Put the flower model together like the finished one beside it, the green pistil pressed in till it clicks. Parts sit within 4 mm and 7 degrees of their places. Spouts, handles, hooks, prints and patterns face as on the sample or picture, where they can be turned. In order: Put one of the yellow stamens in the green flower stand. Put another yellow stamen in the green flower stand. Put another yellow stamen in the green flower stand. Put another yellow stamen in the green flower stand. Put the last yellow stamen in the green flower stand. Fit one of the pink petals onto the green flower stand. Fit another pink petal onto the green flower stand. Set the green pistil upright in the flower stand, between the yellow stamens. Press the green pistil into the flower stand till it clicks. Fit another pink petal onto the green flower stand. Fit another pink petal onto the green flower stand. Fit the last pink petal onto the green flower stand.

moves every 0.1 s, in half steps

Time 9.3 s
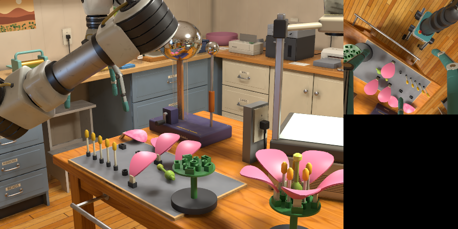C517 R452588567500600500427500569175t500404700i583548700m417548700e487525486

R497498501
R497500501t500506500i495497500m505497500
R497504501t500512500i490494500m510494500
R497504501t500512500i490494500m510494500
Rt500511500i491495500m509495500
R497500501t500511500i490495500m510495500
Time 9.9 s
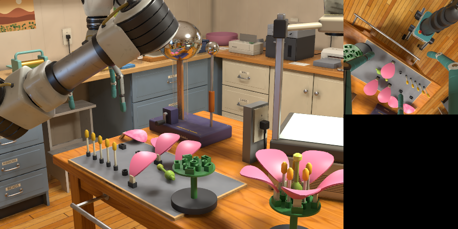C517 R452589567500600500427500569151t500419700i571541700m429541700e487525486

Rt500511500i491495500m509495500
Rt500511500i491495500m509495500
Rt500511500i491494500m509494500
Rt500511500i491494500m509494500
Rt500511500i490494500m510494500
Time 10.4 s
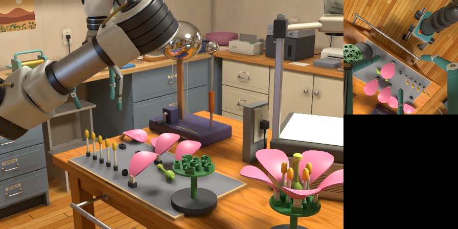C517 R452589567500600500427500569118t500436700i557533700m443533700e487525486

R496496500t500511500i490495500m510495500
R494496499t500511500i490495500m510495500
Rt500512500i490494500m510494500
Rt500512500i490494500m510494500
Rt500512500i490494500m510494500
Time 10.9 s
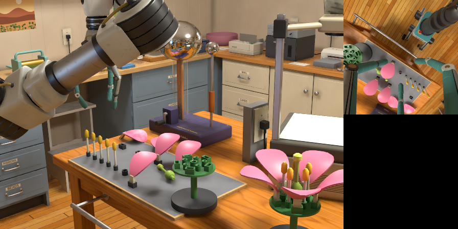C517 R451589567500600500427500569077t500457700i539523700m461523700e487525486

Rt500512500i489494500m511494500
Rt500513500i489494500m511494500
Rt500513500i489494500m511494500
R496494500t500513500i489494500m511493500
R496484500t500506500i489494500m511494500e509508500
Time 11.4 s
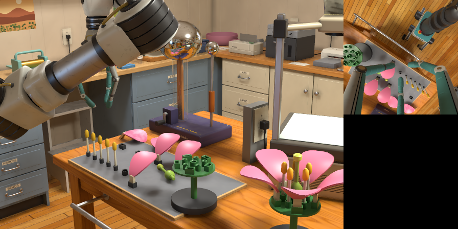C517 R451589567500600500427500569036t500478700i522513700m478513700e487525486

R496470500501500498500t500504500i495497500m505497500e512504502
R496456498t500503499i498499499m502499499e514496503
R496444498t500501500i499499500m501499500e511484501
R495432497e508474502
R496430500m501499500e504468502
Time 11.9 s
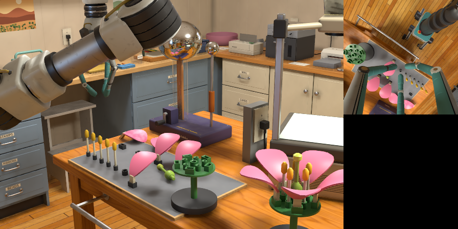C517 R451581567500600501427500569024t500483700i516510700m484509700e489522488

R496436500e502466501
R496442503e501466498
R497448501e501468498
R497448501e501470498
R497452501e502472496
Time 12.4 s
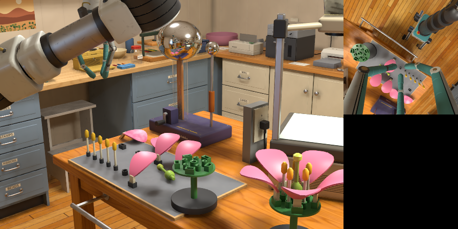C517 R451567567500600500427500569023t500482700i516509700m485509699e489514489

R497452501e502472496
R497454501e504472497
R497450501e504468497
R497446501e504466497
R497446501e503466499
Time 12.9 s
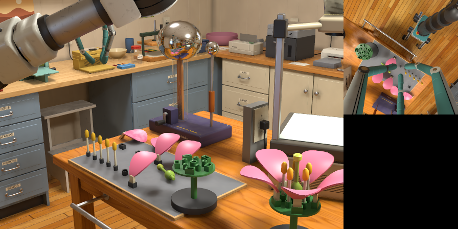C517 R451557567500600500427500569023t500482700i516509700m485509699e489507490

R497450501e503468499
R497452501e504470500
R497450501e506470501
R497448501e508470502
R496452500e508472502
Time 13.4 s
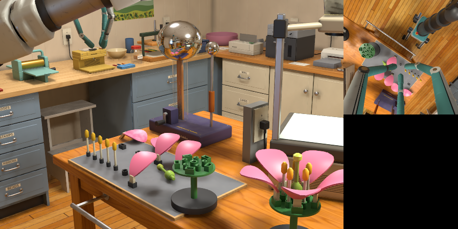C517 R451547567500600500427500569023t500482700i516509700m485509699e490499491

R496464500e508484502
R497478501e509502505
R497490501
R497496501499500502500
hold
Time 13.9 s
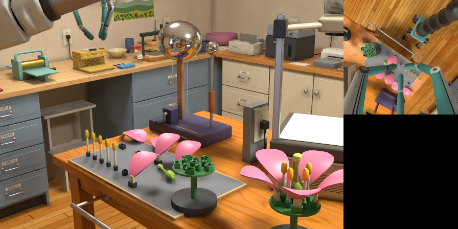C517 R452543567500600500427500569023t500482700i516509700m485509699e491498493

hold
hold
B501504500
B502513500
B504526500
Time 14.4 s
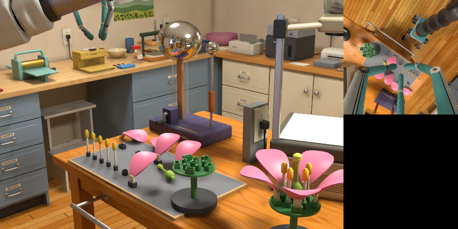C517 R451543567499600500427499569023t500482700i516509700m485509699e490498495

B506538500
B508549499
B510557499
B511563499
B512565500
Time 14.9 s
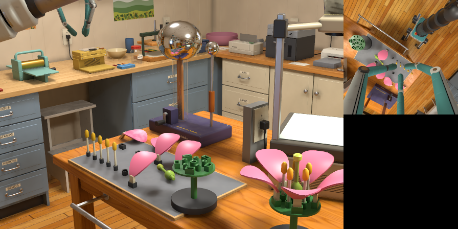C517 R437543586500600500427500569023t500482700i516509700m485509699e474496518

B511566500
B511565500
B511562499
B510556499
B508548500
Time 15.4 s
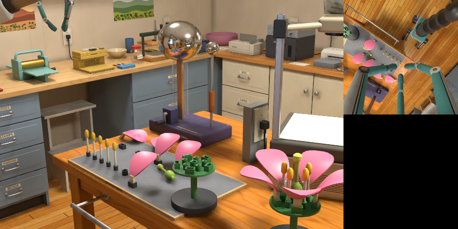C517 R415542616500600500428500569023t500482700i516509700m485509699e454498542

B506538500
B505527500
B503515500
hold
hold
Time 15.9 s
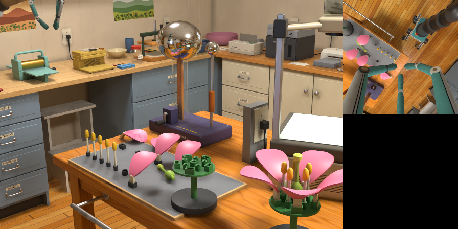C517 R407542627500600500428500569023t500482700i516509700m485509699e447498550

hold
hold
hold
hold
hold
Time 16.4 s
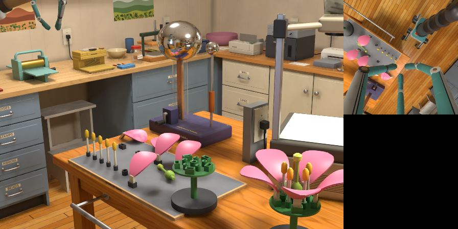C517 R408543625499600500428499569023t500482700i516509700m485509699e447498551

hold
hold
hold
R506494497
R518496491e497496467
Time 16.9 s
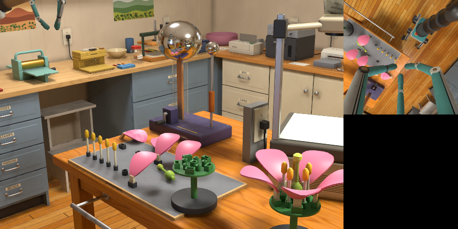C517 R408542626500600500428500569023t500482700i516509700m485509699e447498552

R537534486e494498443
R551580480e498518427
R562618476e504546423
R567632476
R569636477
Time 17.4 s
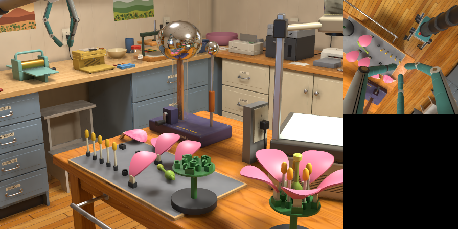C517 R419558622499600500428499569023t500482700i516509700m485509699e447502540

R567636477
R565634476
R565636476
R565636476
R568636475
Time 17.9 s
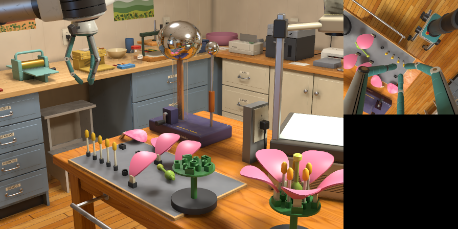C517 R434588617499600500428499569023t500482700i516509700m485509699e448516530

R568634475
R567634477
R564634477
R559630479
R542614484e499530497
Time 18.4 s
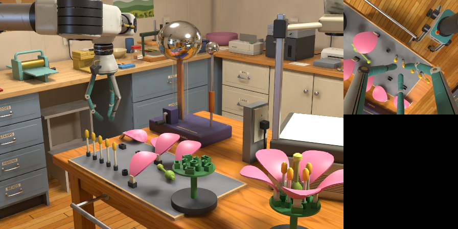C517 R448617612499600500428499569023t500482700i516509700m485509699e447527525

R525592491e501520503
R509556496
hold
hold
R496498500499500497500
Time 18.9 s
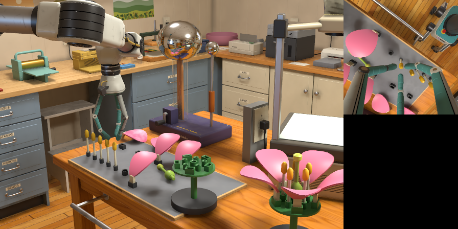C517 R452629611499600500428500569023t500482700i516509700m485509699e447529526

hold
hold
hold
hold
R496512500503498499500
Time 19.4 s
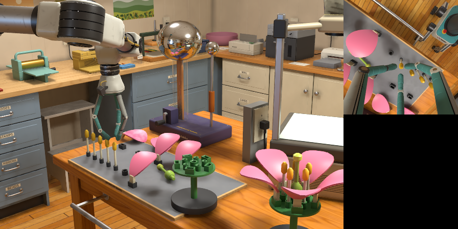C517 R452629611500600500428501569023t500482700i516509700m485509699e447529527

R495526502505498498500
R496536500
R496532500
R497524501
R497516501
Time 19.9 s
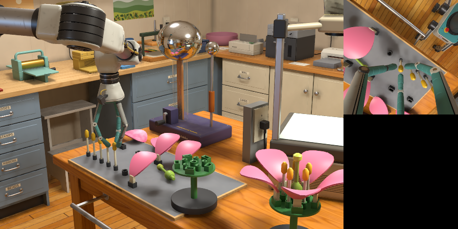C517 R452635611501600502427499568023t500482700i516509700m485509699e447531527

hold
hold
hold
Rt500504500i497498500m502499500
Rt500506500i495497500m504498500
Rt500506500i495497500m504498500
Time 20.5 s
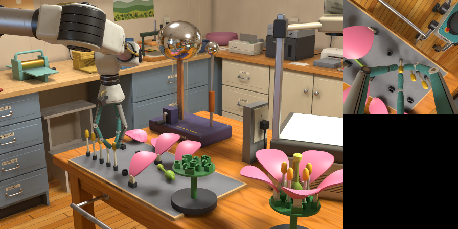C517 R452637611501600502427499568015t500487700i512507700m487507699e447532527

R497498501t500506500i495497500m504498500
Rt500506500i495497500m504498500
Rt500502499i497498499m502499499
Rt500506497i491494496m508495497
Rt500511495i485491493m515491494
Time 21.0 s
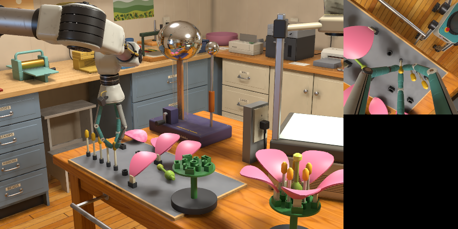C517 R452637611501600502427499568010t500490699i509506700m489506700e447532527

Rt500514494i482489491m518490492
hold
Rt500513495
Ri483490492
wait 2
R496488498t500515495i481488491m520489491
R496478498i480487491
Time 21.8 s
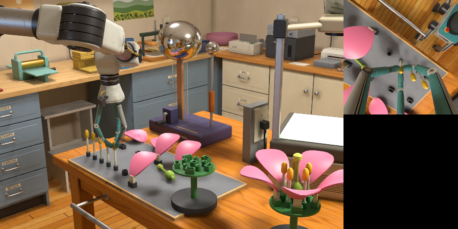C517 R452636611501600502427499568008t500491699i509506699m490506699e447532527

R496464500t500515494
R497454501
R500436500
R506418494
R531404471
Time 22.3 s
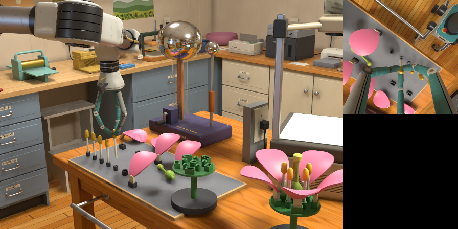C517 R452624610501600502427499568008t500491699i509505699m490506699e446529524

R561404444
R594418421
R611436405499500502500i479488490m521488490
R620450398
R622456397497500501500
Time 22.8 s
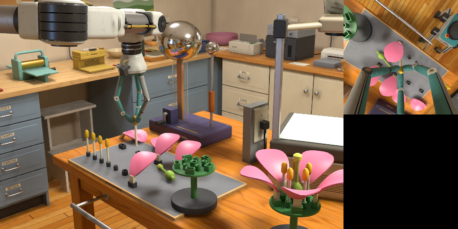C517 R474610593500600502427499568008t500491699i509506699m490506699e441526511

R621458396
R621456396
R621456395
R622456397
R620458398
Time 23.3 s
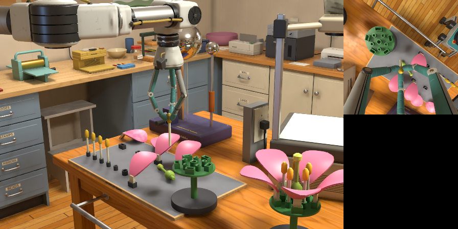C517 R497602573499600501427499568008t500491699i509506699m490506699e438526505

R614464404496502498500
R589492422
R558520449
R527528474
hold
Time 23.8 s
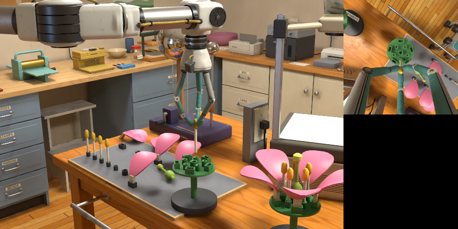C517 R516602558499600500428499569008t500491699i509506699m490506699e440526509

hold
hold
hold
R497498501
hold
R496502498506500501500
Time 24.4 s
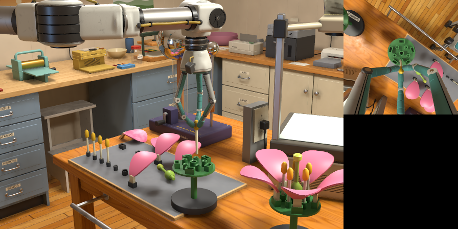C517 R516602558500600500428500569008t500491699i509506699m490506699e440526509

R495508497511500501500
R496510495511500501500t500514495i480487490m521489490
R495512497
R496512500
R495516502
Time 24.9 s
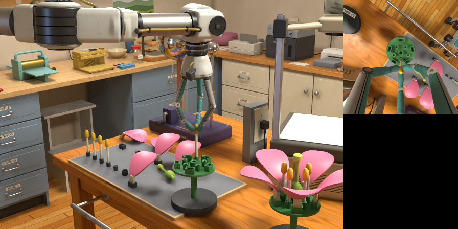C517 R516605558499600505428496569008t500491699i509505699m490506699e439527507

R497518501
R496520500
R497518501
R496516500
hold
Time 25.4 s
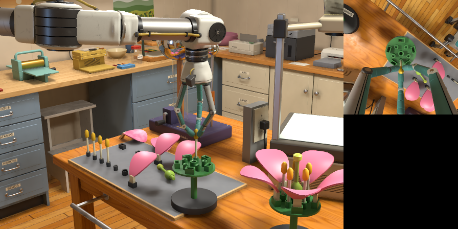C517 R516609558499600505427496569008t500491699i509505699m490506699e439528508

hold
R496498500
R497496501t500511496i484491493m516491493
Rt500504499i495497498m505497498
R497496501t500499500i501500500m499500500
Rt500499500i501500500m499500500
R496496500t500498500i501500500m499501500
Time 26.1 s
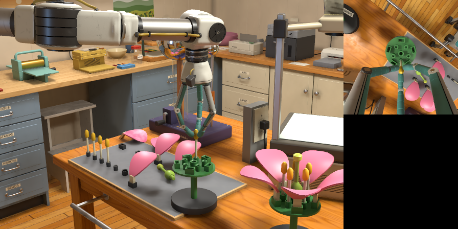C517 R516609558499600505427496569013t500489699i511506700m488507699e439528508

Rt500498500i502501500m499501500
Rt500497500i502501500m498501500
hold
Rt500498500i502501500
Rt500498500
hold
hold
Rt500499500
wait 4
R495496502
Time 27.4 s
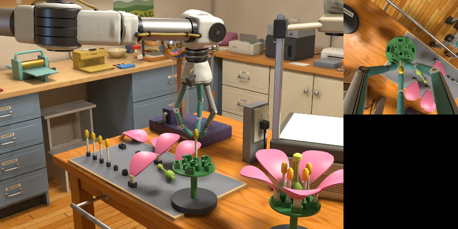C517 R516609558499600505427496569020t500483699i514508700m486508699e439528507

hold
hold
hold
R496470498
R492444502t500499500i501501500m499501500
R465432522
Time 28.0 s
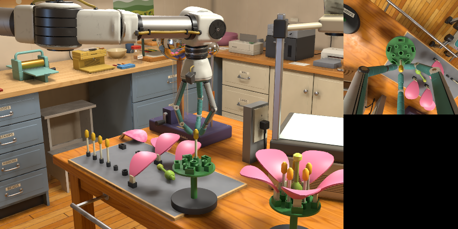C517 R516606558499600505428496569021t500483699i514508700m486508699e439527507

R435444549
R404476578497500501500
R387510594
R378534603497500501500
R374544605497500501500
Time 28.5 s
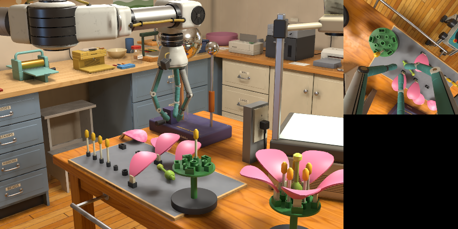C517 R498602573500600504427497569022t500482699i515509700m485509699e437527504

R374544605
R374544605e519504528
R374544605499500502500e523504542
R374544605497500501500e528504553
R374544605
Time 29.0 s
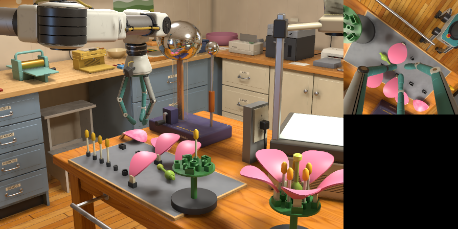C517 R472612595500600502428499569022t500482699i515509700m485509699e441528511

R374546605
R377546604500500500500
R382548598
R410556577497498501500
R441562548e515522553
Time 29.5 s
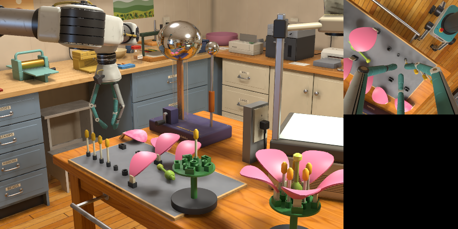C517 R448623616500600500427500569022t500483699i515509700m485509699e448532529

R471548521500500500500e506514523
Re500508504
hold
hold
hold
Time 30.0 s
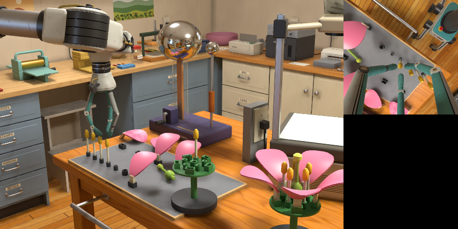C517 R444629619500600500427500569022t500482699i515509700m485509699e449534533

hold
hold
R497512501503500499500
R498526499504500500500
R498536499
R498534499
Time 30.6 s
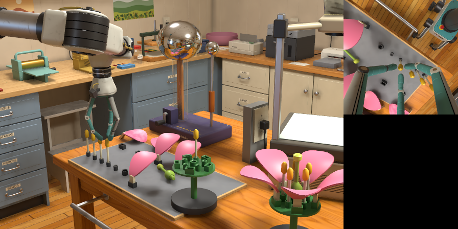C517 R444633619500600502427499569022t500482699i515509700m485509699e449535532

R497526501
R497518501
R497508501
hold
hold
Rt500502500i497498500m502499500
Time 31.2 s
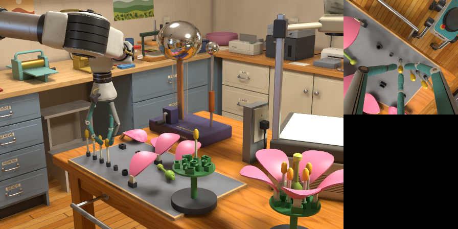C517 R445637619500600502427499569022t500483699i515509700m485509699e449537533

Rt500504500i496497500m503497500
Ri496497500m503497500
Rt500504500i495497500m504498500
Rt500504500i495497500m504498500
Rt500504500i499500499m504498500
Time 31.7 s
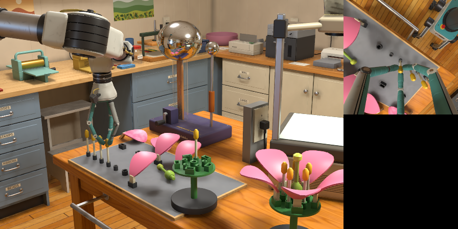C517 R444637619500600502427499569012t500488699i510506700m489506700e449537533

Rt500503499i495497498m504497498
Rt500507497i488493495m511494495
Rt500508496i486492494m512493494
Rt500508497i488493495m512494495
hold
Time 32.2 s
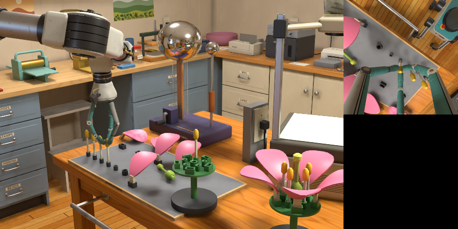C517 R445637619500600502427499569009t500489699i509505699m490505699e449537533

hold
hold
hold
R498500499
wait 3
R497488501t500509497i488492495m513494495
R497478501i487491494m514494495
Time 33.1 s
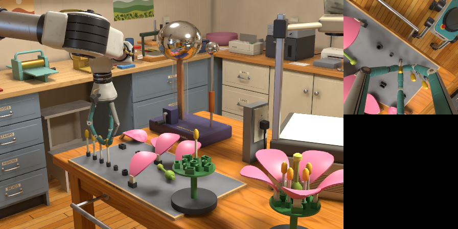C517 R445637619500600502427499569009t500489699i509505699m490505699e449537533

R497464501t500510497
R498454499i486491494m514493495
R503436495
R512424486e494472472
R540414462e487466448
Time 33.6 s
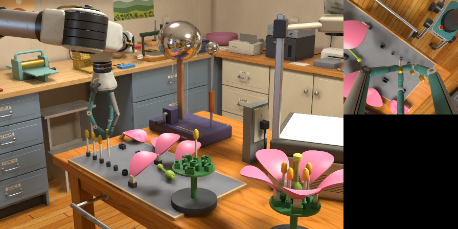C517 R446627618500600502427499569009t500489699i509505699m490505699e448533530

R569414437
R592418415
R602422405
R605422404498500499500
R607424405
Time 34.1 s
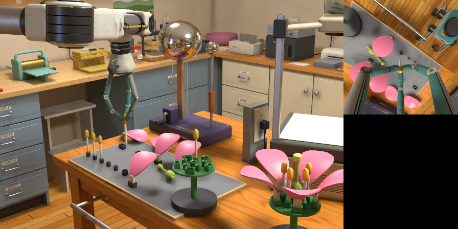C517 R464610602500600502427498569009t500489699i509505699m490505699e443528514

R607422405
R605424404
R605422404497500501500
R605422404
R605422404
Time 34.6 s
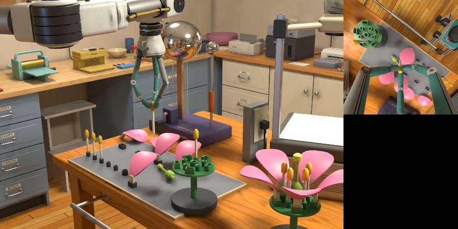C517 R487594581499600501427498569009t500489699i509505699m490505699e438526506

R605424404t500511496i484490493m516492493
R606424402t500509497i486492494m514493494e503482511
R605432404t500511496i484490493m516492493e510476523
R607462405t500513495i482489492m518491492e516482529
R600504410496500498500t500514495i480488491m520490492
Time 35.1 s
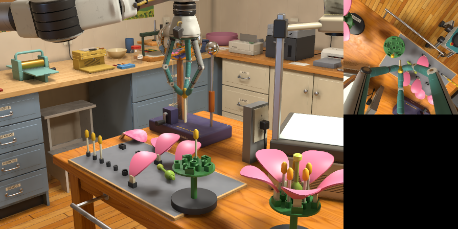C517 R510580561499600502427498569008t500489698i509505699m491505699e439522508

R573562430m519489491
R543606457
R517618482
R504600493t500509497i486492494m513493495
R496562498t500511496i484490493m515492493
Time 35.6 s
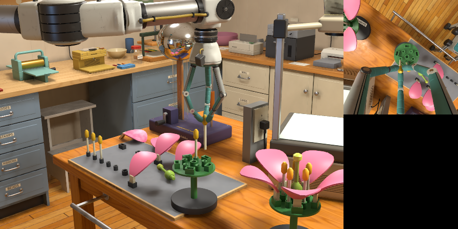C517 R521598552499600500427499569008t500489698i509505699m491505699e441526511

Rt500509497i486491494m514493494
hold
hold
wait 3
R496496503
hold
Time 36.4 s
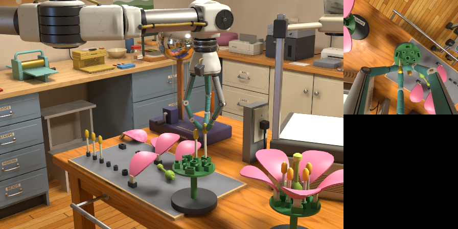C517 R521602552499600500427500569009t500489698i509505699m490505699e441527510

hold
R496500500504500502500
R494504499505500503500
R495508497
R494510499
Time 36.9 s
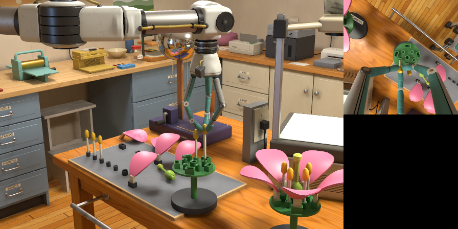C517 R521603552498600502427497569009t500489698i509505699m490505699e441527511

R496514500
R496516500
R496518500
R496518500
R496518500
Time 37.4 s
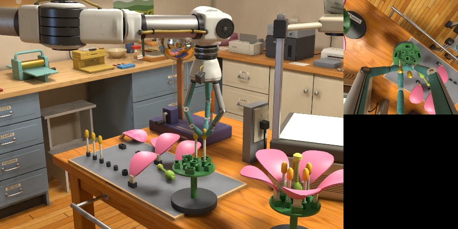C517 R521607552498600502427497569009t500489698i509505699m490505699e441528511

R496516500t500511496i484490493m516492493
Rt500512496i482489492m518491493
Rt500514495i480488491m520490492
R496498500
R496494500t500510496i485491493m515492494
Rt500503499i495497498m505497498
Rt500499500i501500500m499500500
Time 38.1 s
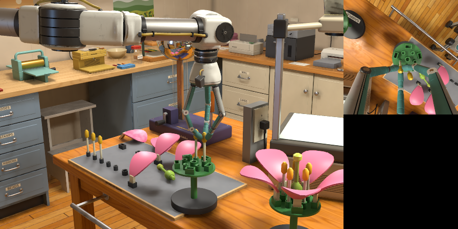C517 R521609552498600502427497569010t500488698i509505699m490505699e441529511

Rt500499500i501501500m499501500
Rt500498500i501501500m499501500
Rt500498500i501501500m499501500
hold
Rt500501500i501501500m499501500
Rt500500501i503501500m498501500
Rt500499501i503501500
Rt500498501i502501500
Rt500498500
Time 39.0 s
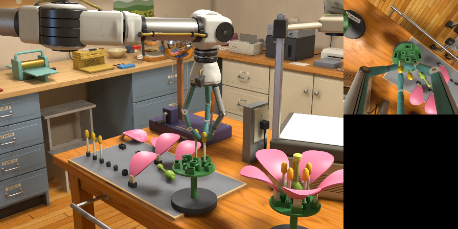C517 R521609552498600502427497569019t500484700i514508700m486508699e441528511

hold
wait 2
R496468500
R491444504t500499500i501501500m498501500
R465430527
R434442556
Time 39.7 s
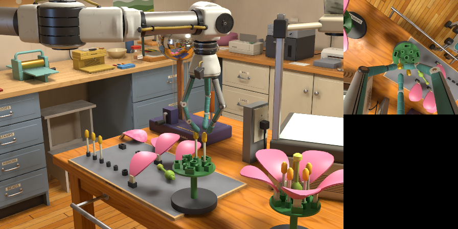C517 R519602553498600502427497569022t500483699i515509700m485509699e440527509

R403474585
R385506602
R376528611
R373536612500500500500
R371538611
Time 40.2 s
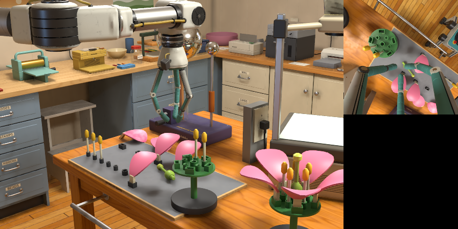C517 R497603573499600502427498569023t500482699i515509700m484509699e438527505

R370540612500500500500e514502521
R372540613e521498534
R372540613500500500500e524500544
R373538612
R373538612
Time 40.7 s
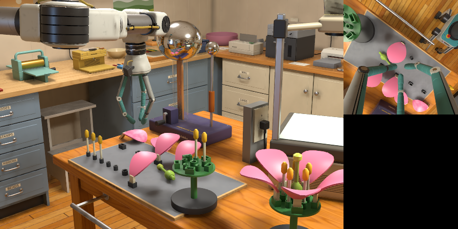C517 R471612597500600501427499569023t500482699i515509700m484509699e442528513

R373538612499500502500
R373538612
R373540612500500500500
R380542606
R405552581e519522585
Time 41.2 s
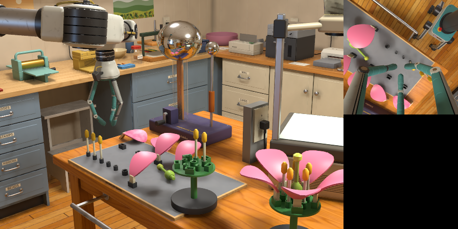C517 R445621620500600500427500569023t500482699i515509700m484509699e449532533

R439560551500500500500
R470548523
R487526507
hold
hold
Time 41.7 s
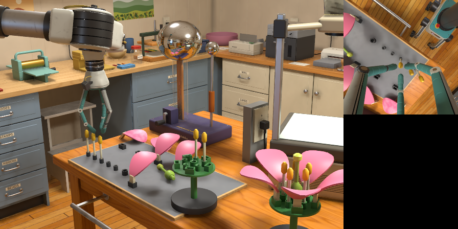C517 R438629627500600500427500569023t500482699i515509700m484509699e450535542

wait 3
R498498499
hold
hold
R496512498503500499500
R496526498
R496536498504500497500
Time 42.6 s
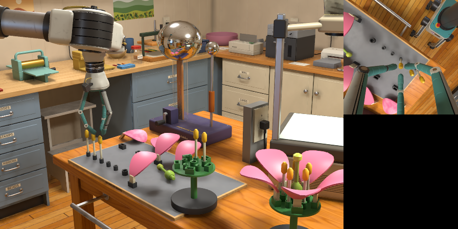C517 R438631626500600501427499569023t500482699i515509700m484509699e450536541

R498534499503500499500
R497526501
R497516501
R496508500
hold
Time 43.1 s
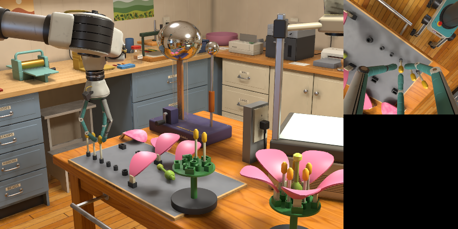C517 R438637627500600502427499569023t500482699i515509700m484509699e450538541

hold
Rt500502500i497498500m502499500
Rt500505500i495497500m503498500
Rm503498500
Rt500505500i495497500m503498500
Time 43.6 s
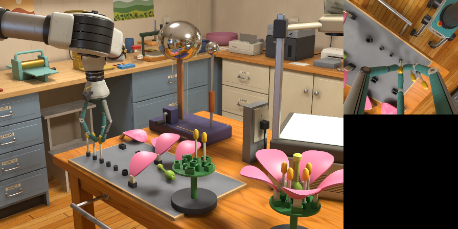C517 R438637627500600502427499569014t500487699i510506700m487507699e450538541

Rt500505500i495497500m503498500
Rt500501500i495497500m504498500
Rt500503498i495497497m505497498
Rt500508496i489493494m511494495
Rt500514495i483491492m517491493
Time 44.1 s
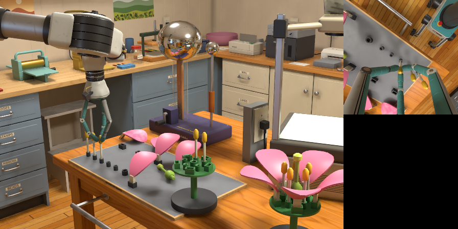C517 R438637627500600502427499569009t500489699i508504699m489506699e450538541

hold
Ri484491493m516490493
hold
hold
R497490501t500514495i481489492m519488492
R497480501i481489491m520488491
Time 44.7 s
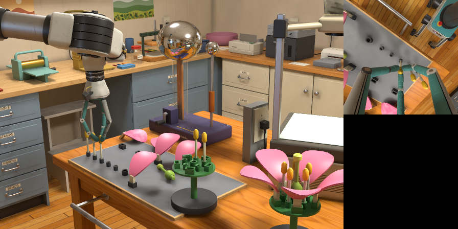C517 R438637626500600502427499569008t500490698i507504699m489506699e450538541

R497464501
R498452499
R504436493
R515426481
R544426451
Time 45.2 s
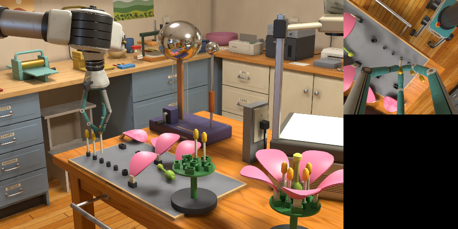C517 R439627626501600502427499569008t500490698i507504699m489506699e450535538

R573436421e479468407
R597446398
R607452387
R608454385497500501500
R608454385
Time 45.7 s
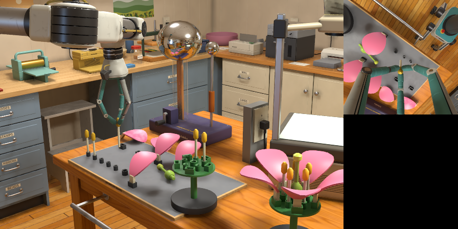C517 R458615606500600502427498569008t500490698i507504699m489506699e444529517

R608454385
R609452388
R608454385498500499500i481490492m520487491
R608454385
R608454385
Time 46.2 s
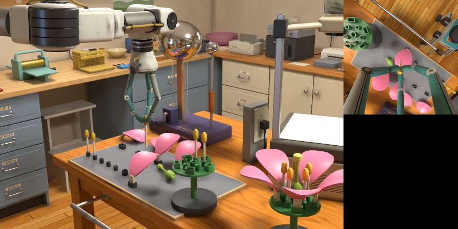C517 R479607584500600501427499569008t500490698i507504699m489506699e437528504

R607454387
R607454387496500498500
R602462393
R579490415
R551518443
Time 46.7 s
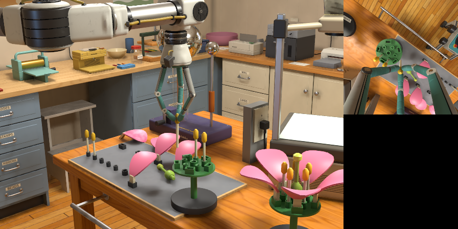C517 R504598559499600501427499569008t500490698i507504699m489506699e435527501

R523526469
R508516489
hold
hold
hold
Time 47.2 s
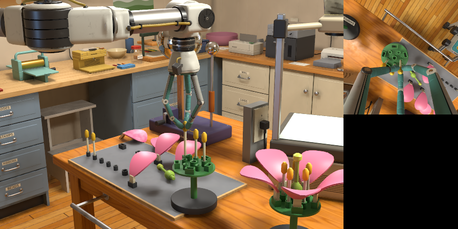C517 R508602555500600500427500569008t500490698i507504699m489506699e435527501

hold
hold
R495496502
hold
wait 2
R495504497505500498500
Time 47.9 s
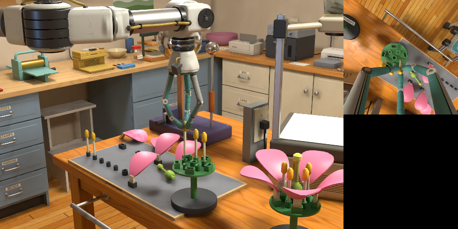C517 R507602555500600500427500569008t500490698i507504699m489506699e435527501

R491510495510500498500t499514495m521487490
R492514494
R493512496
R497512501503500499500
R496516503
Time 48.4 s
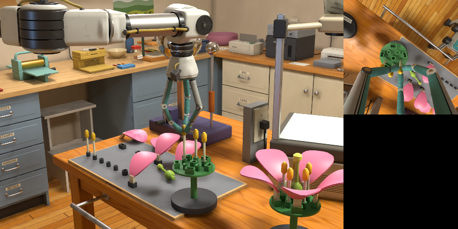C517 R507605555501600504427498569008t500490698i507504699m489506699e434528499

R496518500
R496518500
R496518500
R497514501
R497510501
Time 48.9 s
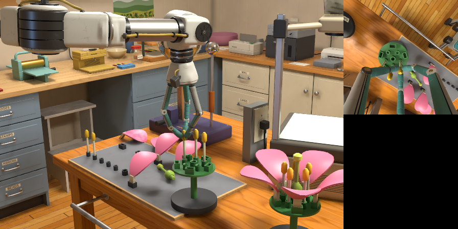C517 R507609555501600505427498569008t500490698i507504699m489506699e433528499

hold
R496498500
R496496500t499510496i486493494m515490493
Rt500503499i495498498m505497498
Rt500499500i501500500m499500500
R497496501t500499500i501501500m499501500
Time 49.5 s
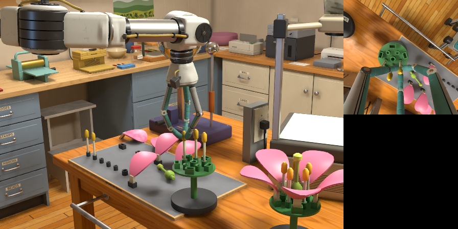C517 R507609555501600505427498569012t500488699i509505699m487507699e433528499

Rt500498500i501501500m499501500
Rt500498500i502501500m499501500
Rt500498500m498501500
Ri503502500m499501500
Rt500498500i504502500m501500500
Rm501500500
Rt500498501
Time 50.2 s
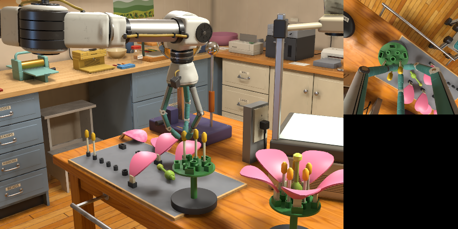C517 R507609555501600505427498569019t500485699i514508699m486508699e434528499

hold
hold
R496470498
R490444502t500499500i501501500m499501500
R467430528
R438440558498500499500
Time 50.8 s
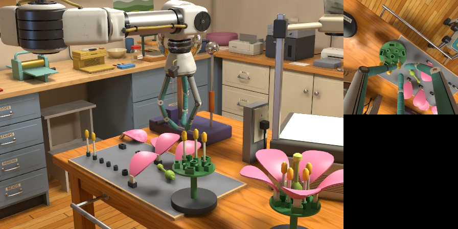C517 R505601557501600505427498569022t500483700i515509699m485509699e433527498

R410474588
R394506607497500501500
R385530618
R384538622499500502500
R384538622499500502500
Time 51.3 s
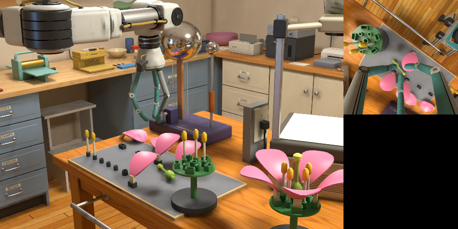C517 R485603577502600503427499569022t500483700i515509699m485509699e435528501

R384538622
R382538621499500502500e537512563
R383540619e539512572
R384538620497500501500e542510583
R384538620e541518594
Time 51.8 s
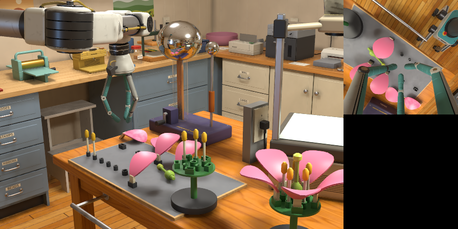C517 R459613605501600501428500569022t500483700i515509699m485509699e443530515

R383538619
R383538619499500502500
R384540617
R390542614499500502500
R416552587
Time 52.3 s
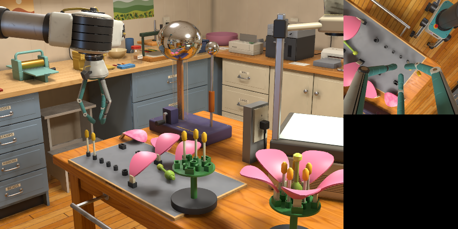C517 R438621627500600500428500569022t500483700i515509699m485509699e450536541

R443560556e504528565
R473548524
hold
hold
hold
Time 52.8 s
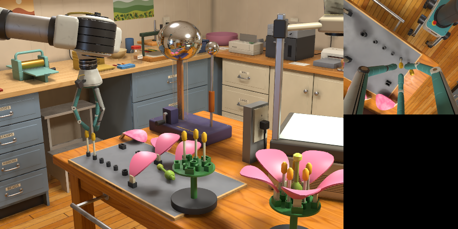C517 R431629635500600500428500569022t500483700i515509699m485509699e451540550

hold
hold
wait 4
R496512498501500498500
R495526497503500499500
R495536497503500499500
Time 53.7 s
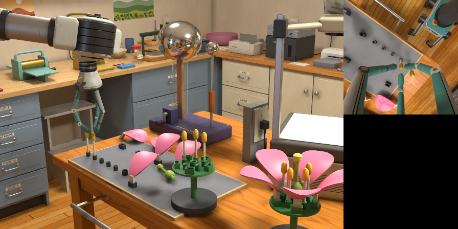C517 R431632634500600501428500569022t500483700i515509699m485509699e450541549

R496532500
R497524501
R496516503
hold
hold
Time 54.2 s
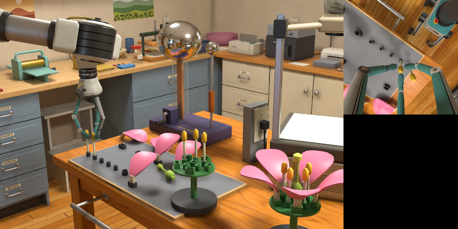C517 R431637634500600501428499569022t500483700i515509699m485509699e450543550

hold
Rt500503500i498498500m501499500
Rt500505500i496497500m503498500
R498498499t500505500
Rt500505500i496498500m503498500
Rt500505500i496498500m503498500
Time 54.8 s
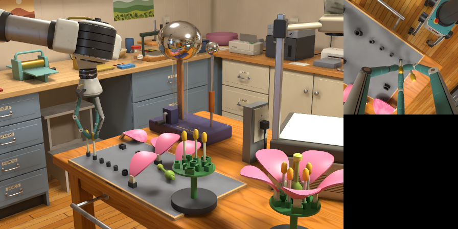C517 R431637634500600501428499569013t500488700i511506699m488507699e450543549

Rt500502500i496498500m504498500
Rt500504498i495497498m504497498
Rt500509496i489493495m511493495
Rt500514494i483490492m517490492
hold
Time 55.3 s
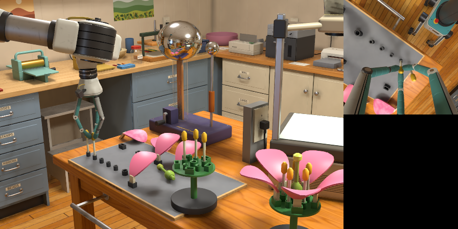C517 R431637634500600501428499569009t500491699i509506699m489506699e450543549

hold
hold
R496490500t500514495i482488491m519489492
R496480500i481488491
R497464501m520489492
R498452499t500515494m520489491
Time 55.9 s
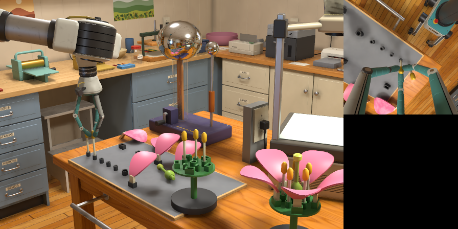C517 R431635634500600501428499569008t500491699i509506699m490506699e450543549

R504436493500496500500
R516426479500490500500
R543428448500482500500
R573438414500474500500
R594450387498466499500
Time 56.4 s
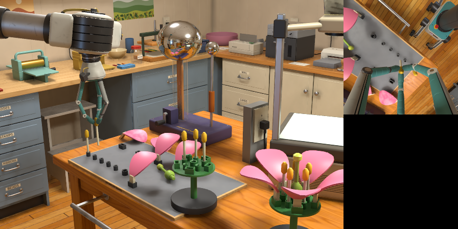C517 R435622630500600502423499564008t500491698i509506699m490506699e450537539

R604456376498462499500e468468368
R605458374498458499500e463468378
R606460377498456499500e460468388
R603460378498454499500
R605458379498454499500
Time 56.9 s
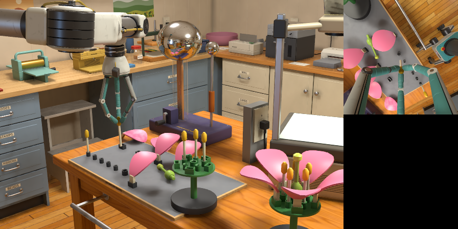C517 R460613601500600501407500537008t500491698i509506699m490506699e442530514

R606458377498452499500
R606458377498452499500t500514495i481487490m520489491
R604460376498452499500
R604458376498454499500
R604460376498456499500
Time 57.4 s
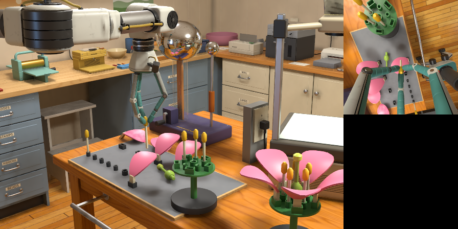C517 R482605575499600501400499503008t500491699i509505699m490506699e434528500

R606458377498458499500
R603460378499460497500
R598464382499464497500
R576492407499472497500
R551520439498480499500
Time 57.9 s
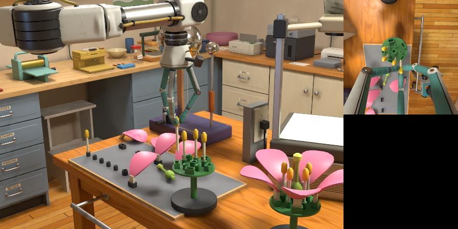C517 R503598552499600501402500478008t500491699i509505699m490506699e432527497

R525530470
hold
hold
R496498500499500497500
hold
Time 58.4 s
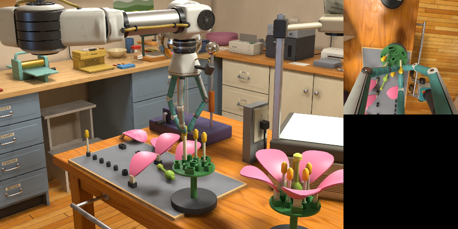C517 R508602546500600500404500472008t500491699i509505699m490506699e432528497

hold
R497502501501500503500
R500508500502500505500
R502514501
R500514500503500504500
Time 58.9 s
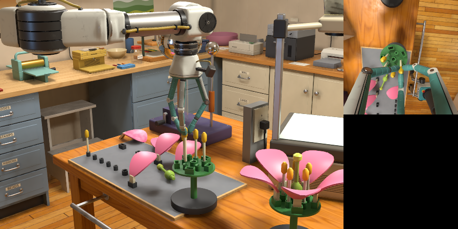C517 R508604547498600500404498472008t500491699i509505699m490506699e433528498

R497514501
R496514500
R496518500
R497518501
R496518500
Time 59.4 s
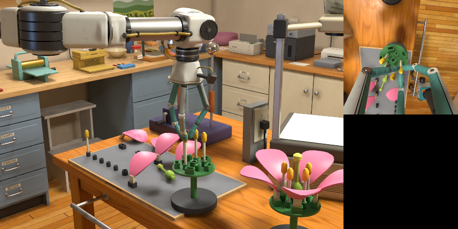C517 R508607547497600501404498472008t500491699i509505699m490506699e433528499

R497516501
hold
hold
R496498498
R496496498t500510497i485491494m516492494
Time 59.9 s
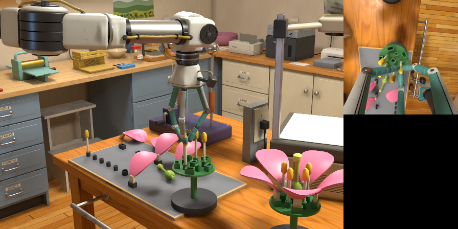C517 R508609547497600501404498472008t500491699i509505699m490506698e434529499

Rt500503499i495497498m505497498
R496496500t500499500i501500500m499500500
Ri501501500m499501500
Rt500499500i501501500m499501500
R497496501t500498500i502501500m498501500
Rt500497500
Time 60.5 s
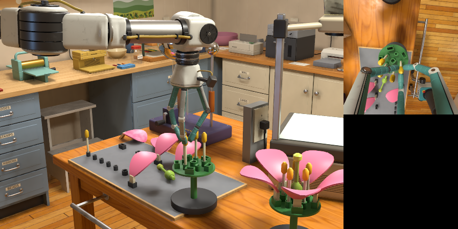C517 R508609547497600501404498472014t500488699i511507699m488508699e433529499

Rt500497500
Rt500497500i501501500
Ri501501500
Ri501501500
Rt500499500i501500500
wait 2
R496472500
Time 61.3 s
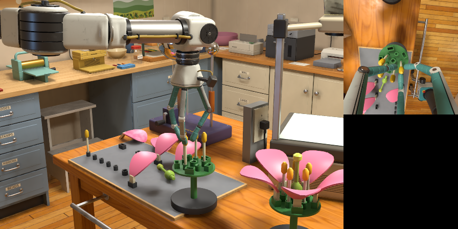C517 R508609547497600501404498472020t500484699i514508699m486508699e434529499

R494448503t500499500i501501500m498501500
R475430525500502500500
R452434552
R426462581498504499500
R408494601498504499500
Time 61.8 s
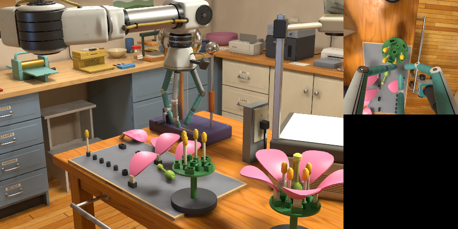C517 R504599552497600501404498472022t500483699i515509699m485509699e433527498

R396520610500506500500
R394530616500506500500e511502513
R393532617500506500500e517502520
R393532617500506500500e523504530
R393532617500506500500e528508542
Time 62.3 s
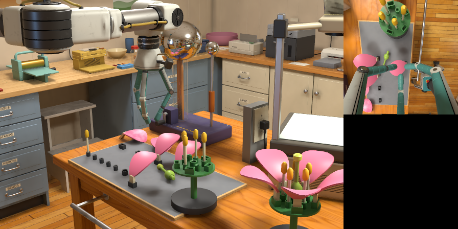C517 R481604577499600500403499477022t500483699i515509699m485509699e435528501

R395530617500506500500e531508548
R394530616500506500500
R394530616500508500500
R394532616500508500500
R394532616
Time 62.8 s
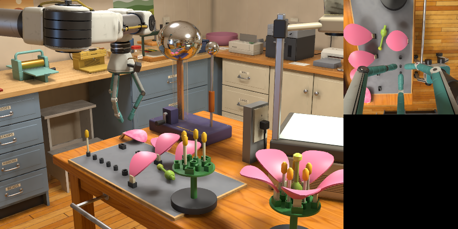C517 R460611602499600500402499482022t500483699i515509699m485509699e443530515

R394532616501506498500
R394532616501506498500e532520605
R394532616501506498500e529518612
R394530616500506500500
R397532613500506500500
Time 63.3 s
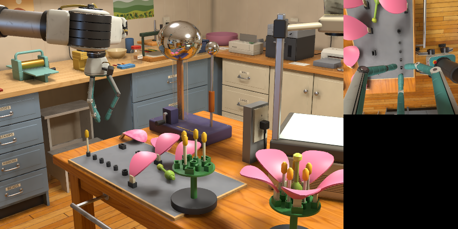C517 R440618624500600500401500486022t500483699i515509699m485509699e450535540

R403536607
R424548580
R451554549503502499500
R478542520
R492522507
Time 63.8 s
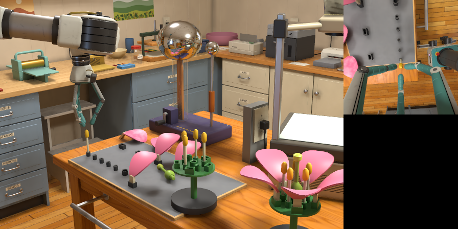C517 R424629642501600500401501489022t500483699i515509699m485509699e450541559

hold
R497500501500500500500
hold
hold
R496512500
R496524500
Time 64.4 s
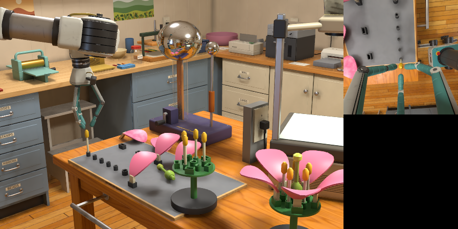C517 R424630642500600500401500489022t500483699i515509699m485509699e450542559

R496534500
R497532501
R498524499
R496514498
R496508500
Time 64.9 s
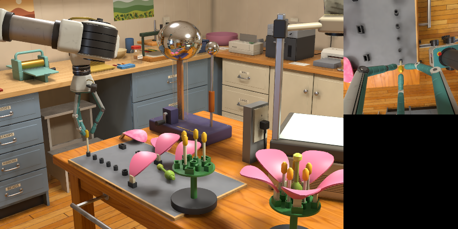C517 R424636642500600500401500489022t500483699i515509699m485509699e450545560

R496502500
hold
Rt500502500i498499500m501499500
Rt500504500i496498500m503498500
R498498499i496498500
Rt500504500i496497500m503498500
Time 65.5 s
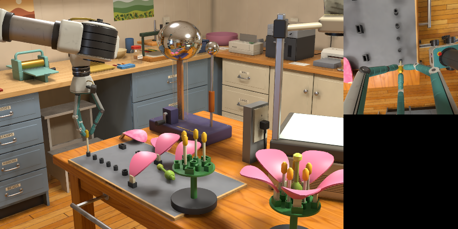C517 R424637642500600500401500489016t500486699i512507699m487508699e450545560

Rt500504500i496497500m503498500
R497498501t500504500m503498500
Rt500501500i499499500m501500500
Rt500505498i493496497m507496497
Rt500510496i486492494m513492495
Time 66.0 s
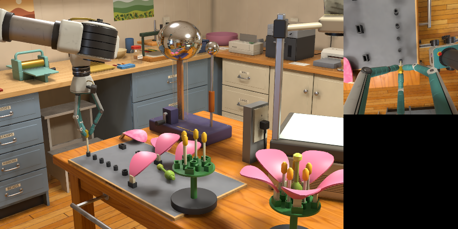C517 R424637642500600500401500489011t500489699i509506700m489507699e450545560

Rt500513495i482490492m516490493
hold
Ri484490493
Rt500511496
hold
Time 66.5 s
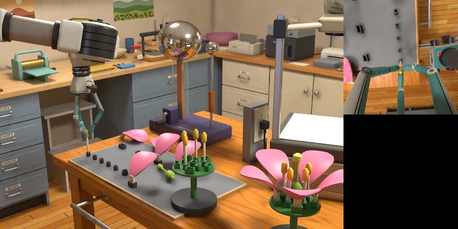C517 R424637642500600500401500489009t500490699i508505699m490506699e450545560

hold
R498490499t500513495i481489491m518489492
R498480499t500514495m519489492
R497464501e504478497
R498454499i481488491
R501436494t500509497i487492494m513492495
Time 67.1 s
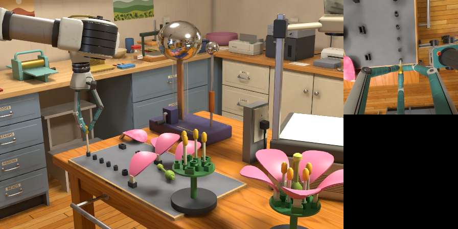C517 R424632642500600500401500489008t500490699i508505699m490506699e450543560

R512424481
R540420455
R567424425
R591430401
R599436390
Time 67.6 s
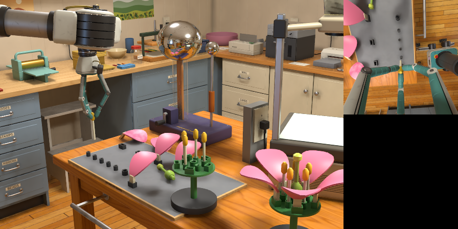C517 R434617632501600500401501489009t500490699i508505699m490506699e451535545

R603438387
R602438389
R602438389
R601438391
R602438389
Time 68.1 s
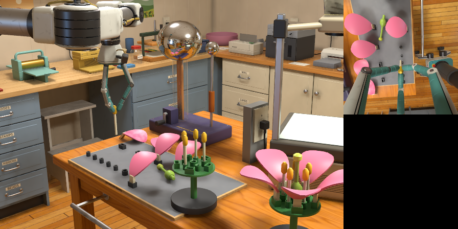C517 R456605608500600500401500489009t500490699i508505699m490506699e445530520

R602438389
R600438388
R602438389
R602438389
R602438389
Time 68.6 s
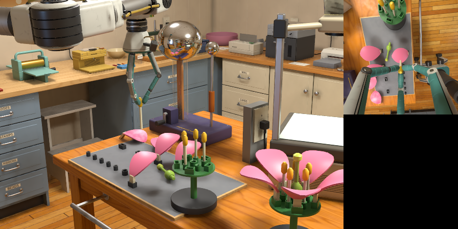C517 R476594587500600500401500489009t500490699i508505699m490506699e438527505

R600438388
R602438389498500499500
R603442387
R603452387i485492494m514491494
R602480389t500511496i483490493m516490493
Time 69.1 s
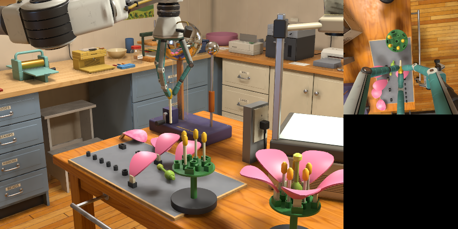C517 R501580561500600500401500489009t500490699i508505699m490506699e435525502

R596516392t500513495i481489491m518489492
R574566417t500514495i480489491m519489492
R548606444
R521616473m519489491
R507600488t500509497i487492494m513492494
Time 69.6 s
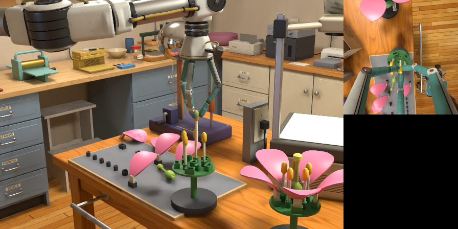C517 R516594545499600500401499489008t500490699i508505699m490506699e436527503

R497562496t500510496i485491493m515491493
Rt500509497i487492494m513492495
Re503494506
hold
R496496503
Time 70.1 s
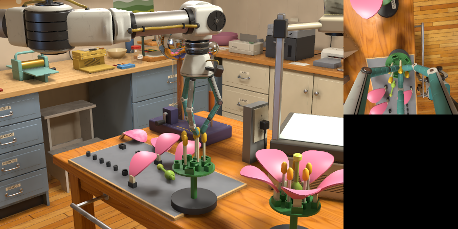C517 R516602544500600499401500489009t500490699i508505699m490506699e436528502

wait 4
R495496502
hold
hold
hold
R497502501502500501500
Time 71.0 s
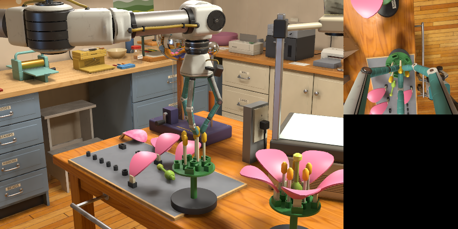C517 R516602544500600500401500489009t500490699i508505699m490506699e436528502

R498506499504500502500
R498510499
R498510499
R496512500
R496516500
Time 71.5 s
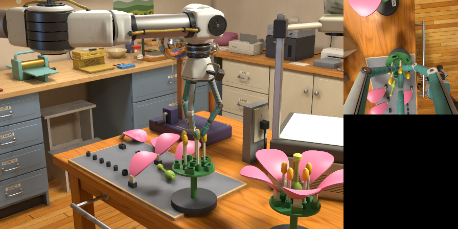C517 R516605544499600501401499489009t500490699i508505699m490506699e436529502

R496518500
R496520500
R497518501
R497516501t500511496i485491493m515491493
Rt500512495i483490492m517490492
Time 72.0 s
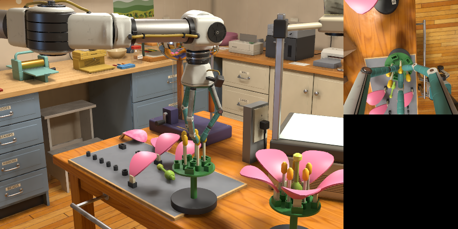C517 R516608544499600501401500489009t500490699i508505699m490506699e436529503

Rt500514495i481489492m519489492
R496498498m519489492
R496494498t500511496i485492494m514492494
Rt500503499i495497498m505497498
Rt500499500i501500500m499500500
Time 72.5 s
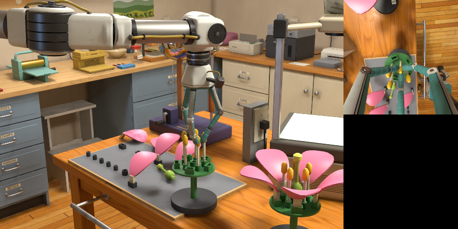C517 R516609544499600501401499489010t500489698i509505699m489506699e436529503

Rt500499500i501500500m499500500
Rt500498500i501501500m499501500
Ri501501500m499501500
hold
Ri502501500
Rt500498500i503501500
Ri503501500m499500500
Rt500498501m499501501
hold
Ri500501500
Rt500499500
hold
R496490500
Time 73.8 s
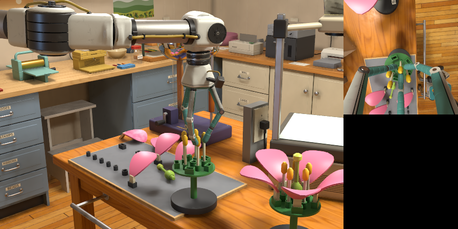C517 R516609544499600501401499489020t500483699i514508699m486508700e436529503

R496478500
R496462500t500494500i505503500m495503500
R496448503t500489500i510506500m490505500
R495436509500498500500t500485500i514508500m486508500
R494428520499494497500t500484500i515508500m485508500
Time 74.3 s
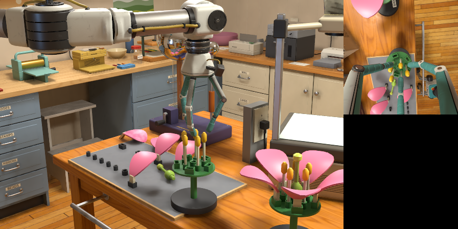C517 R516602544499600501401500489043t500472699i524514699m476514700e436528502

R493434539499490497500t500484500i515508500m485509500
R490450562500486496500t500484500i515508500m485509500
R487476579500484496500t500485500i514508500m486508500
R487500588500482496500
R486516590501480494500
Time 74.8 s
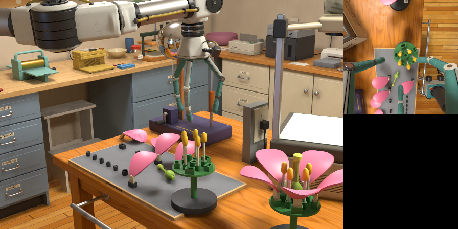C517 R515594559502600501403503478095t500446699i546527699m454527700e438527506

R487524588501480494500
R486528590501478494500
R486528590503478495500
R486528590503478495500
R487526588504478493500
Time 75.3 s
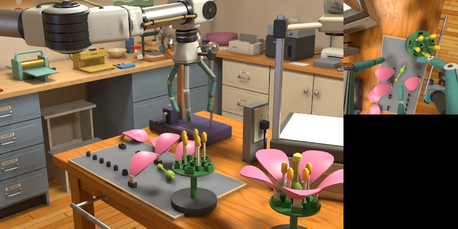C517 R513600578506600503407507463095t500446699i547527699m453527700e442530514

R485526587504478493500
R486528590504476493500e517506541
R487532588504478493500e519510546
R488536587504478493500
R490542579503480495500
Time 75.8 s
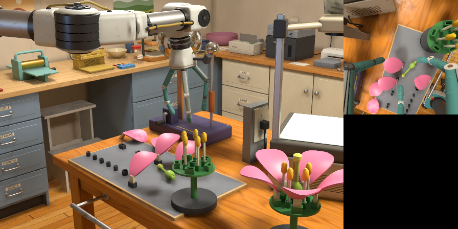C517 R512606595510599506414512450095t500446699i547527699m453527700e446532522

R489552571503480495500
R492562562503480495500
R493574551503482495500
R497576535505484496500
R498574521505486496500
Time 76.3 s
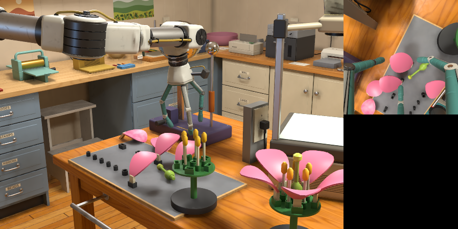C517 R511622608512599510423516438095t500446699i547527699m453527700e448537530

R500564509504490497500
R498552504502492496500
R498536504
hold
hold
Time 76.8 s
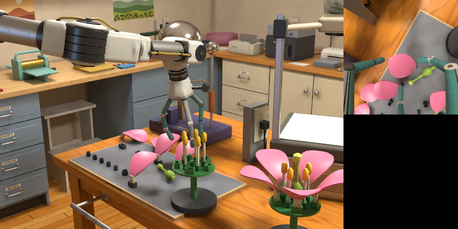C517 R511631609513598511427517434095t500446699i547527699m453527700e448541532

R496498498
hold
hold
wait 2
R499512502503500499500
R498528504
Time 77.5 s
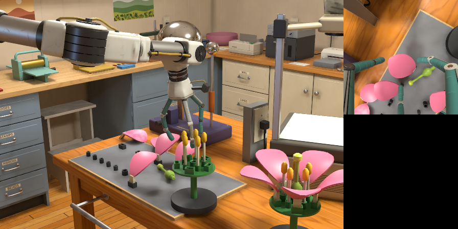C517 R511632609513598512426518435095t500446699i547527699m453527700e448542532

R500540504
R500536504
R500526504
R498516504
R496508503
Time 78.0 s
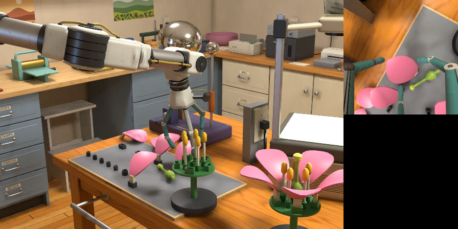C517 R512639610513598512427518435095t500446699i547527699m453527700e447545534

hold
hold
Rt500503500i497499500m502499500
Rt500508500i492496500m507496500
Rt500512500i489494500m510494500
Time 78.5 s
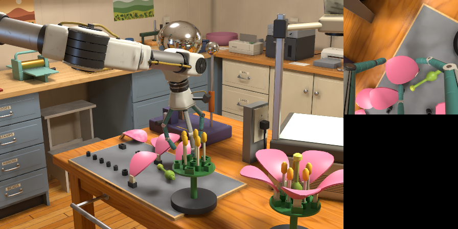C517 R512640610513598513427518435085t500452700i542525699m458525700e447545534

Rt500504500i497498500m503498500
Rt500504499i494496499m505497499
Rt500509498i487492498m513493498
Rt500514498i481489497m518489497
Rm518490497
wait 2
R497488501
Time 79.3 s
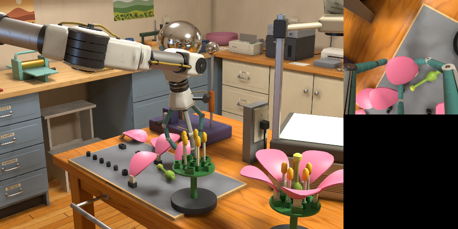C517 R512640610513598513427518435080t500455699i540523699m459523699e447545534

R497478501
R497464501
R496454498
R498438495
R504424484
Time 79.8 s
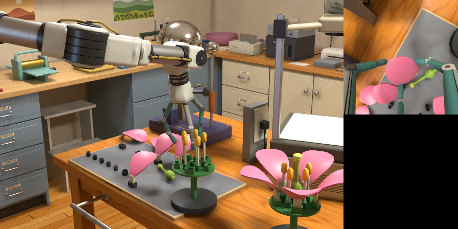C517 R512635610513598513427518435080t500455699i540524699m459523699e448542532

R517416455501502498500
R530412421
R541416393503504499500
R546418379
R549420377503504499500
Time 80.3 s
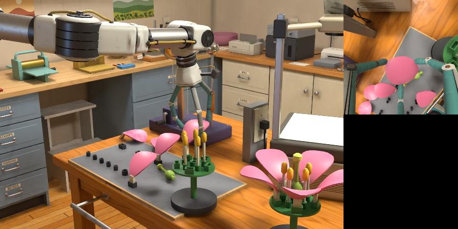C517 R519616594515598514426520436080t500455699i540524699m459523699e445536521

R549422377501504498500
R548422379501504498500
R546430384
R534464410501502498500
R521502439
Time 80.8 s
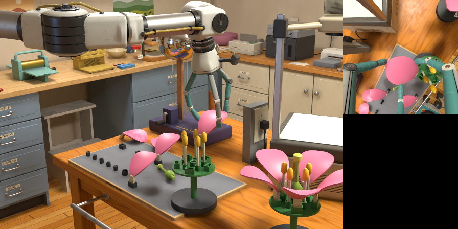C517 R530602570515598515424521438080t500455699i540524699m459523699e441531512

R510520469
hold
hold
Ri481490497m518491497
hold
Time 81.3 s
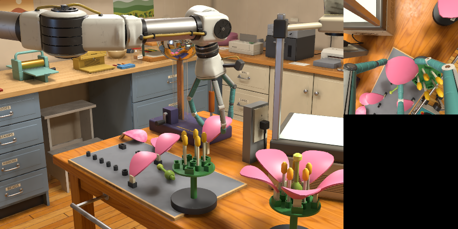C517 R531605566516598514424521438080t500455699i540524699m459524699e441532511

hold
R495502502500502500500
R495506502
R495510502
R495510502
R496510500
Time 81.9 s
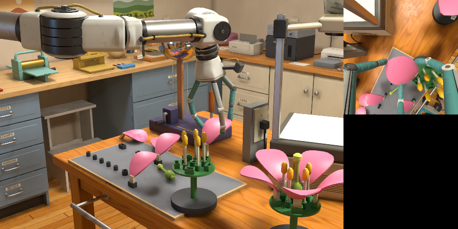C517 R531607566516598514424521439080t500455699i540524699m459524699e441532511

R496510500
R496512500
R497512501
R496514500
R496516500
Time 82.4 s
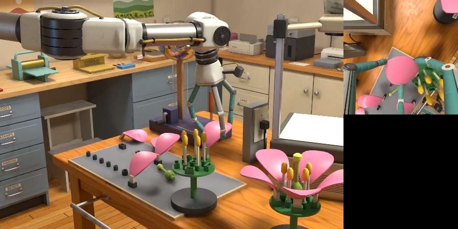C517 R531610566516598514424521439080t500454699i540523699m460523699e441533512

R496518500i480492497m518492498
R496518500
R496514500
R496506500
R496498500
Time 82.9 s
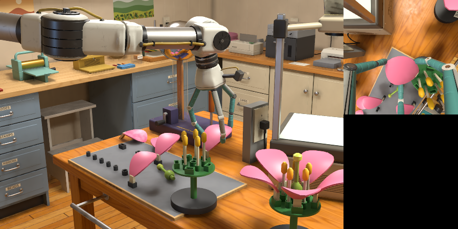C517 R531612566516598514424521439080t500454699i540523699m460523699e441534512

R496494500t500510499i486494498m513494498
R496492500t500503500i495498500m505498500
Rt500499500i501500500m499500500
Rt500498500i501500500m499500500
Rt500498500i501500500m499501500
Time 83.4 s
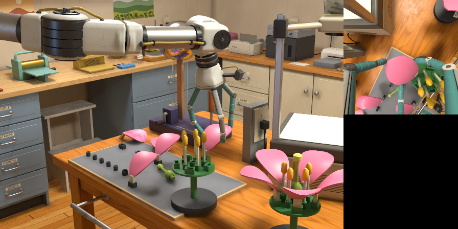C517 R531612566516598514424521439084t500452699i542524699m458524699e441534512

R496496500t500498500i501501500m499501500
Rt500496500i503502500m497502500
hold
Rm498501500
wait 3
R492470498e504488502
R487444500t500497500i502501500m498501500
R472414515
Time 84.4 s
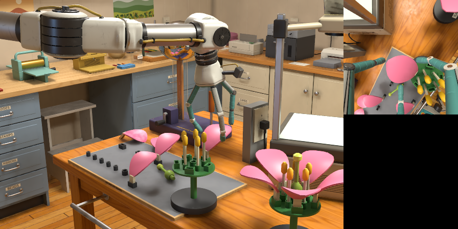C517 R531608566516598514424521439092t500448699i545526699m455527699e441532511

R453410538498498499500
R437448575
R427498608497498501500
R424542627
R423560633499498502500
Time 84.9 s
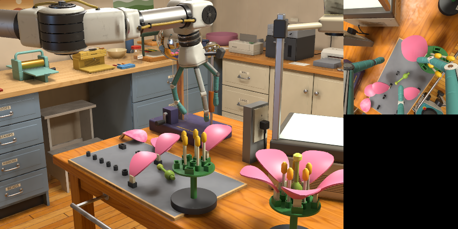C517 R519601582516598513424521438095t500446699i547527699m454527699e441530511

R422566631499498502500
R421566632499496502500
R421568632
R421566632e524526574
R423568629500498500500
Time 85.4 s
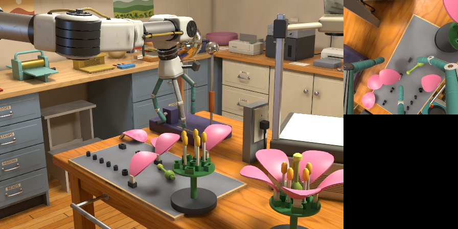C517 R503616609515598512425519437095t500446699i547527699m454527699e446536524

R428566623498498499500
R448570595
R472570562
R490550528
hold
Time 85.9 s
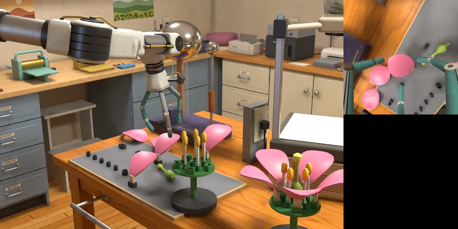C517 R494631628515598511426519436095t500446699i547527699m453527699e449542538

R497504501
hold
hold
R500512504502498501500
R502528505503496504500
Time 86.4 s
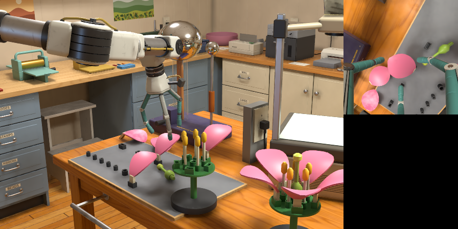C517 R494632628515598512426519435095t500446699i547527699m453527699e449542539

R502540508
R503538506
R502526505
R499516502
R497508501
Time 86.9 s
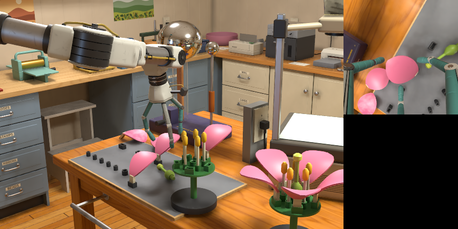C517 R495639629513598513427518435095t500446699i547527699m453527699e449546541

hold
hold
Rt500504500i497498500m502498500
Rt500509500i492496500m507495500
Rt500513500i489494500m510494500
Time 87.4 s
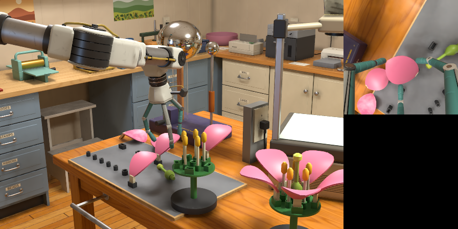C517 R495640630513598513427518435088t500450699i543525699m456525699e449546541

Rt500502500i498499500m502499500
Rt500505500i492495500m507496500
Rt500510499i485491498m514492498
Rt500514498i482489497m518490497
hold
Ri482490497
hold
Rt500512499
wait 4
R498498499
hold
hold
hold
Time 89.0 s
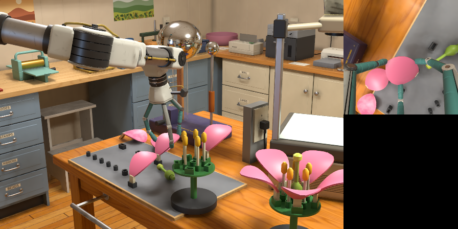C517 R495640629513598513427518435080t500455699i540524699m459523699e449546541

R496488500
R496478500
R497464501
R496452498501498498500
R498440495500492500500
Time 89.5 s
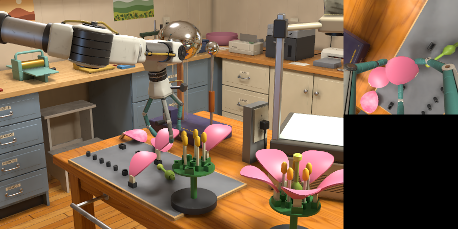C517 R495635629514598513427519434080t500455699i540524699m459523699e449545541

R500428482500482500500
R507420449500466500500
R513420412501448498500
R521424384503434499500
R522432373503426499500
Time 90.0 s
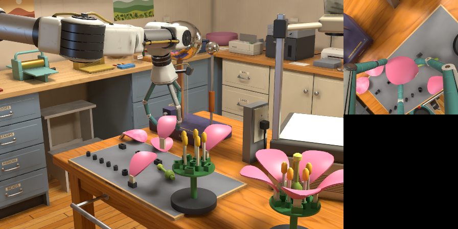C517 R498619615509598518451520415080t500455699i540524699m459523699e447538528

R523438376502422501500m518491497
R522440378502422501500
R522438378502420501500
R523436376503422499500
R521436375503424499500
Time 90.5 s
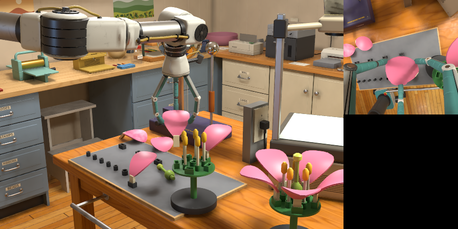C517 R502608592499598521499521402080t500455699i540524699m459523699e441533511

R522444378502432501500
R515476404502446501500
R509508437500464500500i481491497
R502522470500480500500
hold
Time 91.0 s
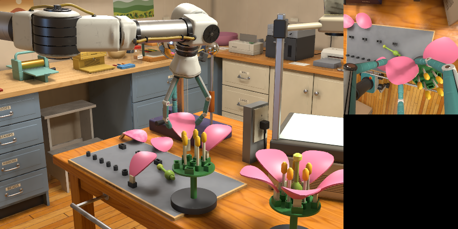C517 R505604573491597521534523409080t500455699i540524699m459523699e438531506

hold
hold
hold
R496502503498500499500
R495506502
R495510502498498499500
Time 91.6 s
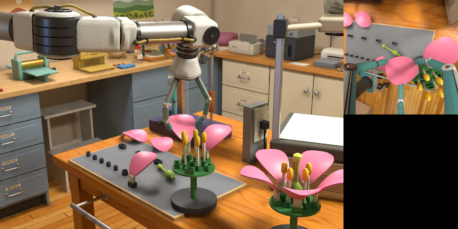C517 R505606573491598520535522409080t500455699i540524699m459523699e438532506

R495512502
R496512500
R497512501
R496512500
R496512500
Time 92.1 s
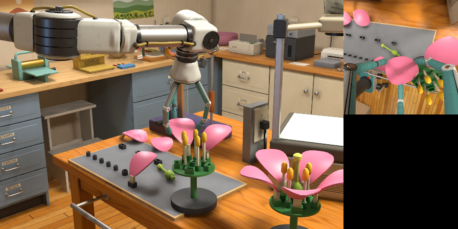C517 R505609573491598520536522409080t500455699i540524699m459523699e438532507

R496516500m519492497
R498516499
R498518499
R498518499
hold
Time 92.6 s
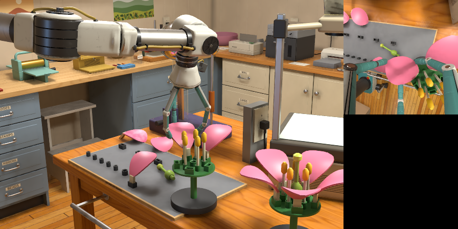C517 R505612573491598520536522409080t500454699i540524699m459523699e439533507

hold
R497498496
R497494496t500510499i487493499m514495499
R497492496t500503500i495498500m505498500
R496494498t500499500i501500500m499500500
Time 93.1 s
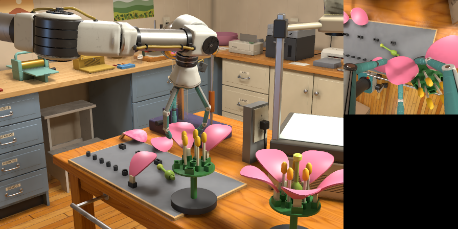C517 R505612573491598519536521409081t500454699i541524699m459523699e438533507

Rt500498500i501500500m499500500
Rt500498500i501501500m499501500
Rt500498500i501501500m498501500
Rt500496500i503502500m497502500
Rt500497500
Rt500498500
Rm500501500
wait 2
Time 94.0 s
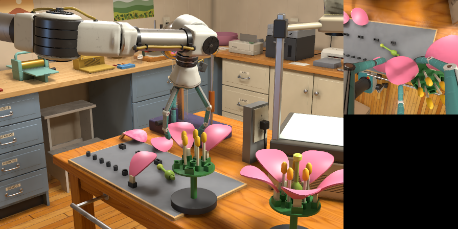C517 R505612573491598520536522409091t500448699i545526699m455526699e438533507

R498484499
R500468496
R501448494
R496438498t500503500i498498500m503499500
R486442522496500498500t500509500i493495500m507496500
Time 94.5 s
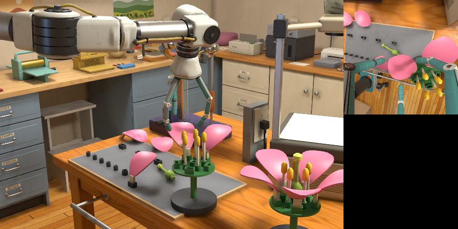C517 R505604572491598520535522409088t500450699i544525699m457525699e438532506

R471454550493500496500t500512500i490494500m510494500e511490517
R461476579489500494500t500512500i489494500m510494500e516494529
R454494591488500493500t500512500i490494500m510494500
R452508595488500493500t500511500i490494500m510494500
R450514594488498493500t500511500i490494500m510494500
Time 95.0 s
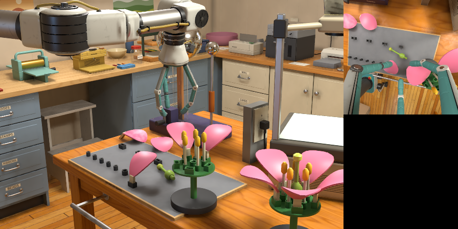C517 R498601588495599512536513408049t500471699i527515699m473516699e441531512

R453522593489498492500t500511500i490494500m510494500
R453532588487498491500t500501500i499500500m501500500
R457548581487500491500t500504499i494497498m506496498
R462562572486500493500t500502500i498499500m502499500
R468576560486500493500i497498501m503498501
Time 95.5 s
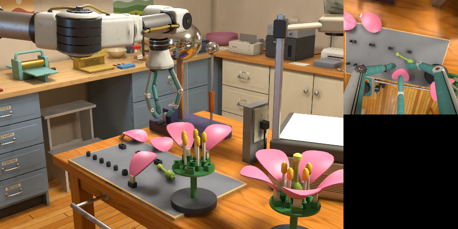C517 R491609604500600503537503407030t500479699i518511698m481511698e446534524

R475586548486498493500t500502501i498499501m502499501
R482594534487498491500t500503499i496498499m504498499
R486598522489500492500t500509497i489494496m511494496
R491600513489500492500t500502499i497498499m503499499
R494598508490500493500t500504499i494496498m506496498
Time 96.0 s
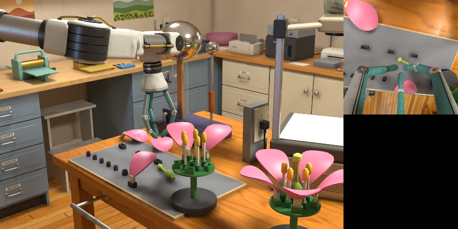C517 R487631611506600493538491408015t500485698i511507697m488507697e448541534

R495594504489498494500t500495503i506503503m494503503e501532537
R496586500491500495500t500496502e499530531
R498568499m495503502e501520528
R496552498497500496500i502501500e499518515
R498530499e498516508
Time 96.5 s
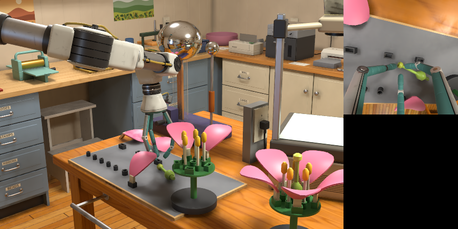C517 R488647610508599488538485408025t500481700i516509700m484509699e449546541

Re498510504
hold
hold
hold
R497510496
R499524493
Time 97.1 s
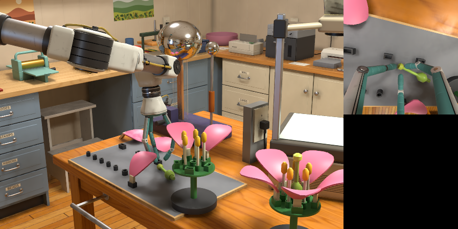C517 R488649611509599488538485409025t500481700i516509699m484509699e448547541

R499534493
R501532494
R499522497
R499514497
hold
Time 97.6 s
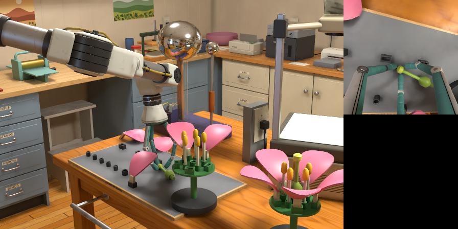C517 R488656609509599488538485409025t500481700i517509699m484509699e448550542

hold
hold
Rt500503500i498499500m502499500
Rt500508500i493496500m507496500
Rt500502500i498499500m502499500
R496498498t500506498i492496497m508495497
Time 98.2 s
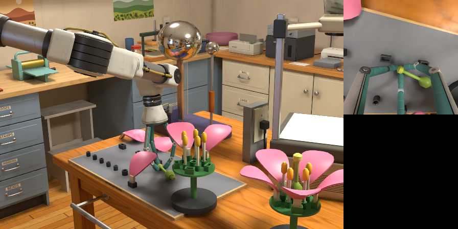C517 R488656609509599488538485409018t500485700i513508700m487508700e448550542

Rt500510496i487493495m514492494
Rt500514495i484491493m517490493
Ri485491494
R497496501t500512496
hold
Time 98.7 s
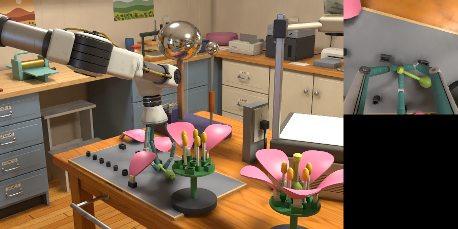C517 R488656609509599488538485409014t500487699i511507699m488507699e448550542

Rm515489493
hold
hold
R497490501t500516494i481487491m520487491
R497480501t500517494i479487491m522486490
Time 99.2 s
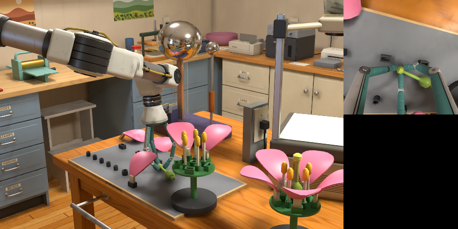C517 R488656609509599488538485409014t500487698i511507698m489507699e448550542

R497460501
R496444498i479486491
R496422498
R496406500
R497406501
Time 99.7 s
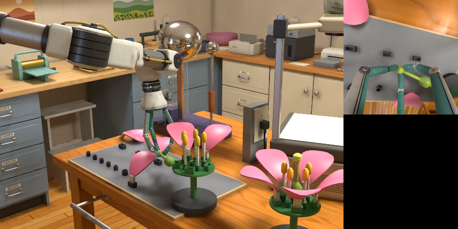C517 R488642609509599488538485409014t500487698i511507699m489507699e448545539

R497416501t500514495i483488492m518487492
R497446501499500502500t500511496i487490494m514489494
hold
R496490500t500512496
hold
hold
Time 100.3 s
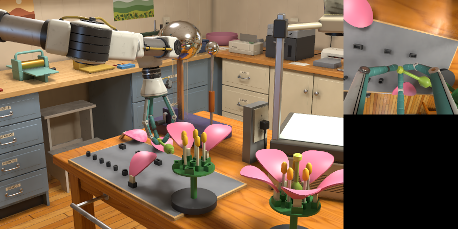C517 R488634609509599488538485409014t500486699i511506699m488507699e449542537

hold
R507470508
R517440520
R530402534
R536378539502500501500
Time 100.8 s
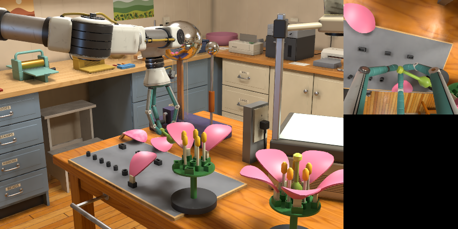C517 R492624613509599488538486409014t500486699i511506699m488507699e450539540

R542360531510504503500
R544354512521510507500
R542362463536516512500
R537376418552522516500
R530396383565526518500t500513496i486489494m515488493
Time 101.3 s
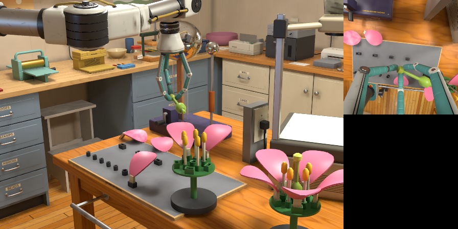C517 R500596610501599510529509405014t500486699i511506699m488507699e449532533

R526410369572530518500t500515495i483488492m518487492
R522420369576530515500t500517494i481487491m520486491
R518424376577530513500t500518493i480486490m521485490
R516426380577530509500
R514426383577530504500t500518494e398454371
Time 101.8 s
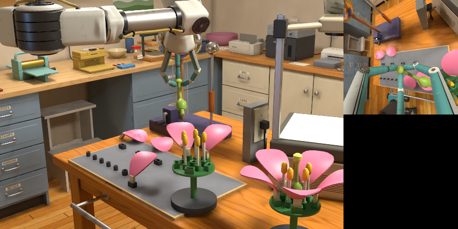C517 R505579587499580561506561421014t500486698i511506698m489506699e432527497

R514428383577532500500e396458388
R516428380578532498500
R516428375579532496500
R518436372576532493500
R516472375573530491500
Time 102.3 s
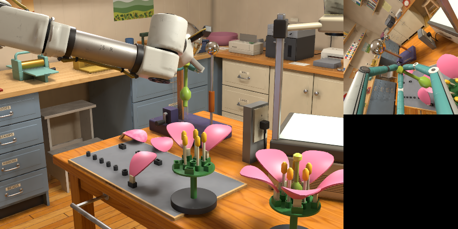C517 R510562563518536592495593464014t500486698i511506698m489506699e410521476

R516520389563526488500
R512576422546518490500
R508612459
R501618489511504497500
R497598501
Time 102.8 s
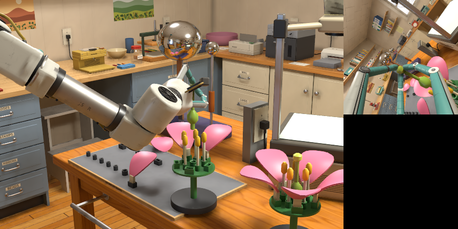C517 R513578550528510595498599490014t500486698i511506698m489506699e408528475

R496560503
hold
Ri481485491m520484490
R495498502497500501500
hold
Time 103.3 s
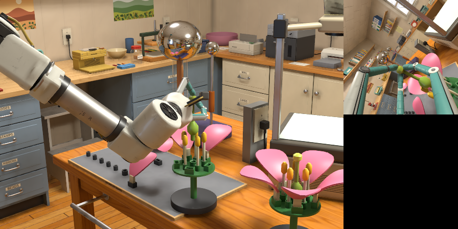C517 R513584550528510595498599490014t500486699i511506698m488506699e411530477

hold
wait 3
R498496504
hold
hold
R496496503
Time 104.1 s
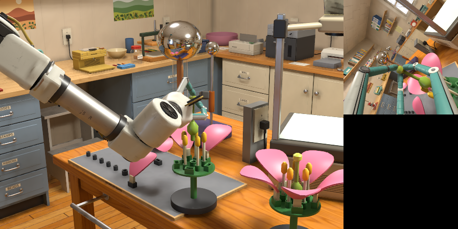C517 R513584550528511595498599489014t500486699i511506698m488506699e411530477

hold
hold
R496504503505500498500
R496514503508500498500
R496530503
R497542501e543502534
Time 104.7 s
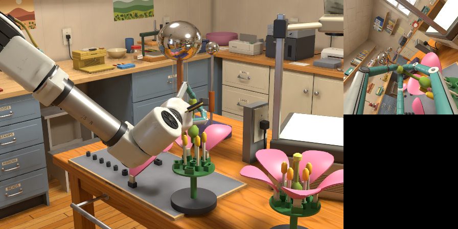C517 R513587550528508596499600493014t500486699i511506698m488506699e413530478

R497550501e546500540
R496556500e551502545
R496550503e549510544
R496542503t500518494i482485491
R496532503
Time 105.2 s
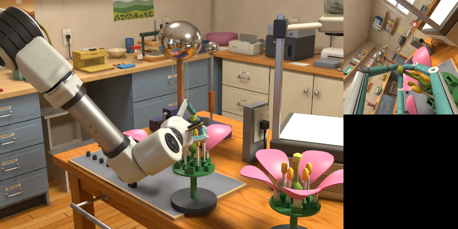C517 R513598550528507596499600493014t500486699i511505698m489506699e421531485

R495524502
R495518502
R496512500t500514496i486489494m515488493
Rt500505499i495496498m505496498
Rt500499500i501500500m500501500
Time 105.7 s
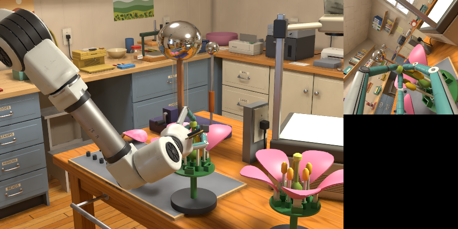C517 R513602551528507596499600493015t500485699i512506699m488506699e424532488

Ri501501500m499501500
R496498500t500499500i501501500m499501500
Rt500498500i502501500m498501500
Rt500497500i503501500m498501500
Ri502500500
Rt500500499
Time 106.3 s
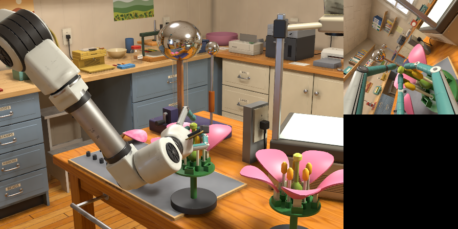C517 R513602550528507596499600493023t500481699i515508699m485508699e424532488

Rt500501500i501500500m499500500
Rt500499500i501501500m498501500
Ri501502500
Rm499501500
Rm499501500
hold
Ri501501500
hold
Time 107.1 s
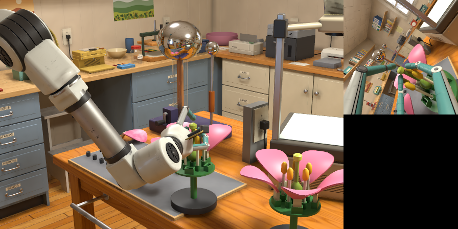C517 R513602550528507596499600493028t500480699i518510699m482510699e424532488

hold
R490478485
R487462473497500501500
R488452476479492505500
R493456492461484509500
R502464505444478511500
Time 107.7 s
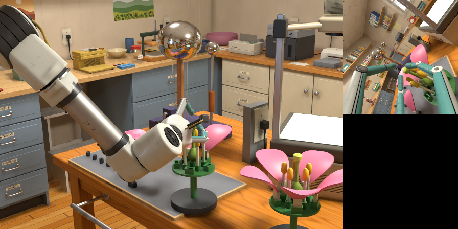C517 R512597547524517596497599484028t500480699i518510699m482510699e418529482

R503472511437476512500
R505476512434476510500
R503480511432476509500
R504482514431476506500
R503484515432474505500
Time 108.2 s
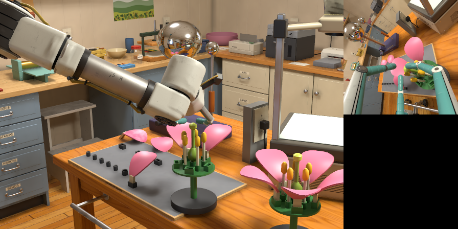C517 R512595549508556583497583444028t500480699i518510699m482510699e419526483

R501484514431474502500
R501486516432474500500
R501486516431476498500
R500486518431476493500
R500486518430476490500
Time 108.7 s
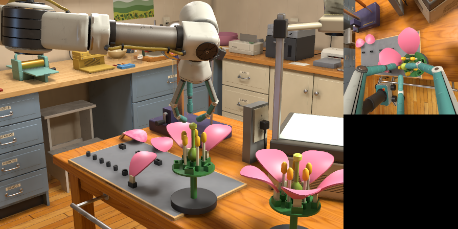C517 R512594550495590543511543410028t500480699i518510699m482510699e429527492

R500486518433476490500
R500490521439478488500
R500492521449482489500
R499494515466488491500
hold
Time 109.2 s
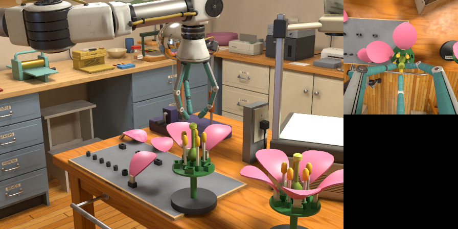C517 R513593552499600503527503404028t500480699i518510699m482510699e436527503

hold
R496498498498498499500
hold
hold
R496512500
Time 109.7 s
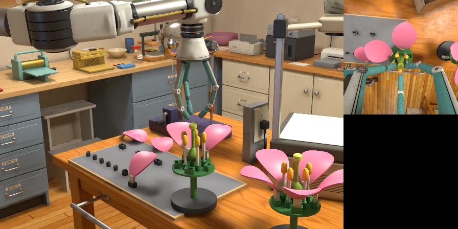C517 R513593551500600500528500404028t500480699i518510699m482510699e437527504

R496526500
R496534498
R497532501
R497522501
R496514500
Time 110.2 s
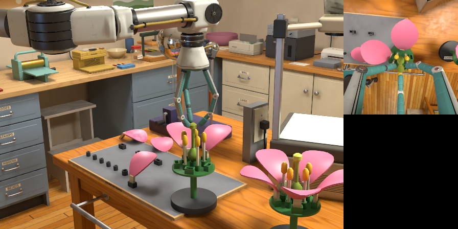C517 R513600551500600500528500404028t500480699i518510699m482510699e437528504

R496506500
hold
hold
Rt500501500i499499500m502499500
Rt500507500i494497500m507496500
R497498501t500511500i491495500m510495500
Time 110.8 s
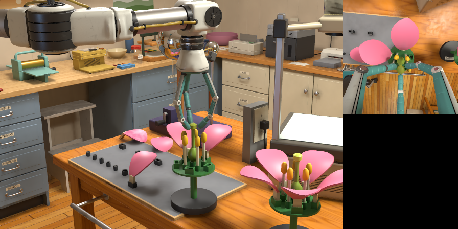C517 R513601551500600500528500404023t500482699i516509699m485509699e437528503

Rt500502500i499500500m501500500
Rt500507497i489494496m511493495
Rt500519491i474484487m527484486
Rt500531486i461477478m540477477
R496496500
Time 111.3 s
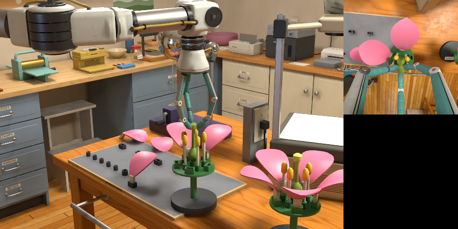C517 R513601551500600500528500404014t500488698i512507698m489507698e437528504

hold
Rt500528487i461477478m538477478
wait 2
R496500500
R496506500
R496510500
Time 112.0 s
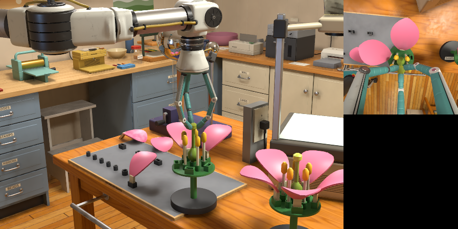C517 R513601551500600500528500404013t500489697i512507698m489507698e437529503

R496514500
R498520499
R498524499
R498528499
R498530499
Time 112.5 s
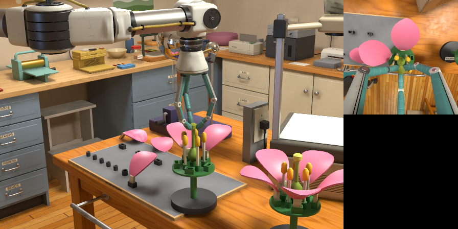C517 R513602552501600500528500404013t500488697i512507698m489507698e437529504

R497530496i462478479
hold
R498520499
R498510499
R498504499
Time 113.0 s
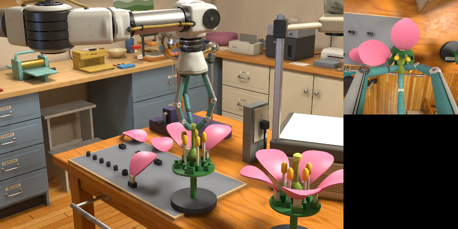C517 R513602552501600500528500404013t500488697i512507698m489507697e437529504

R498498499
hold
hold
hold
R498496499
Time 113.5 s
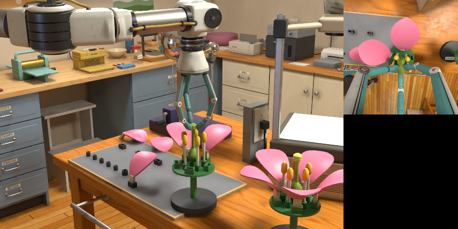C517 R513602551500600500528500404013t500488697i512507698m489506698e437529504

R498494499
hold
R496494500
hold
hold
hold
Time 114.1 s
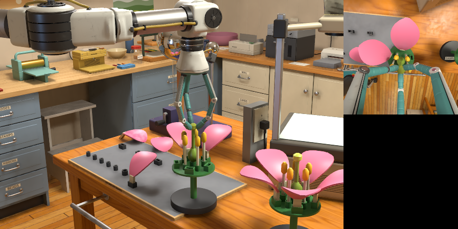C517 R513602551500600500529500404013t500488697i512507698m489506698e437529503

R497496501t500515494i480489491m520489491
Rt500500499i500500501m500500501
Rt500499500i501500500m499500500
Rt500499500i501501500m499501500
Rt500499500i501501499m499501499
R496498500
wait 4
R496498498
hold
hold
R496478500
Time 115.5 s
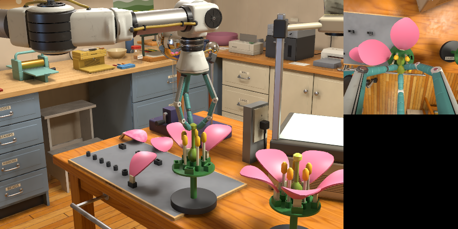C517 R513602551500600500528500404019t500484697i514508698m486508698e436529503

R494456503t500497500i503502500m497502500
R489434521501498498500t500487501i510505501m490506501
R483432545502494496500t500481502i515508501m485509501
R474460579505490496500t500480502i517509501m483510501
R467498605505486496500t500482501i516510501m484509501
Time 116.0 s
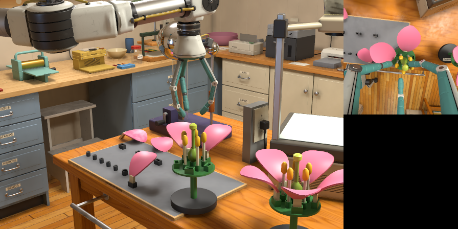C517 R511592557502600501531501405056t500465699i529516699m471517699e437527504

R461528620505484496500t500483501i516509501m484509501
R461540624506482494500t500486500i513508500m486508500
R460542626506482492500
R460542623508482493500
R459542625508480493500i502501500
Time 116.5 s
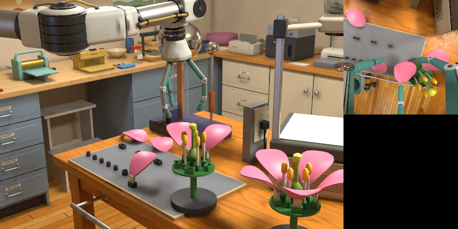C517 R504599583506600505543502410097t500445699i547527699m452528699e441531512

R460542623508480493500
R460542626508478493500
R461542624510478494500
R460542626510478494500
R461542624511478492500
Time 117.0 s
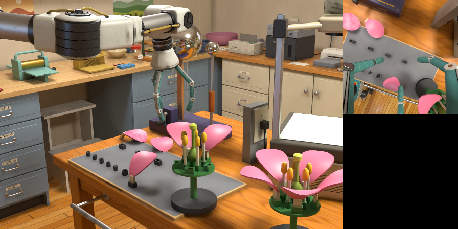C517 R497609610509599512556505417098t500445699i548528699m452528699e446536524

R460542623511478492500
R460542623510478494500
R462546623510478494500
R463552621509480496500
R467564614509482496500
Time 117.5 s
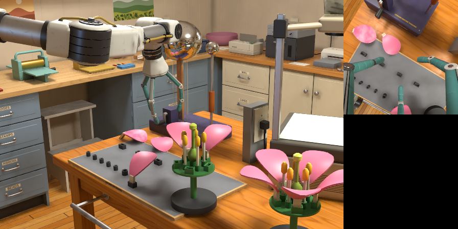C517 R490619637510597520569508428098t500445699i548528699m452528699e449543539

R472576600509482496500
R478594579509484496500
R487604559509486496500
R493598535506490497500
R497578519505492498500
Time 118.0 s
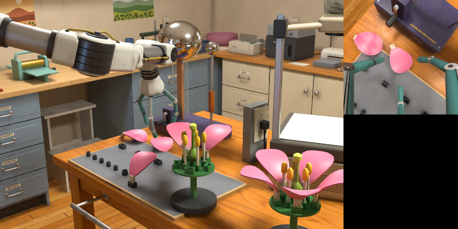C517 R486638654510596527577510437098t500445699i548528699m452528699e448553552

R499548506
hold
R498502499501500498500
hold
hold
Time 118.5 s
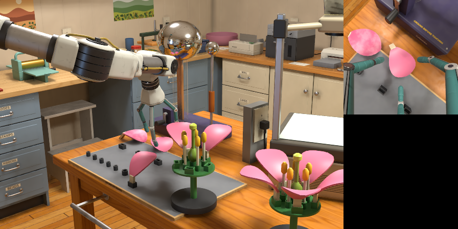C517 R486645655510595528578510438098t500445699i548528699m452528699e447556553

hold
R497498501
R497500501
R500514509499502502500
R501528514
R502536517498502504500
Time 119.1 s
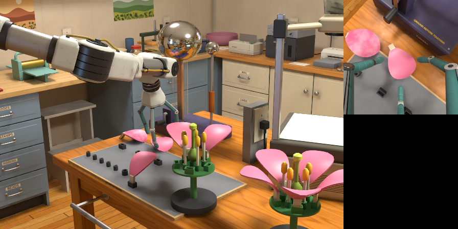C517 R487648656509596528577511437098t500445699i548528699m452528699e447557555

R501536514499502502500
R500526509
R499518506
hold
hold
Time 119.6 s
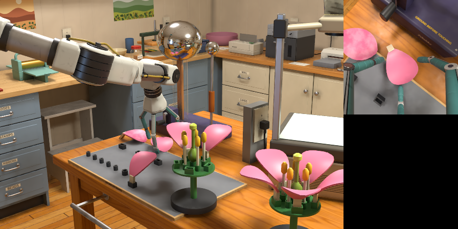C517 R487653658509596527577511437098t500445699i548528699m452528699e446560559

hold
Rt500503500i497498500m503498500
Rt500509500i493496500m508496500
R497500501t500512500i489494500m511494500
Rt500502500i497499500m503499500
Rt500504500i493495500m506496500
hold
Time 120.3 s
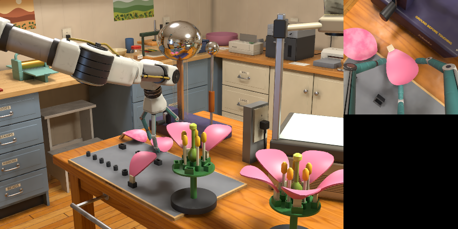C517 R487653658509596527577511437083t500452700i542524700m459523699e446560559

Rt500506499i492494499m507496499
Rt500506499i492495499
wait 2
R496488500
R496478500
R498464499
R498452499
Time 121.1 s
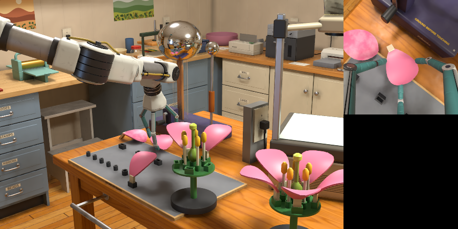C517 R487650658509596527577511437082t500453699i542524700m459523699e446559558

R498434495498502499500
R500422482496502498500i493494499m507498500
R504412450492506498500
R510408413490508497500
R513408385486512497500
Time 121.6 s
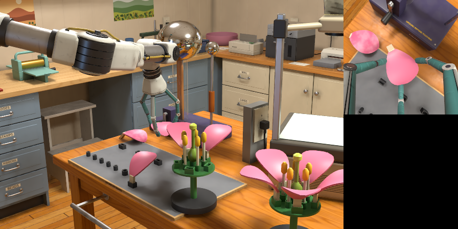C517 R489634648511597523574507434082t500453699i543524700m460524699e448551551

R515410372484512496500
R515412370481514497500
R516414368481514497500
R516414368480516499500
R517416369479516498500
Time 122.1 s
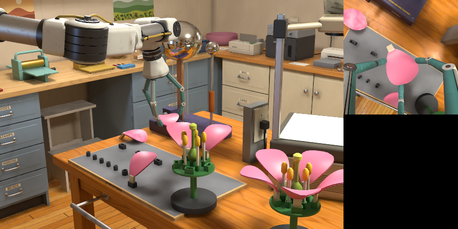C517 R493616620515598510567497426082t500453699i543524700m460524699e448540532

R516414371479518498500
R516414371477518497500
R517414369476518499500
R517414369476518499500t500505500i491496499m506496499
R519416370475518500500
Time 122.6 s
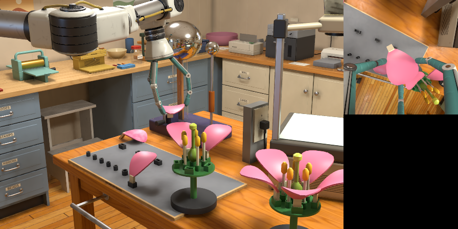C517 R498599591517598492557483420082t500453699i542524699m460523699e444532519

R518416372478518499500
R518416372477518501500
R517416369477518501500
R518420367477518501500i492494499m507498499
R520428364477518501500
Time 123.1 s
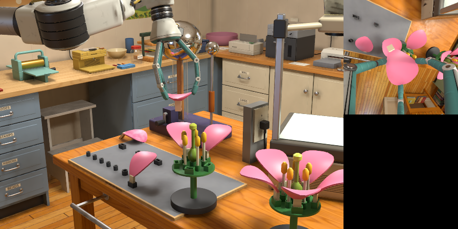C517 R502582562514595474547470417082t500453699i542524699m460524699e440527510

R520446359478516502500
R521470357478516502500
R518522372480514503500
R515572395481514501500
R511616433483512502500
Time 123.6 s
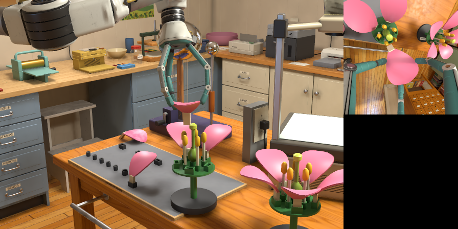C517 R506584534509591460538460417082t500453699i542524699m460524699e436526502

R504634466484512501500
R500626491487510502500
R496602500e516516522
R496560500
R496526500
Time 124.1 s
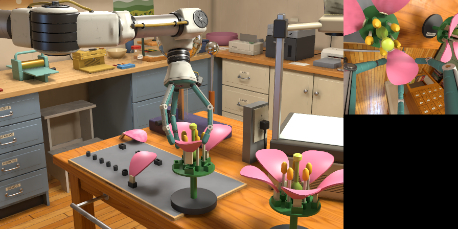C517 R507606531505588453534454418082t500453699i542524699m460524699e437530505

Ri492495499m506497500
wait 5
R497496501
hold
hold
R496500503498502499500
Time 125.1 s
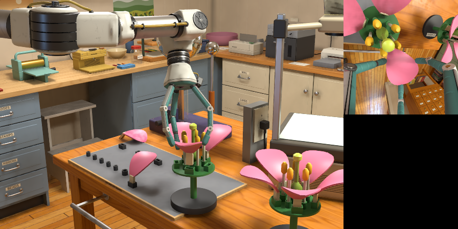C517 R507606531505588453534454418082t500453699i542524699m460524699e437529505

R496504503
R496508503
R496510500
R496510498
R496510498
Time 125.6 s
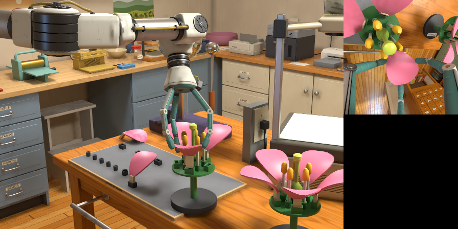C517 R507608531505588452533454418082t500453699i542524699m460524699e438530506

R497512501
R497512501
hold
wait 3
R497500501t500508499i487490498m512493498
R497502501t500513498i482486497m519490497
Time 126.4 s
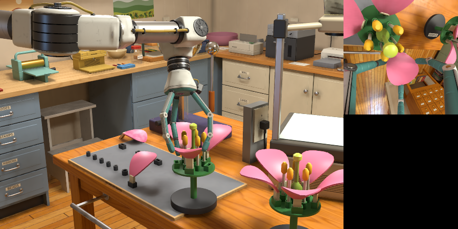C517 R507611531505588452533454418082t500454699i542525699m459524699e438531506

R497504501i481486497
R496506503m519490497
R496508503
R497508501i482486497
R497510501
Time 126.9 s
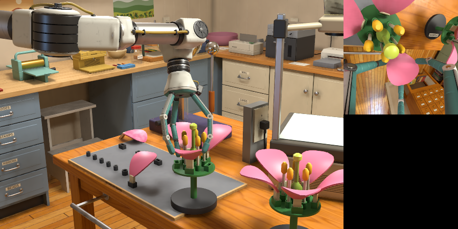C517 R507612531505588452533454418080t500455699i542525699m460524699e438531506

R497512501
hold
hold
R497496501
R497492501t500508499i486490498m514492498
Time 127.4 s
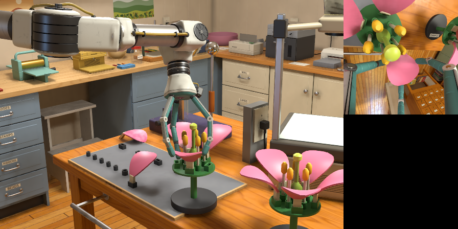C517 R507613531505588453533454418080t500455699i542525699m460524699e438531506

R497490501t500503500i495497500m505498500
Rt500501500i500501500m499501500
Rt500499500i501501500m499501500
Rt500499500i501501500m498501500
Rt500499500i501501500m498501500
Rt500494500i504503500m495503500
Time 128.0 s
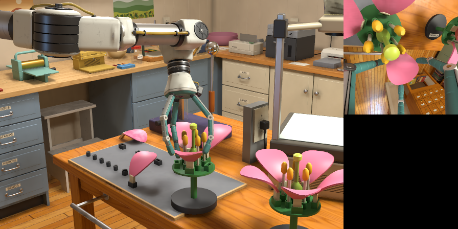C517 R507612531505588452533454418087t500452699i544526699m457525699e438531506

Rt500493500i504502500m496502500
Rt500495500i502500500
Rt500499501i499499500
Rt500501501
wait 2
R496474507
R494446515t500498500i501501500m498501500
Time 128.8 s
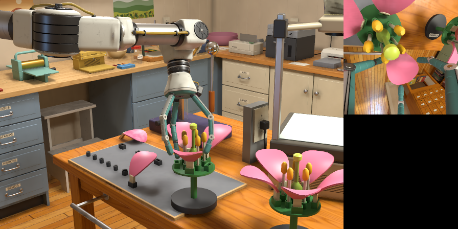C517 R507612531505588452533454418094t500447700i546527699m454527699e438531506

R490410536503494499500
R484392555507488499500
R473402585511480497500i501500500m499500500
R462432614515476497500
R454476634517472498500
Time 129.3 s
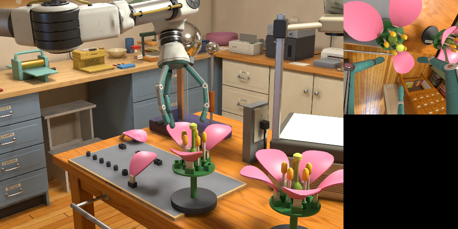C517 R504594545511590458541458419097t500445700i547528699m452528699e439528507

R452512642516470499500
R450536641518466500500
R450548641520464501500e518508534
R449550638522464501500e516508533
R449552638523462503500e515516535
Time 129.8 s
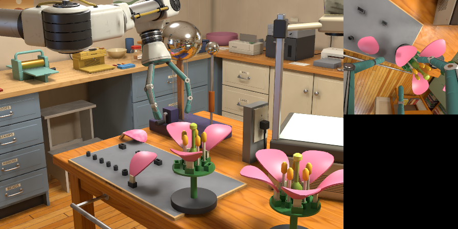C517 R495601576519595474559468426097t500445700i548527699m452528699e443530514

R450552637525462504500e514524537
R452552638524460506500e516522542
R454552639524460506500e516526547
R455552637523460508500e516530551
R455552637522460509500e515536558
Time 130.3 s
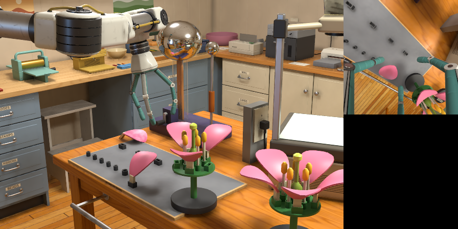C517 R486613606520598495580481442097t500445700i548527699m452528699e446535525

R455552637521460511500e515532562
R454552638521460511500e513538570
R456552639521462511500e511538574
R456552639520462513500
R457552640519464512500
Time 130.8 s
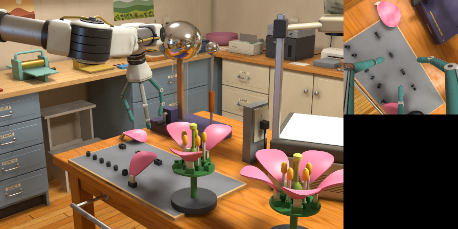C517 R476624637509599514594496466097t500445700i548527699m452528699e449542541

R457552640516466513500
R457554640514468512500
R458554639512470511500
R458556631512474511500
R465560604510480507500
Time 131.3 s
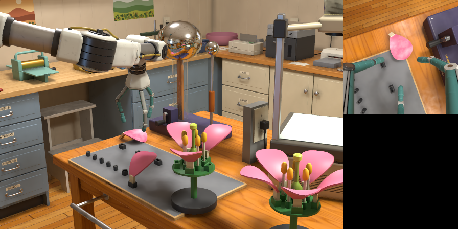C517 R467636667495597524599508489097t500445700i548527699m452528699e448553564

R475562568506486506500
R487544534
hold
R496504503
hold
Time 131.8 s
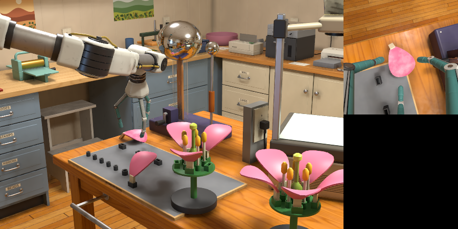C517 R464645676491596526599510495097t500445700i548527699m452528699e445558573

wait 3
R498498499
hold
hold
R494512506502500501500
R492528511504500502500
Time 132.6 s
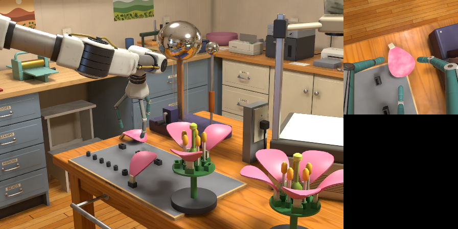C517 R464645677491596526599510495097t500445700i548527699m452528699e445558573

R491538513
R493536512
R493526510
R494518506
hold
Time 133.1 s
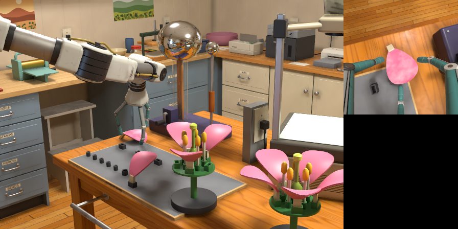C517 R463653679490596527599511495097t500445700i548527699m452527699e442562576

R497502501
hold
Rt500502500i498499500m503499501
Rt500508500i493496500m508496501
Rt500512500i490494500m511494500
Rt500501500i499499500m501499500
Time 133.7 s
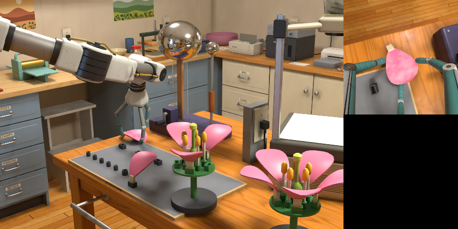C517 R463653679491596527599511495084t500452700i543525700m459524700e442562577

R497498501t500503499i494496499m504498499
Rt500504499i493495499m505497499
Rt500507499i492495499m507496499
hold
Ri492495500
Ri492494500
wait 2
R498488499
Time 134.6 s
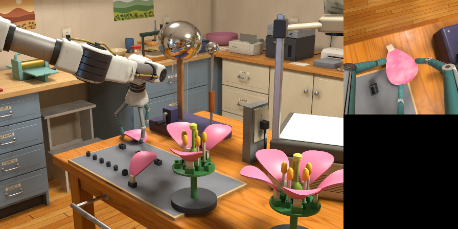C517 R463653679490596528599511495082t500452699i542525700m460523699e442562577

R496478498
R498464499
R496452498
R499436493499504497500
R500424479497512496500
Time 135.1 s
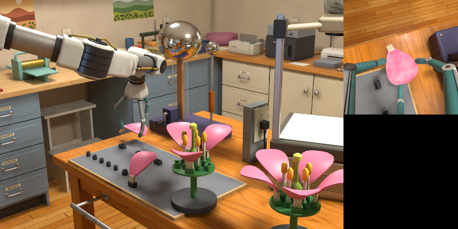C517 R463646679491596528599511495082t500452699i542525700m460523699e444559575

R507416445494526494500
R514416405490542493500
R522418378488556489500
R522422365486566488500i493494499m507498500
R524424365483574489500
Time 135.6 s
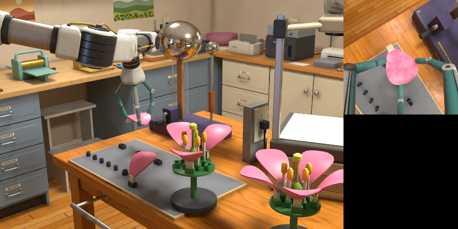C517 R468628657507598521592502460082t500452699i542524700m460523699e449548557

R523428367480578491500
R524428373477580492500
R525430375475580496500
R526432378474582498500
R529434382475582500500
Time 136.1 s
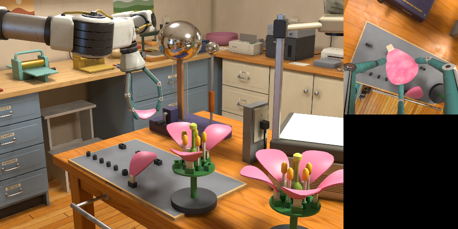C517 R475614629517599498554489417082t500452699i542524700m461523699e450539543

R528434383476582503500
R530434384477580506500
R530434383476580507500
R531436381477580510500
R533436377477582513500t500505500i492495499m505496499
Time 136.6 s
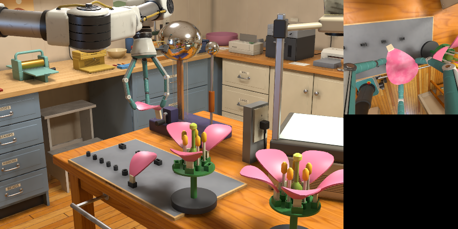C517 R481601602503597475500475403082t500452699i542524700m461523699e450534537

R535434374481580515500e493468462
R536430368483580516500e491452457
R535428365484578517500e491442457
R535432365488574519500
R535438365491568518500
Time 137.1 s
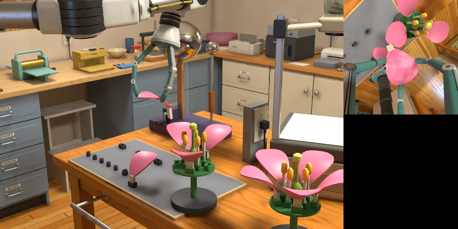C517 R487587574474592471453461421082t500452699i542524699m460522699e448524528

R535466365493564517500e486446467
R533502366494558515500m506498500e486472470
R526556391496544512500e493506483
R515602429497526505500
R504618466
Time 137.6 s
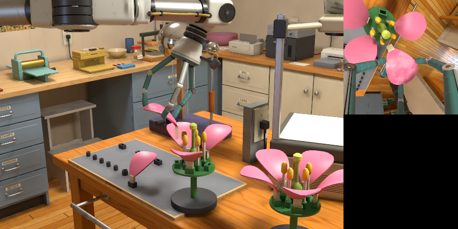C517 R492594552457588480433454442082t500452699i542524699m460523700e445520522

R497606489
R495570497
hold
hold
hold
hold
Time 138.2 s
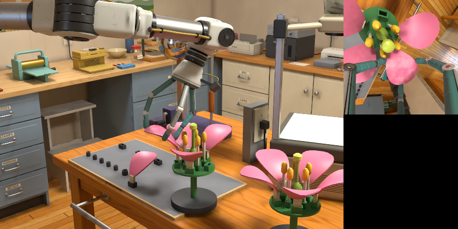C517 R493606551457588480433454442082t500452699i542524699m460523700e446525522

hold
hold
R495496502
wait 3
R495500502501502503500
R493504501
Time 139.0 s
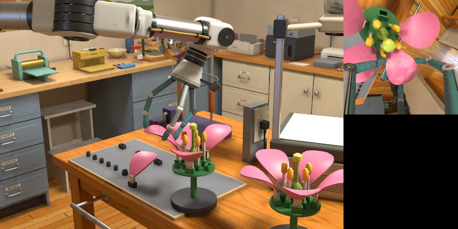C517 R492606551457588480433454442082t500452699i542524699m460523700e446525522

R493508501
R495508502
R496510500
R496510500
R496512500
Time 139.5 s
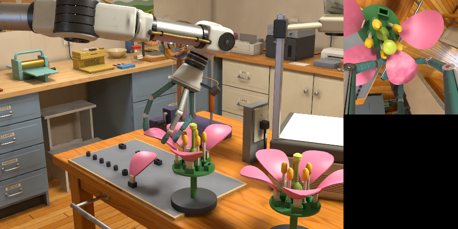C517 R492609552456588480433453443082t500452699i542524699m460523700e446526523

R496510500
R496508500
hold
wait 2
Rt500505500i490490499m510495499
R497500501t500510499i484487497m516492497
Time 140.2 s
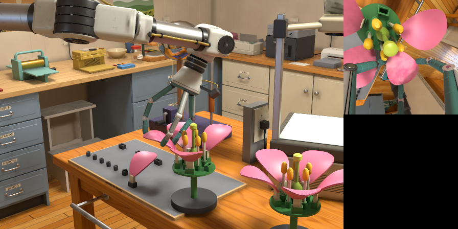C517 R492611552456588480433453443081t500454699i542525699m460523700e446526523

R497504501t500512499i481485497m519490497
R498506499m519491497
R498508499
R498508499
R498512499
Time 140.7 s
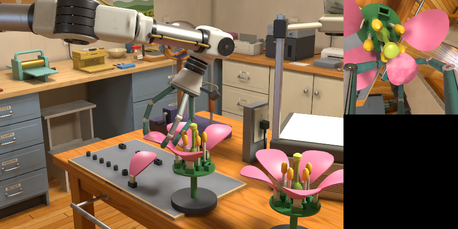C517 R492612552456588480433453443080t500455699i542525699m461523699e446527524

R496512500
R496510500
hold
R498496499
R498492499t500508499i486489498m515493498
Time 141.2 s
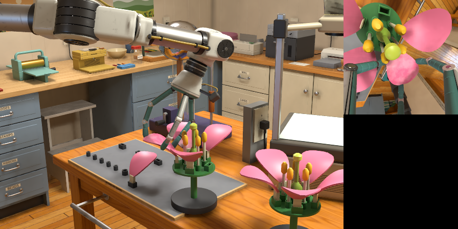C517 R492613552456588480433453443080t500455699i542525699m461523699e446527524

R498492499t500503500i495496500m505498500
Rt500499500i500501500m499500500
R496494500i501501500m499501500
Rt500499500i501501500m498501500
Rt500498500i502501500m498501500
Rt500496500i503502500m497502500
Ri502501500
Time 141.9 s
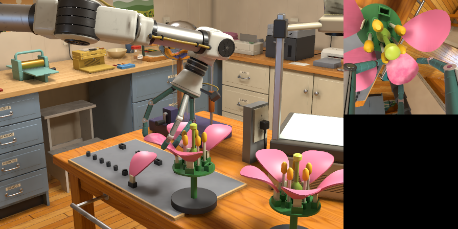C517 R492612552456588480433453443088t500451699i545528699m458525700e446527524

Rt500497500i500499500m498501500
Rt500499500
Rm499500500
Ri499499500
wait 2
R503474504
R511450510501500498500t500497500i502501500m497501500
R512418529505500491500
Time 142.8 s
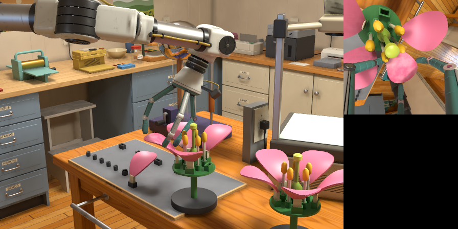C517 R493610552456588481433454443092t500448699i545526699m455526700e447526524

R501404550508498484500t500498500
R466422577514498473500
R434456599519498465500
R410498611522498459500
R403528611525498457500
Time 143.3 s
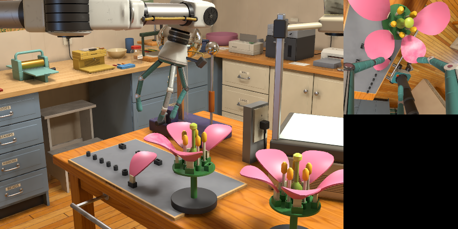C517 R488598568475596489426473438095t500446699i546527699m453527700e442522513

R409566599526496455500
R424596580528496456500
R447622553526496459500
R467634532523498465500
R483622516519498474500
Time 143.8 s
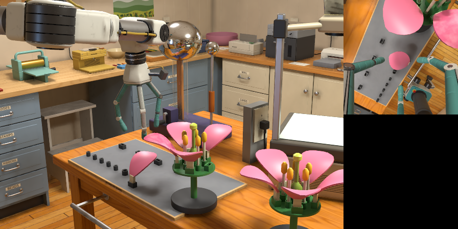C517 R476618585506600506425508434095t500446699i546527699m453527700e436527502

R492598507514498482500
R496558503
R496528498505500496500
R498506499
hold
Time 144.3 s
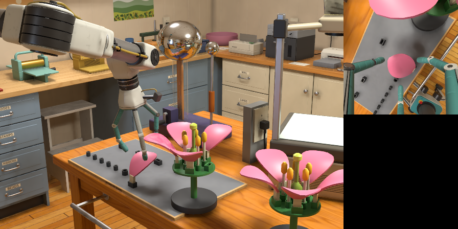C517 R476631587514598512426518435095t500446699i546527699m453527700e434529500

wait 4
R498498499
hold
hold
hold
R498512504
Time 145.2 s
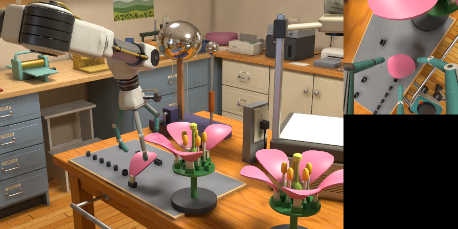C517 R476632586514598512426518435095t500446699i546527699m453527700e434529500

R500528509
R500538509
R502536508
R500528504
R499518502
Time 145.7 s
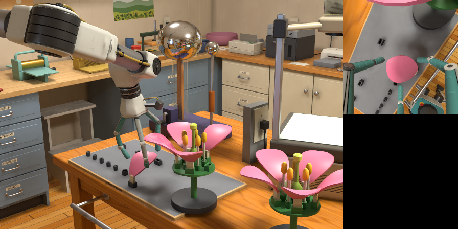C517 R477638588514598512426518435095t500446699i546527699m453527700e437530504

hold
hold
hold
Rt500503500i498498500m503499500
R497498501t500509500i493495500m507496500
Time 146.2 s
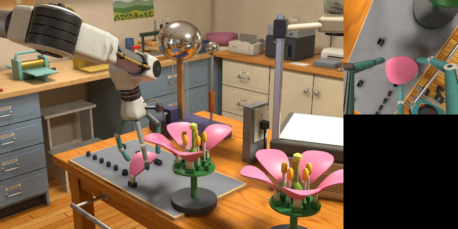C517 R477640588514598512426518435094t500446699i546527699m454527700e437530504

Rt500512500i490494500m510494500
Rt500501500i498499500m502499500
Rt500504499i493496499m507496499
Rt500510499i486492498m514492498
Rt500515498i481489497m518490497
Rt500513498
Rm518490497
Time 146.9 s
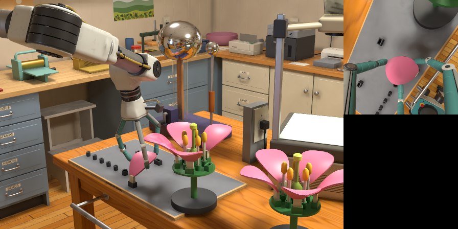C517 R477640588514598512426518435080t500455699i541523699m460523699e437530504

hold
hold
R498490499
R496480498
R496464500
R496452500
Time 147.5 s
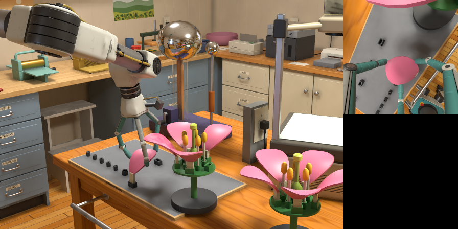C517 R477638588514598512426518435080t500455699i541523699m460523699e436530503

R497436501501504498500
R498418499501510498500
R502392496500520500500
R509368491500528500500
R523356478500536500500
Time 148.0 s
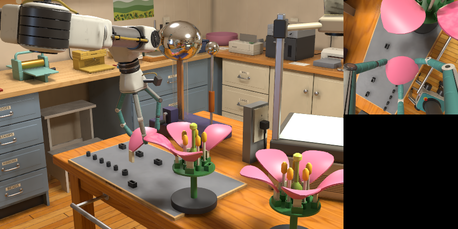C517 R478617587516598511419519444080t500455699i541523699m460523699e434528499

R540358462500540500500
R559370445500544500500
R573382435500548500500
R585396425499550497500
R592406420499552497500
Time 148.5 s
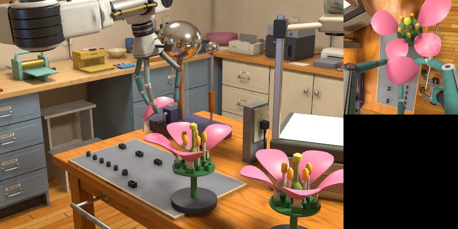C517 R491593576518598507407520470080t500455699i541523699m460523699e431525495

R595416415499554497500
R599420412499554497500i481491497m518491497
R601428411499554497500
R605436409499552497500
R606456407499552497500
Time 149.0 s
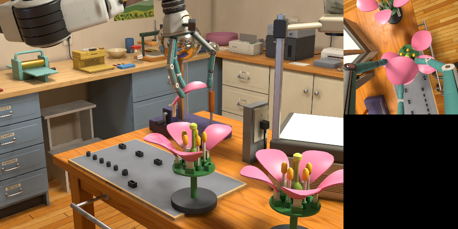C517 R515576555520598498403520512080t500455698i540524699m460524699e433523498

R607482405499550497500
R593532418496548498500
R576578434497546496500
R547618459497542496500
R523634478497536496500
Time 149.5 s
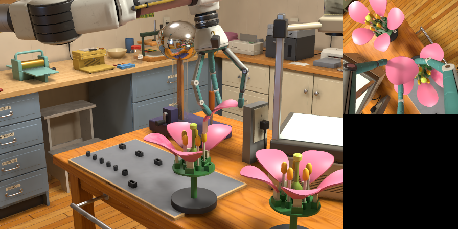C517 R532588540519598491412521543080t500455698i540524699m460524699e438524506

R505622491499528497500
R498598499499520497500
R495558502
R495526502
Rt500511499i481490497m519491497
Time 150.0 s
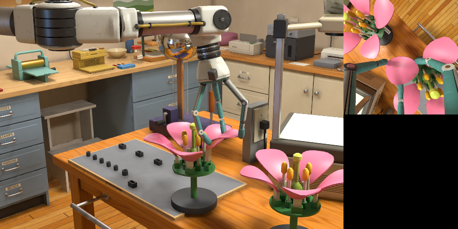C517 R533605539518598488418522553080t500455698i540524699m460524699e439527507

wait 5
Re503484506
Re503484506
Re503484506
Re503484506
Re503484506
Re503484506
hold
hold
R496500500502500501500
R496506498
R496510498
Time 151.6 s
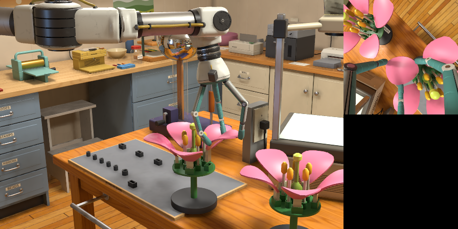C517 R533606539518598489418521553080t500455699i541524699m460524699e439528507

R496510498
R496510500
R496510500
R496512500
R496512500
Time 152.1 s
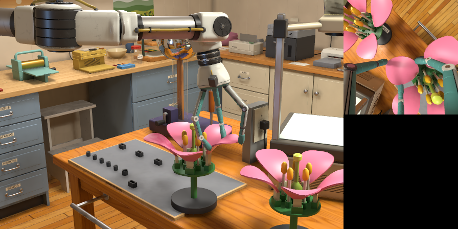C517 R533608539518598489418521553080t500455699i540524699m460524699e439528507

R496514500m520492497
R496516500
R496518500500498500500
R495516502
R496512500
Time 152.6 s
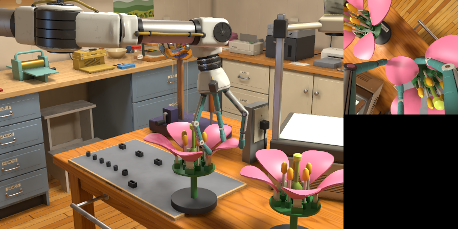C517 R533612539518598489418521553080t500455699i541523699m460523699e439529508

hold
R494498499500500500500
R494492499t500509499i486494498m514495498
Rt500503500i495498500m505498500
R496492500t500499500i501500500m499500500
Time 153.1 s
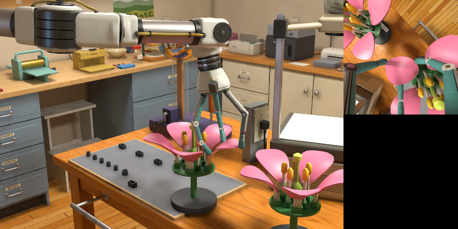C517 R533612539518598490418521553081t500454699i541523699m459524699e439529508

Rt500498500i501500500m499500500
Rt500498500i501500500m499501500
Rt500498500i502501500m499501500
Rt500496500i503502500m497502500
hold
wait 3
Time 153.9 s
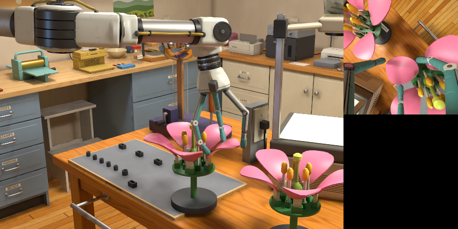C517 R533611539518598489418521553091t500449699i545526699m455526699e439529507

hold
R492474502
R485450508t500497500i502501500m498501500
R468416517t500493500i506504500m494503500
R449396527
R425392539
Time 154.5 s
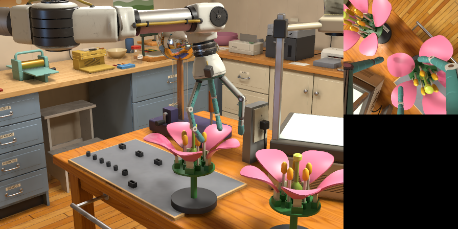C517 R529601541518598490418521553103t500442699i550529699m450529699e437527504

R405398551
R392408558
R392420558
R411452548
R437488534
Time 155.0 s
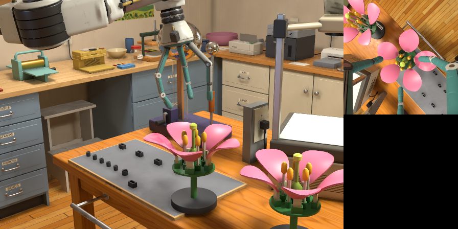C517 R510583552519598489418522552104t500442699i551529699m449529699e433525498

R464506517
R483508507
hold
hold
hold
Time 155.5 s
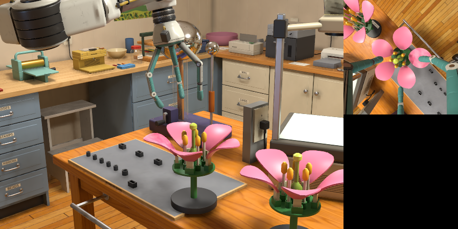C517 R505584555518598489418521553104t500442699i551529699m449529699e432525497

hold
hold
hold
hold
hold
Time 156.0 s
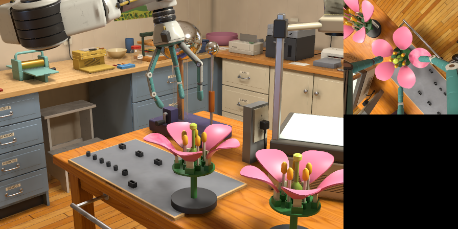C517 R505584555518598489418521553104t500442699i551529699m449529699e432525497

done
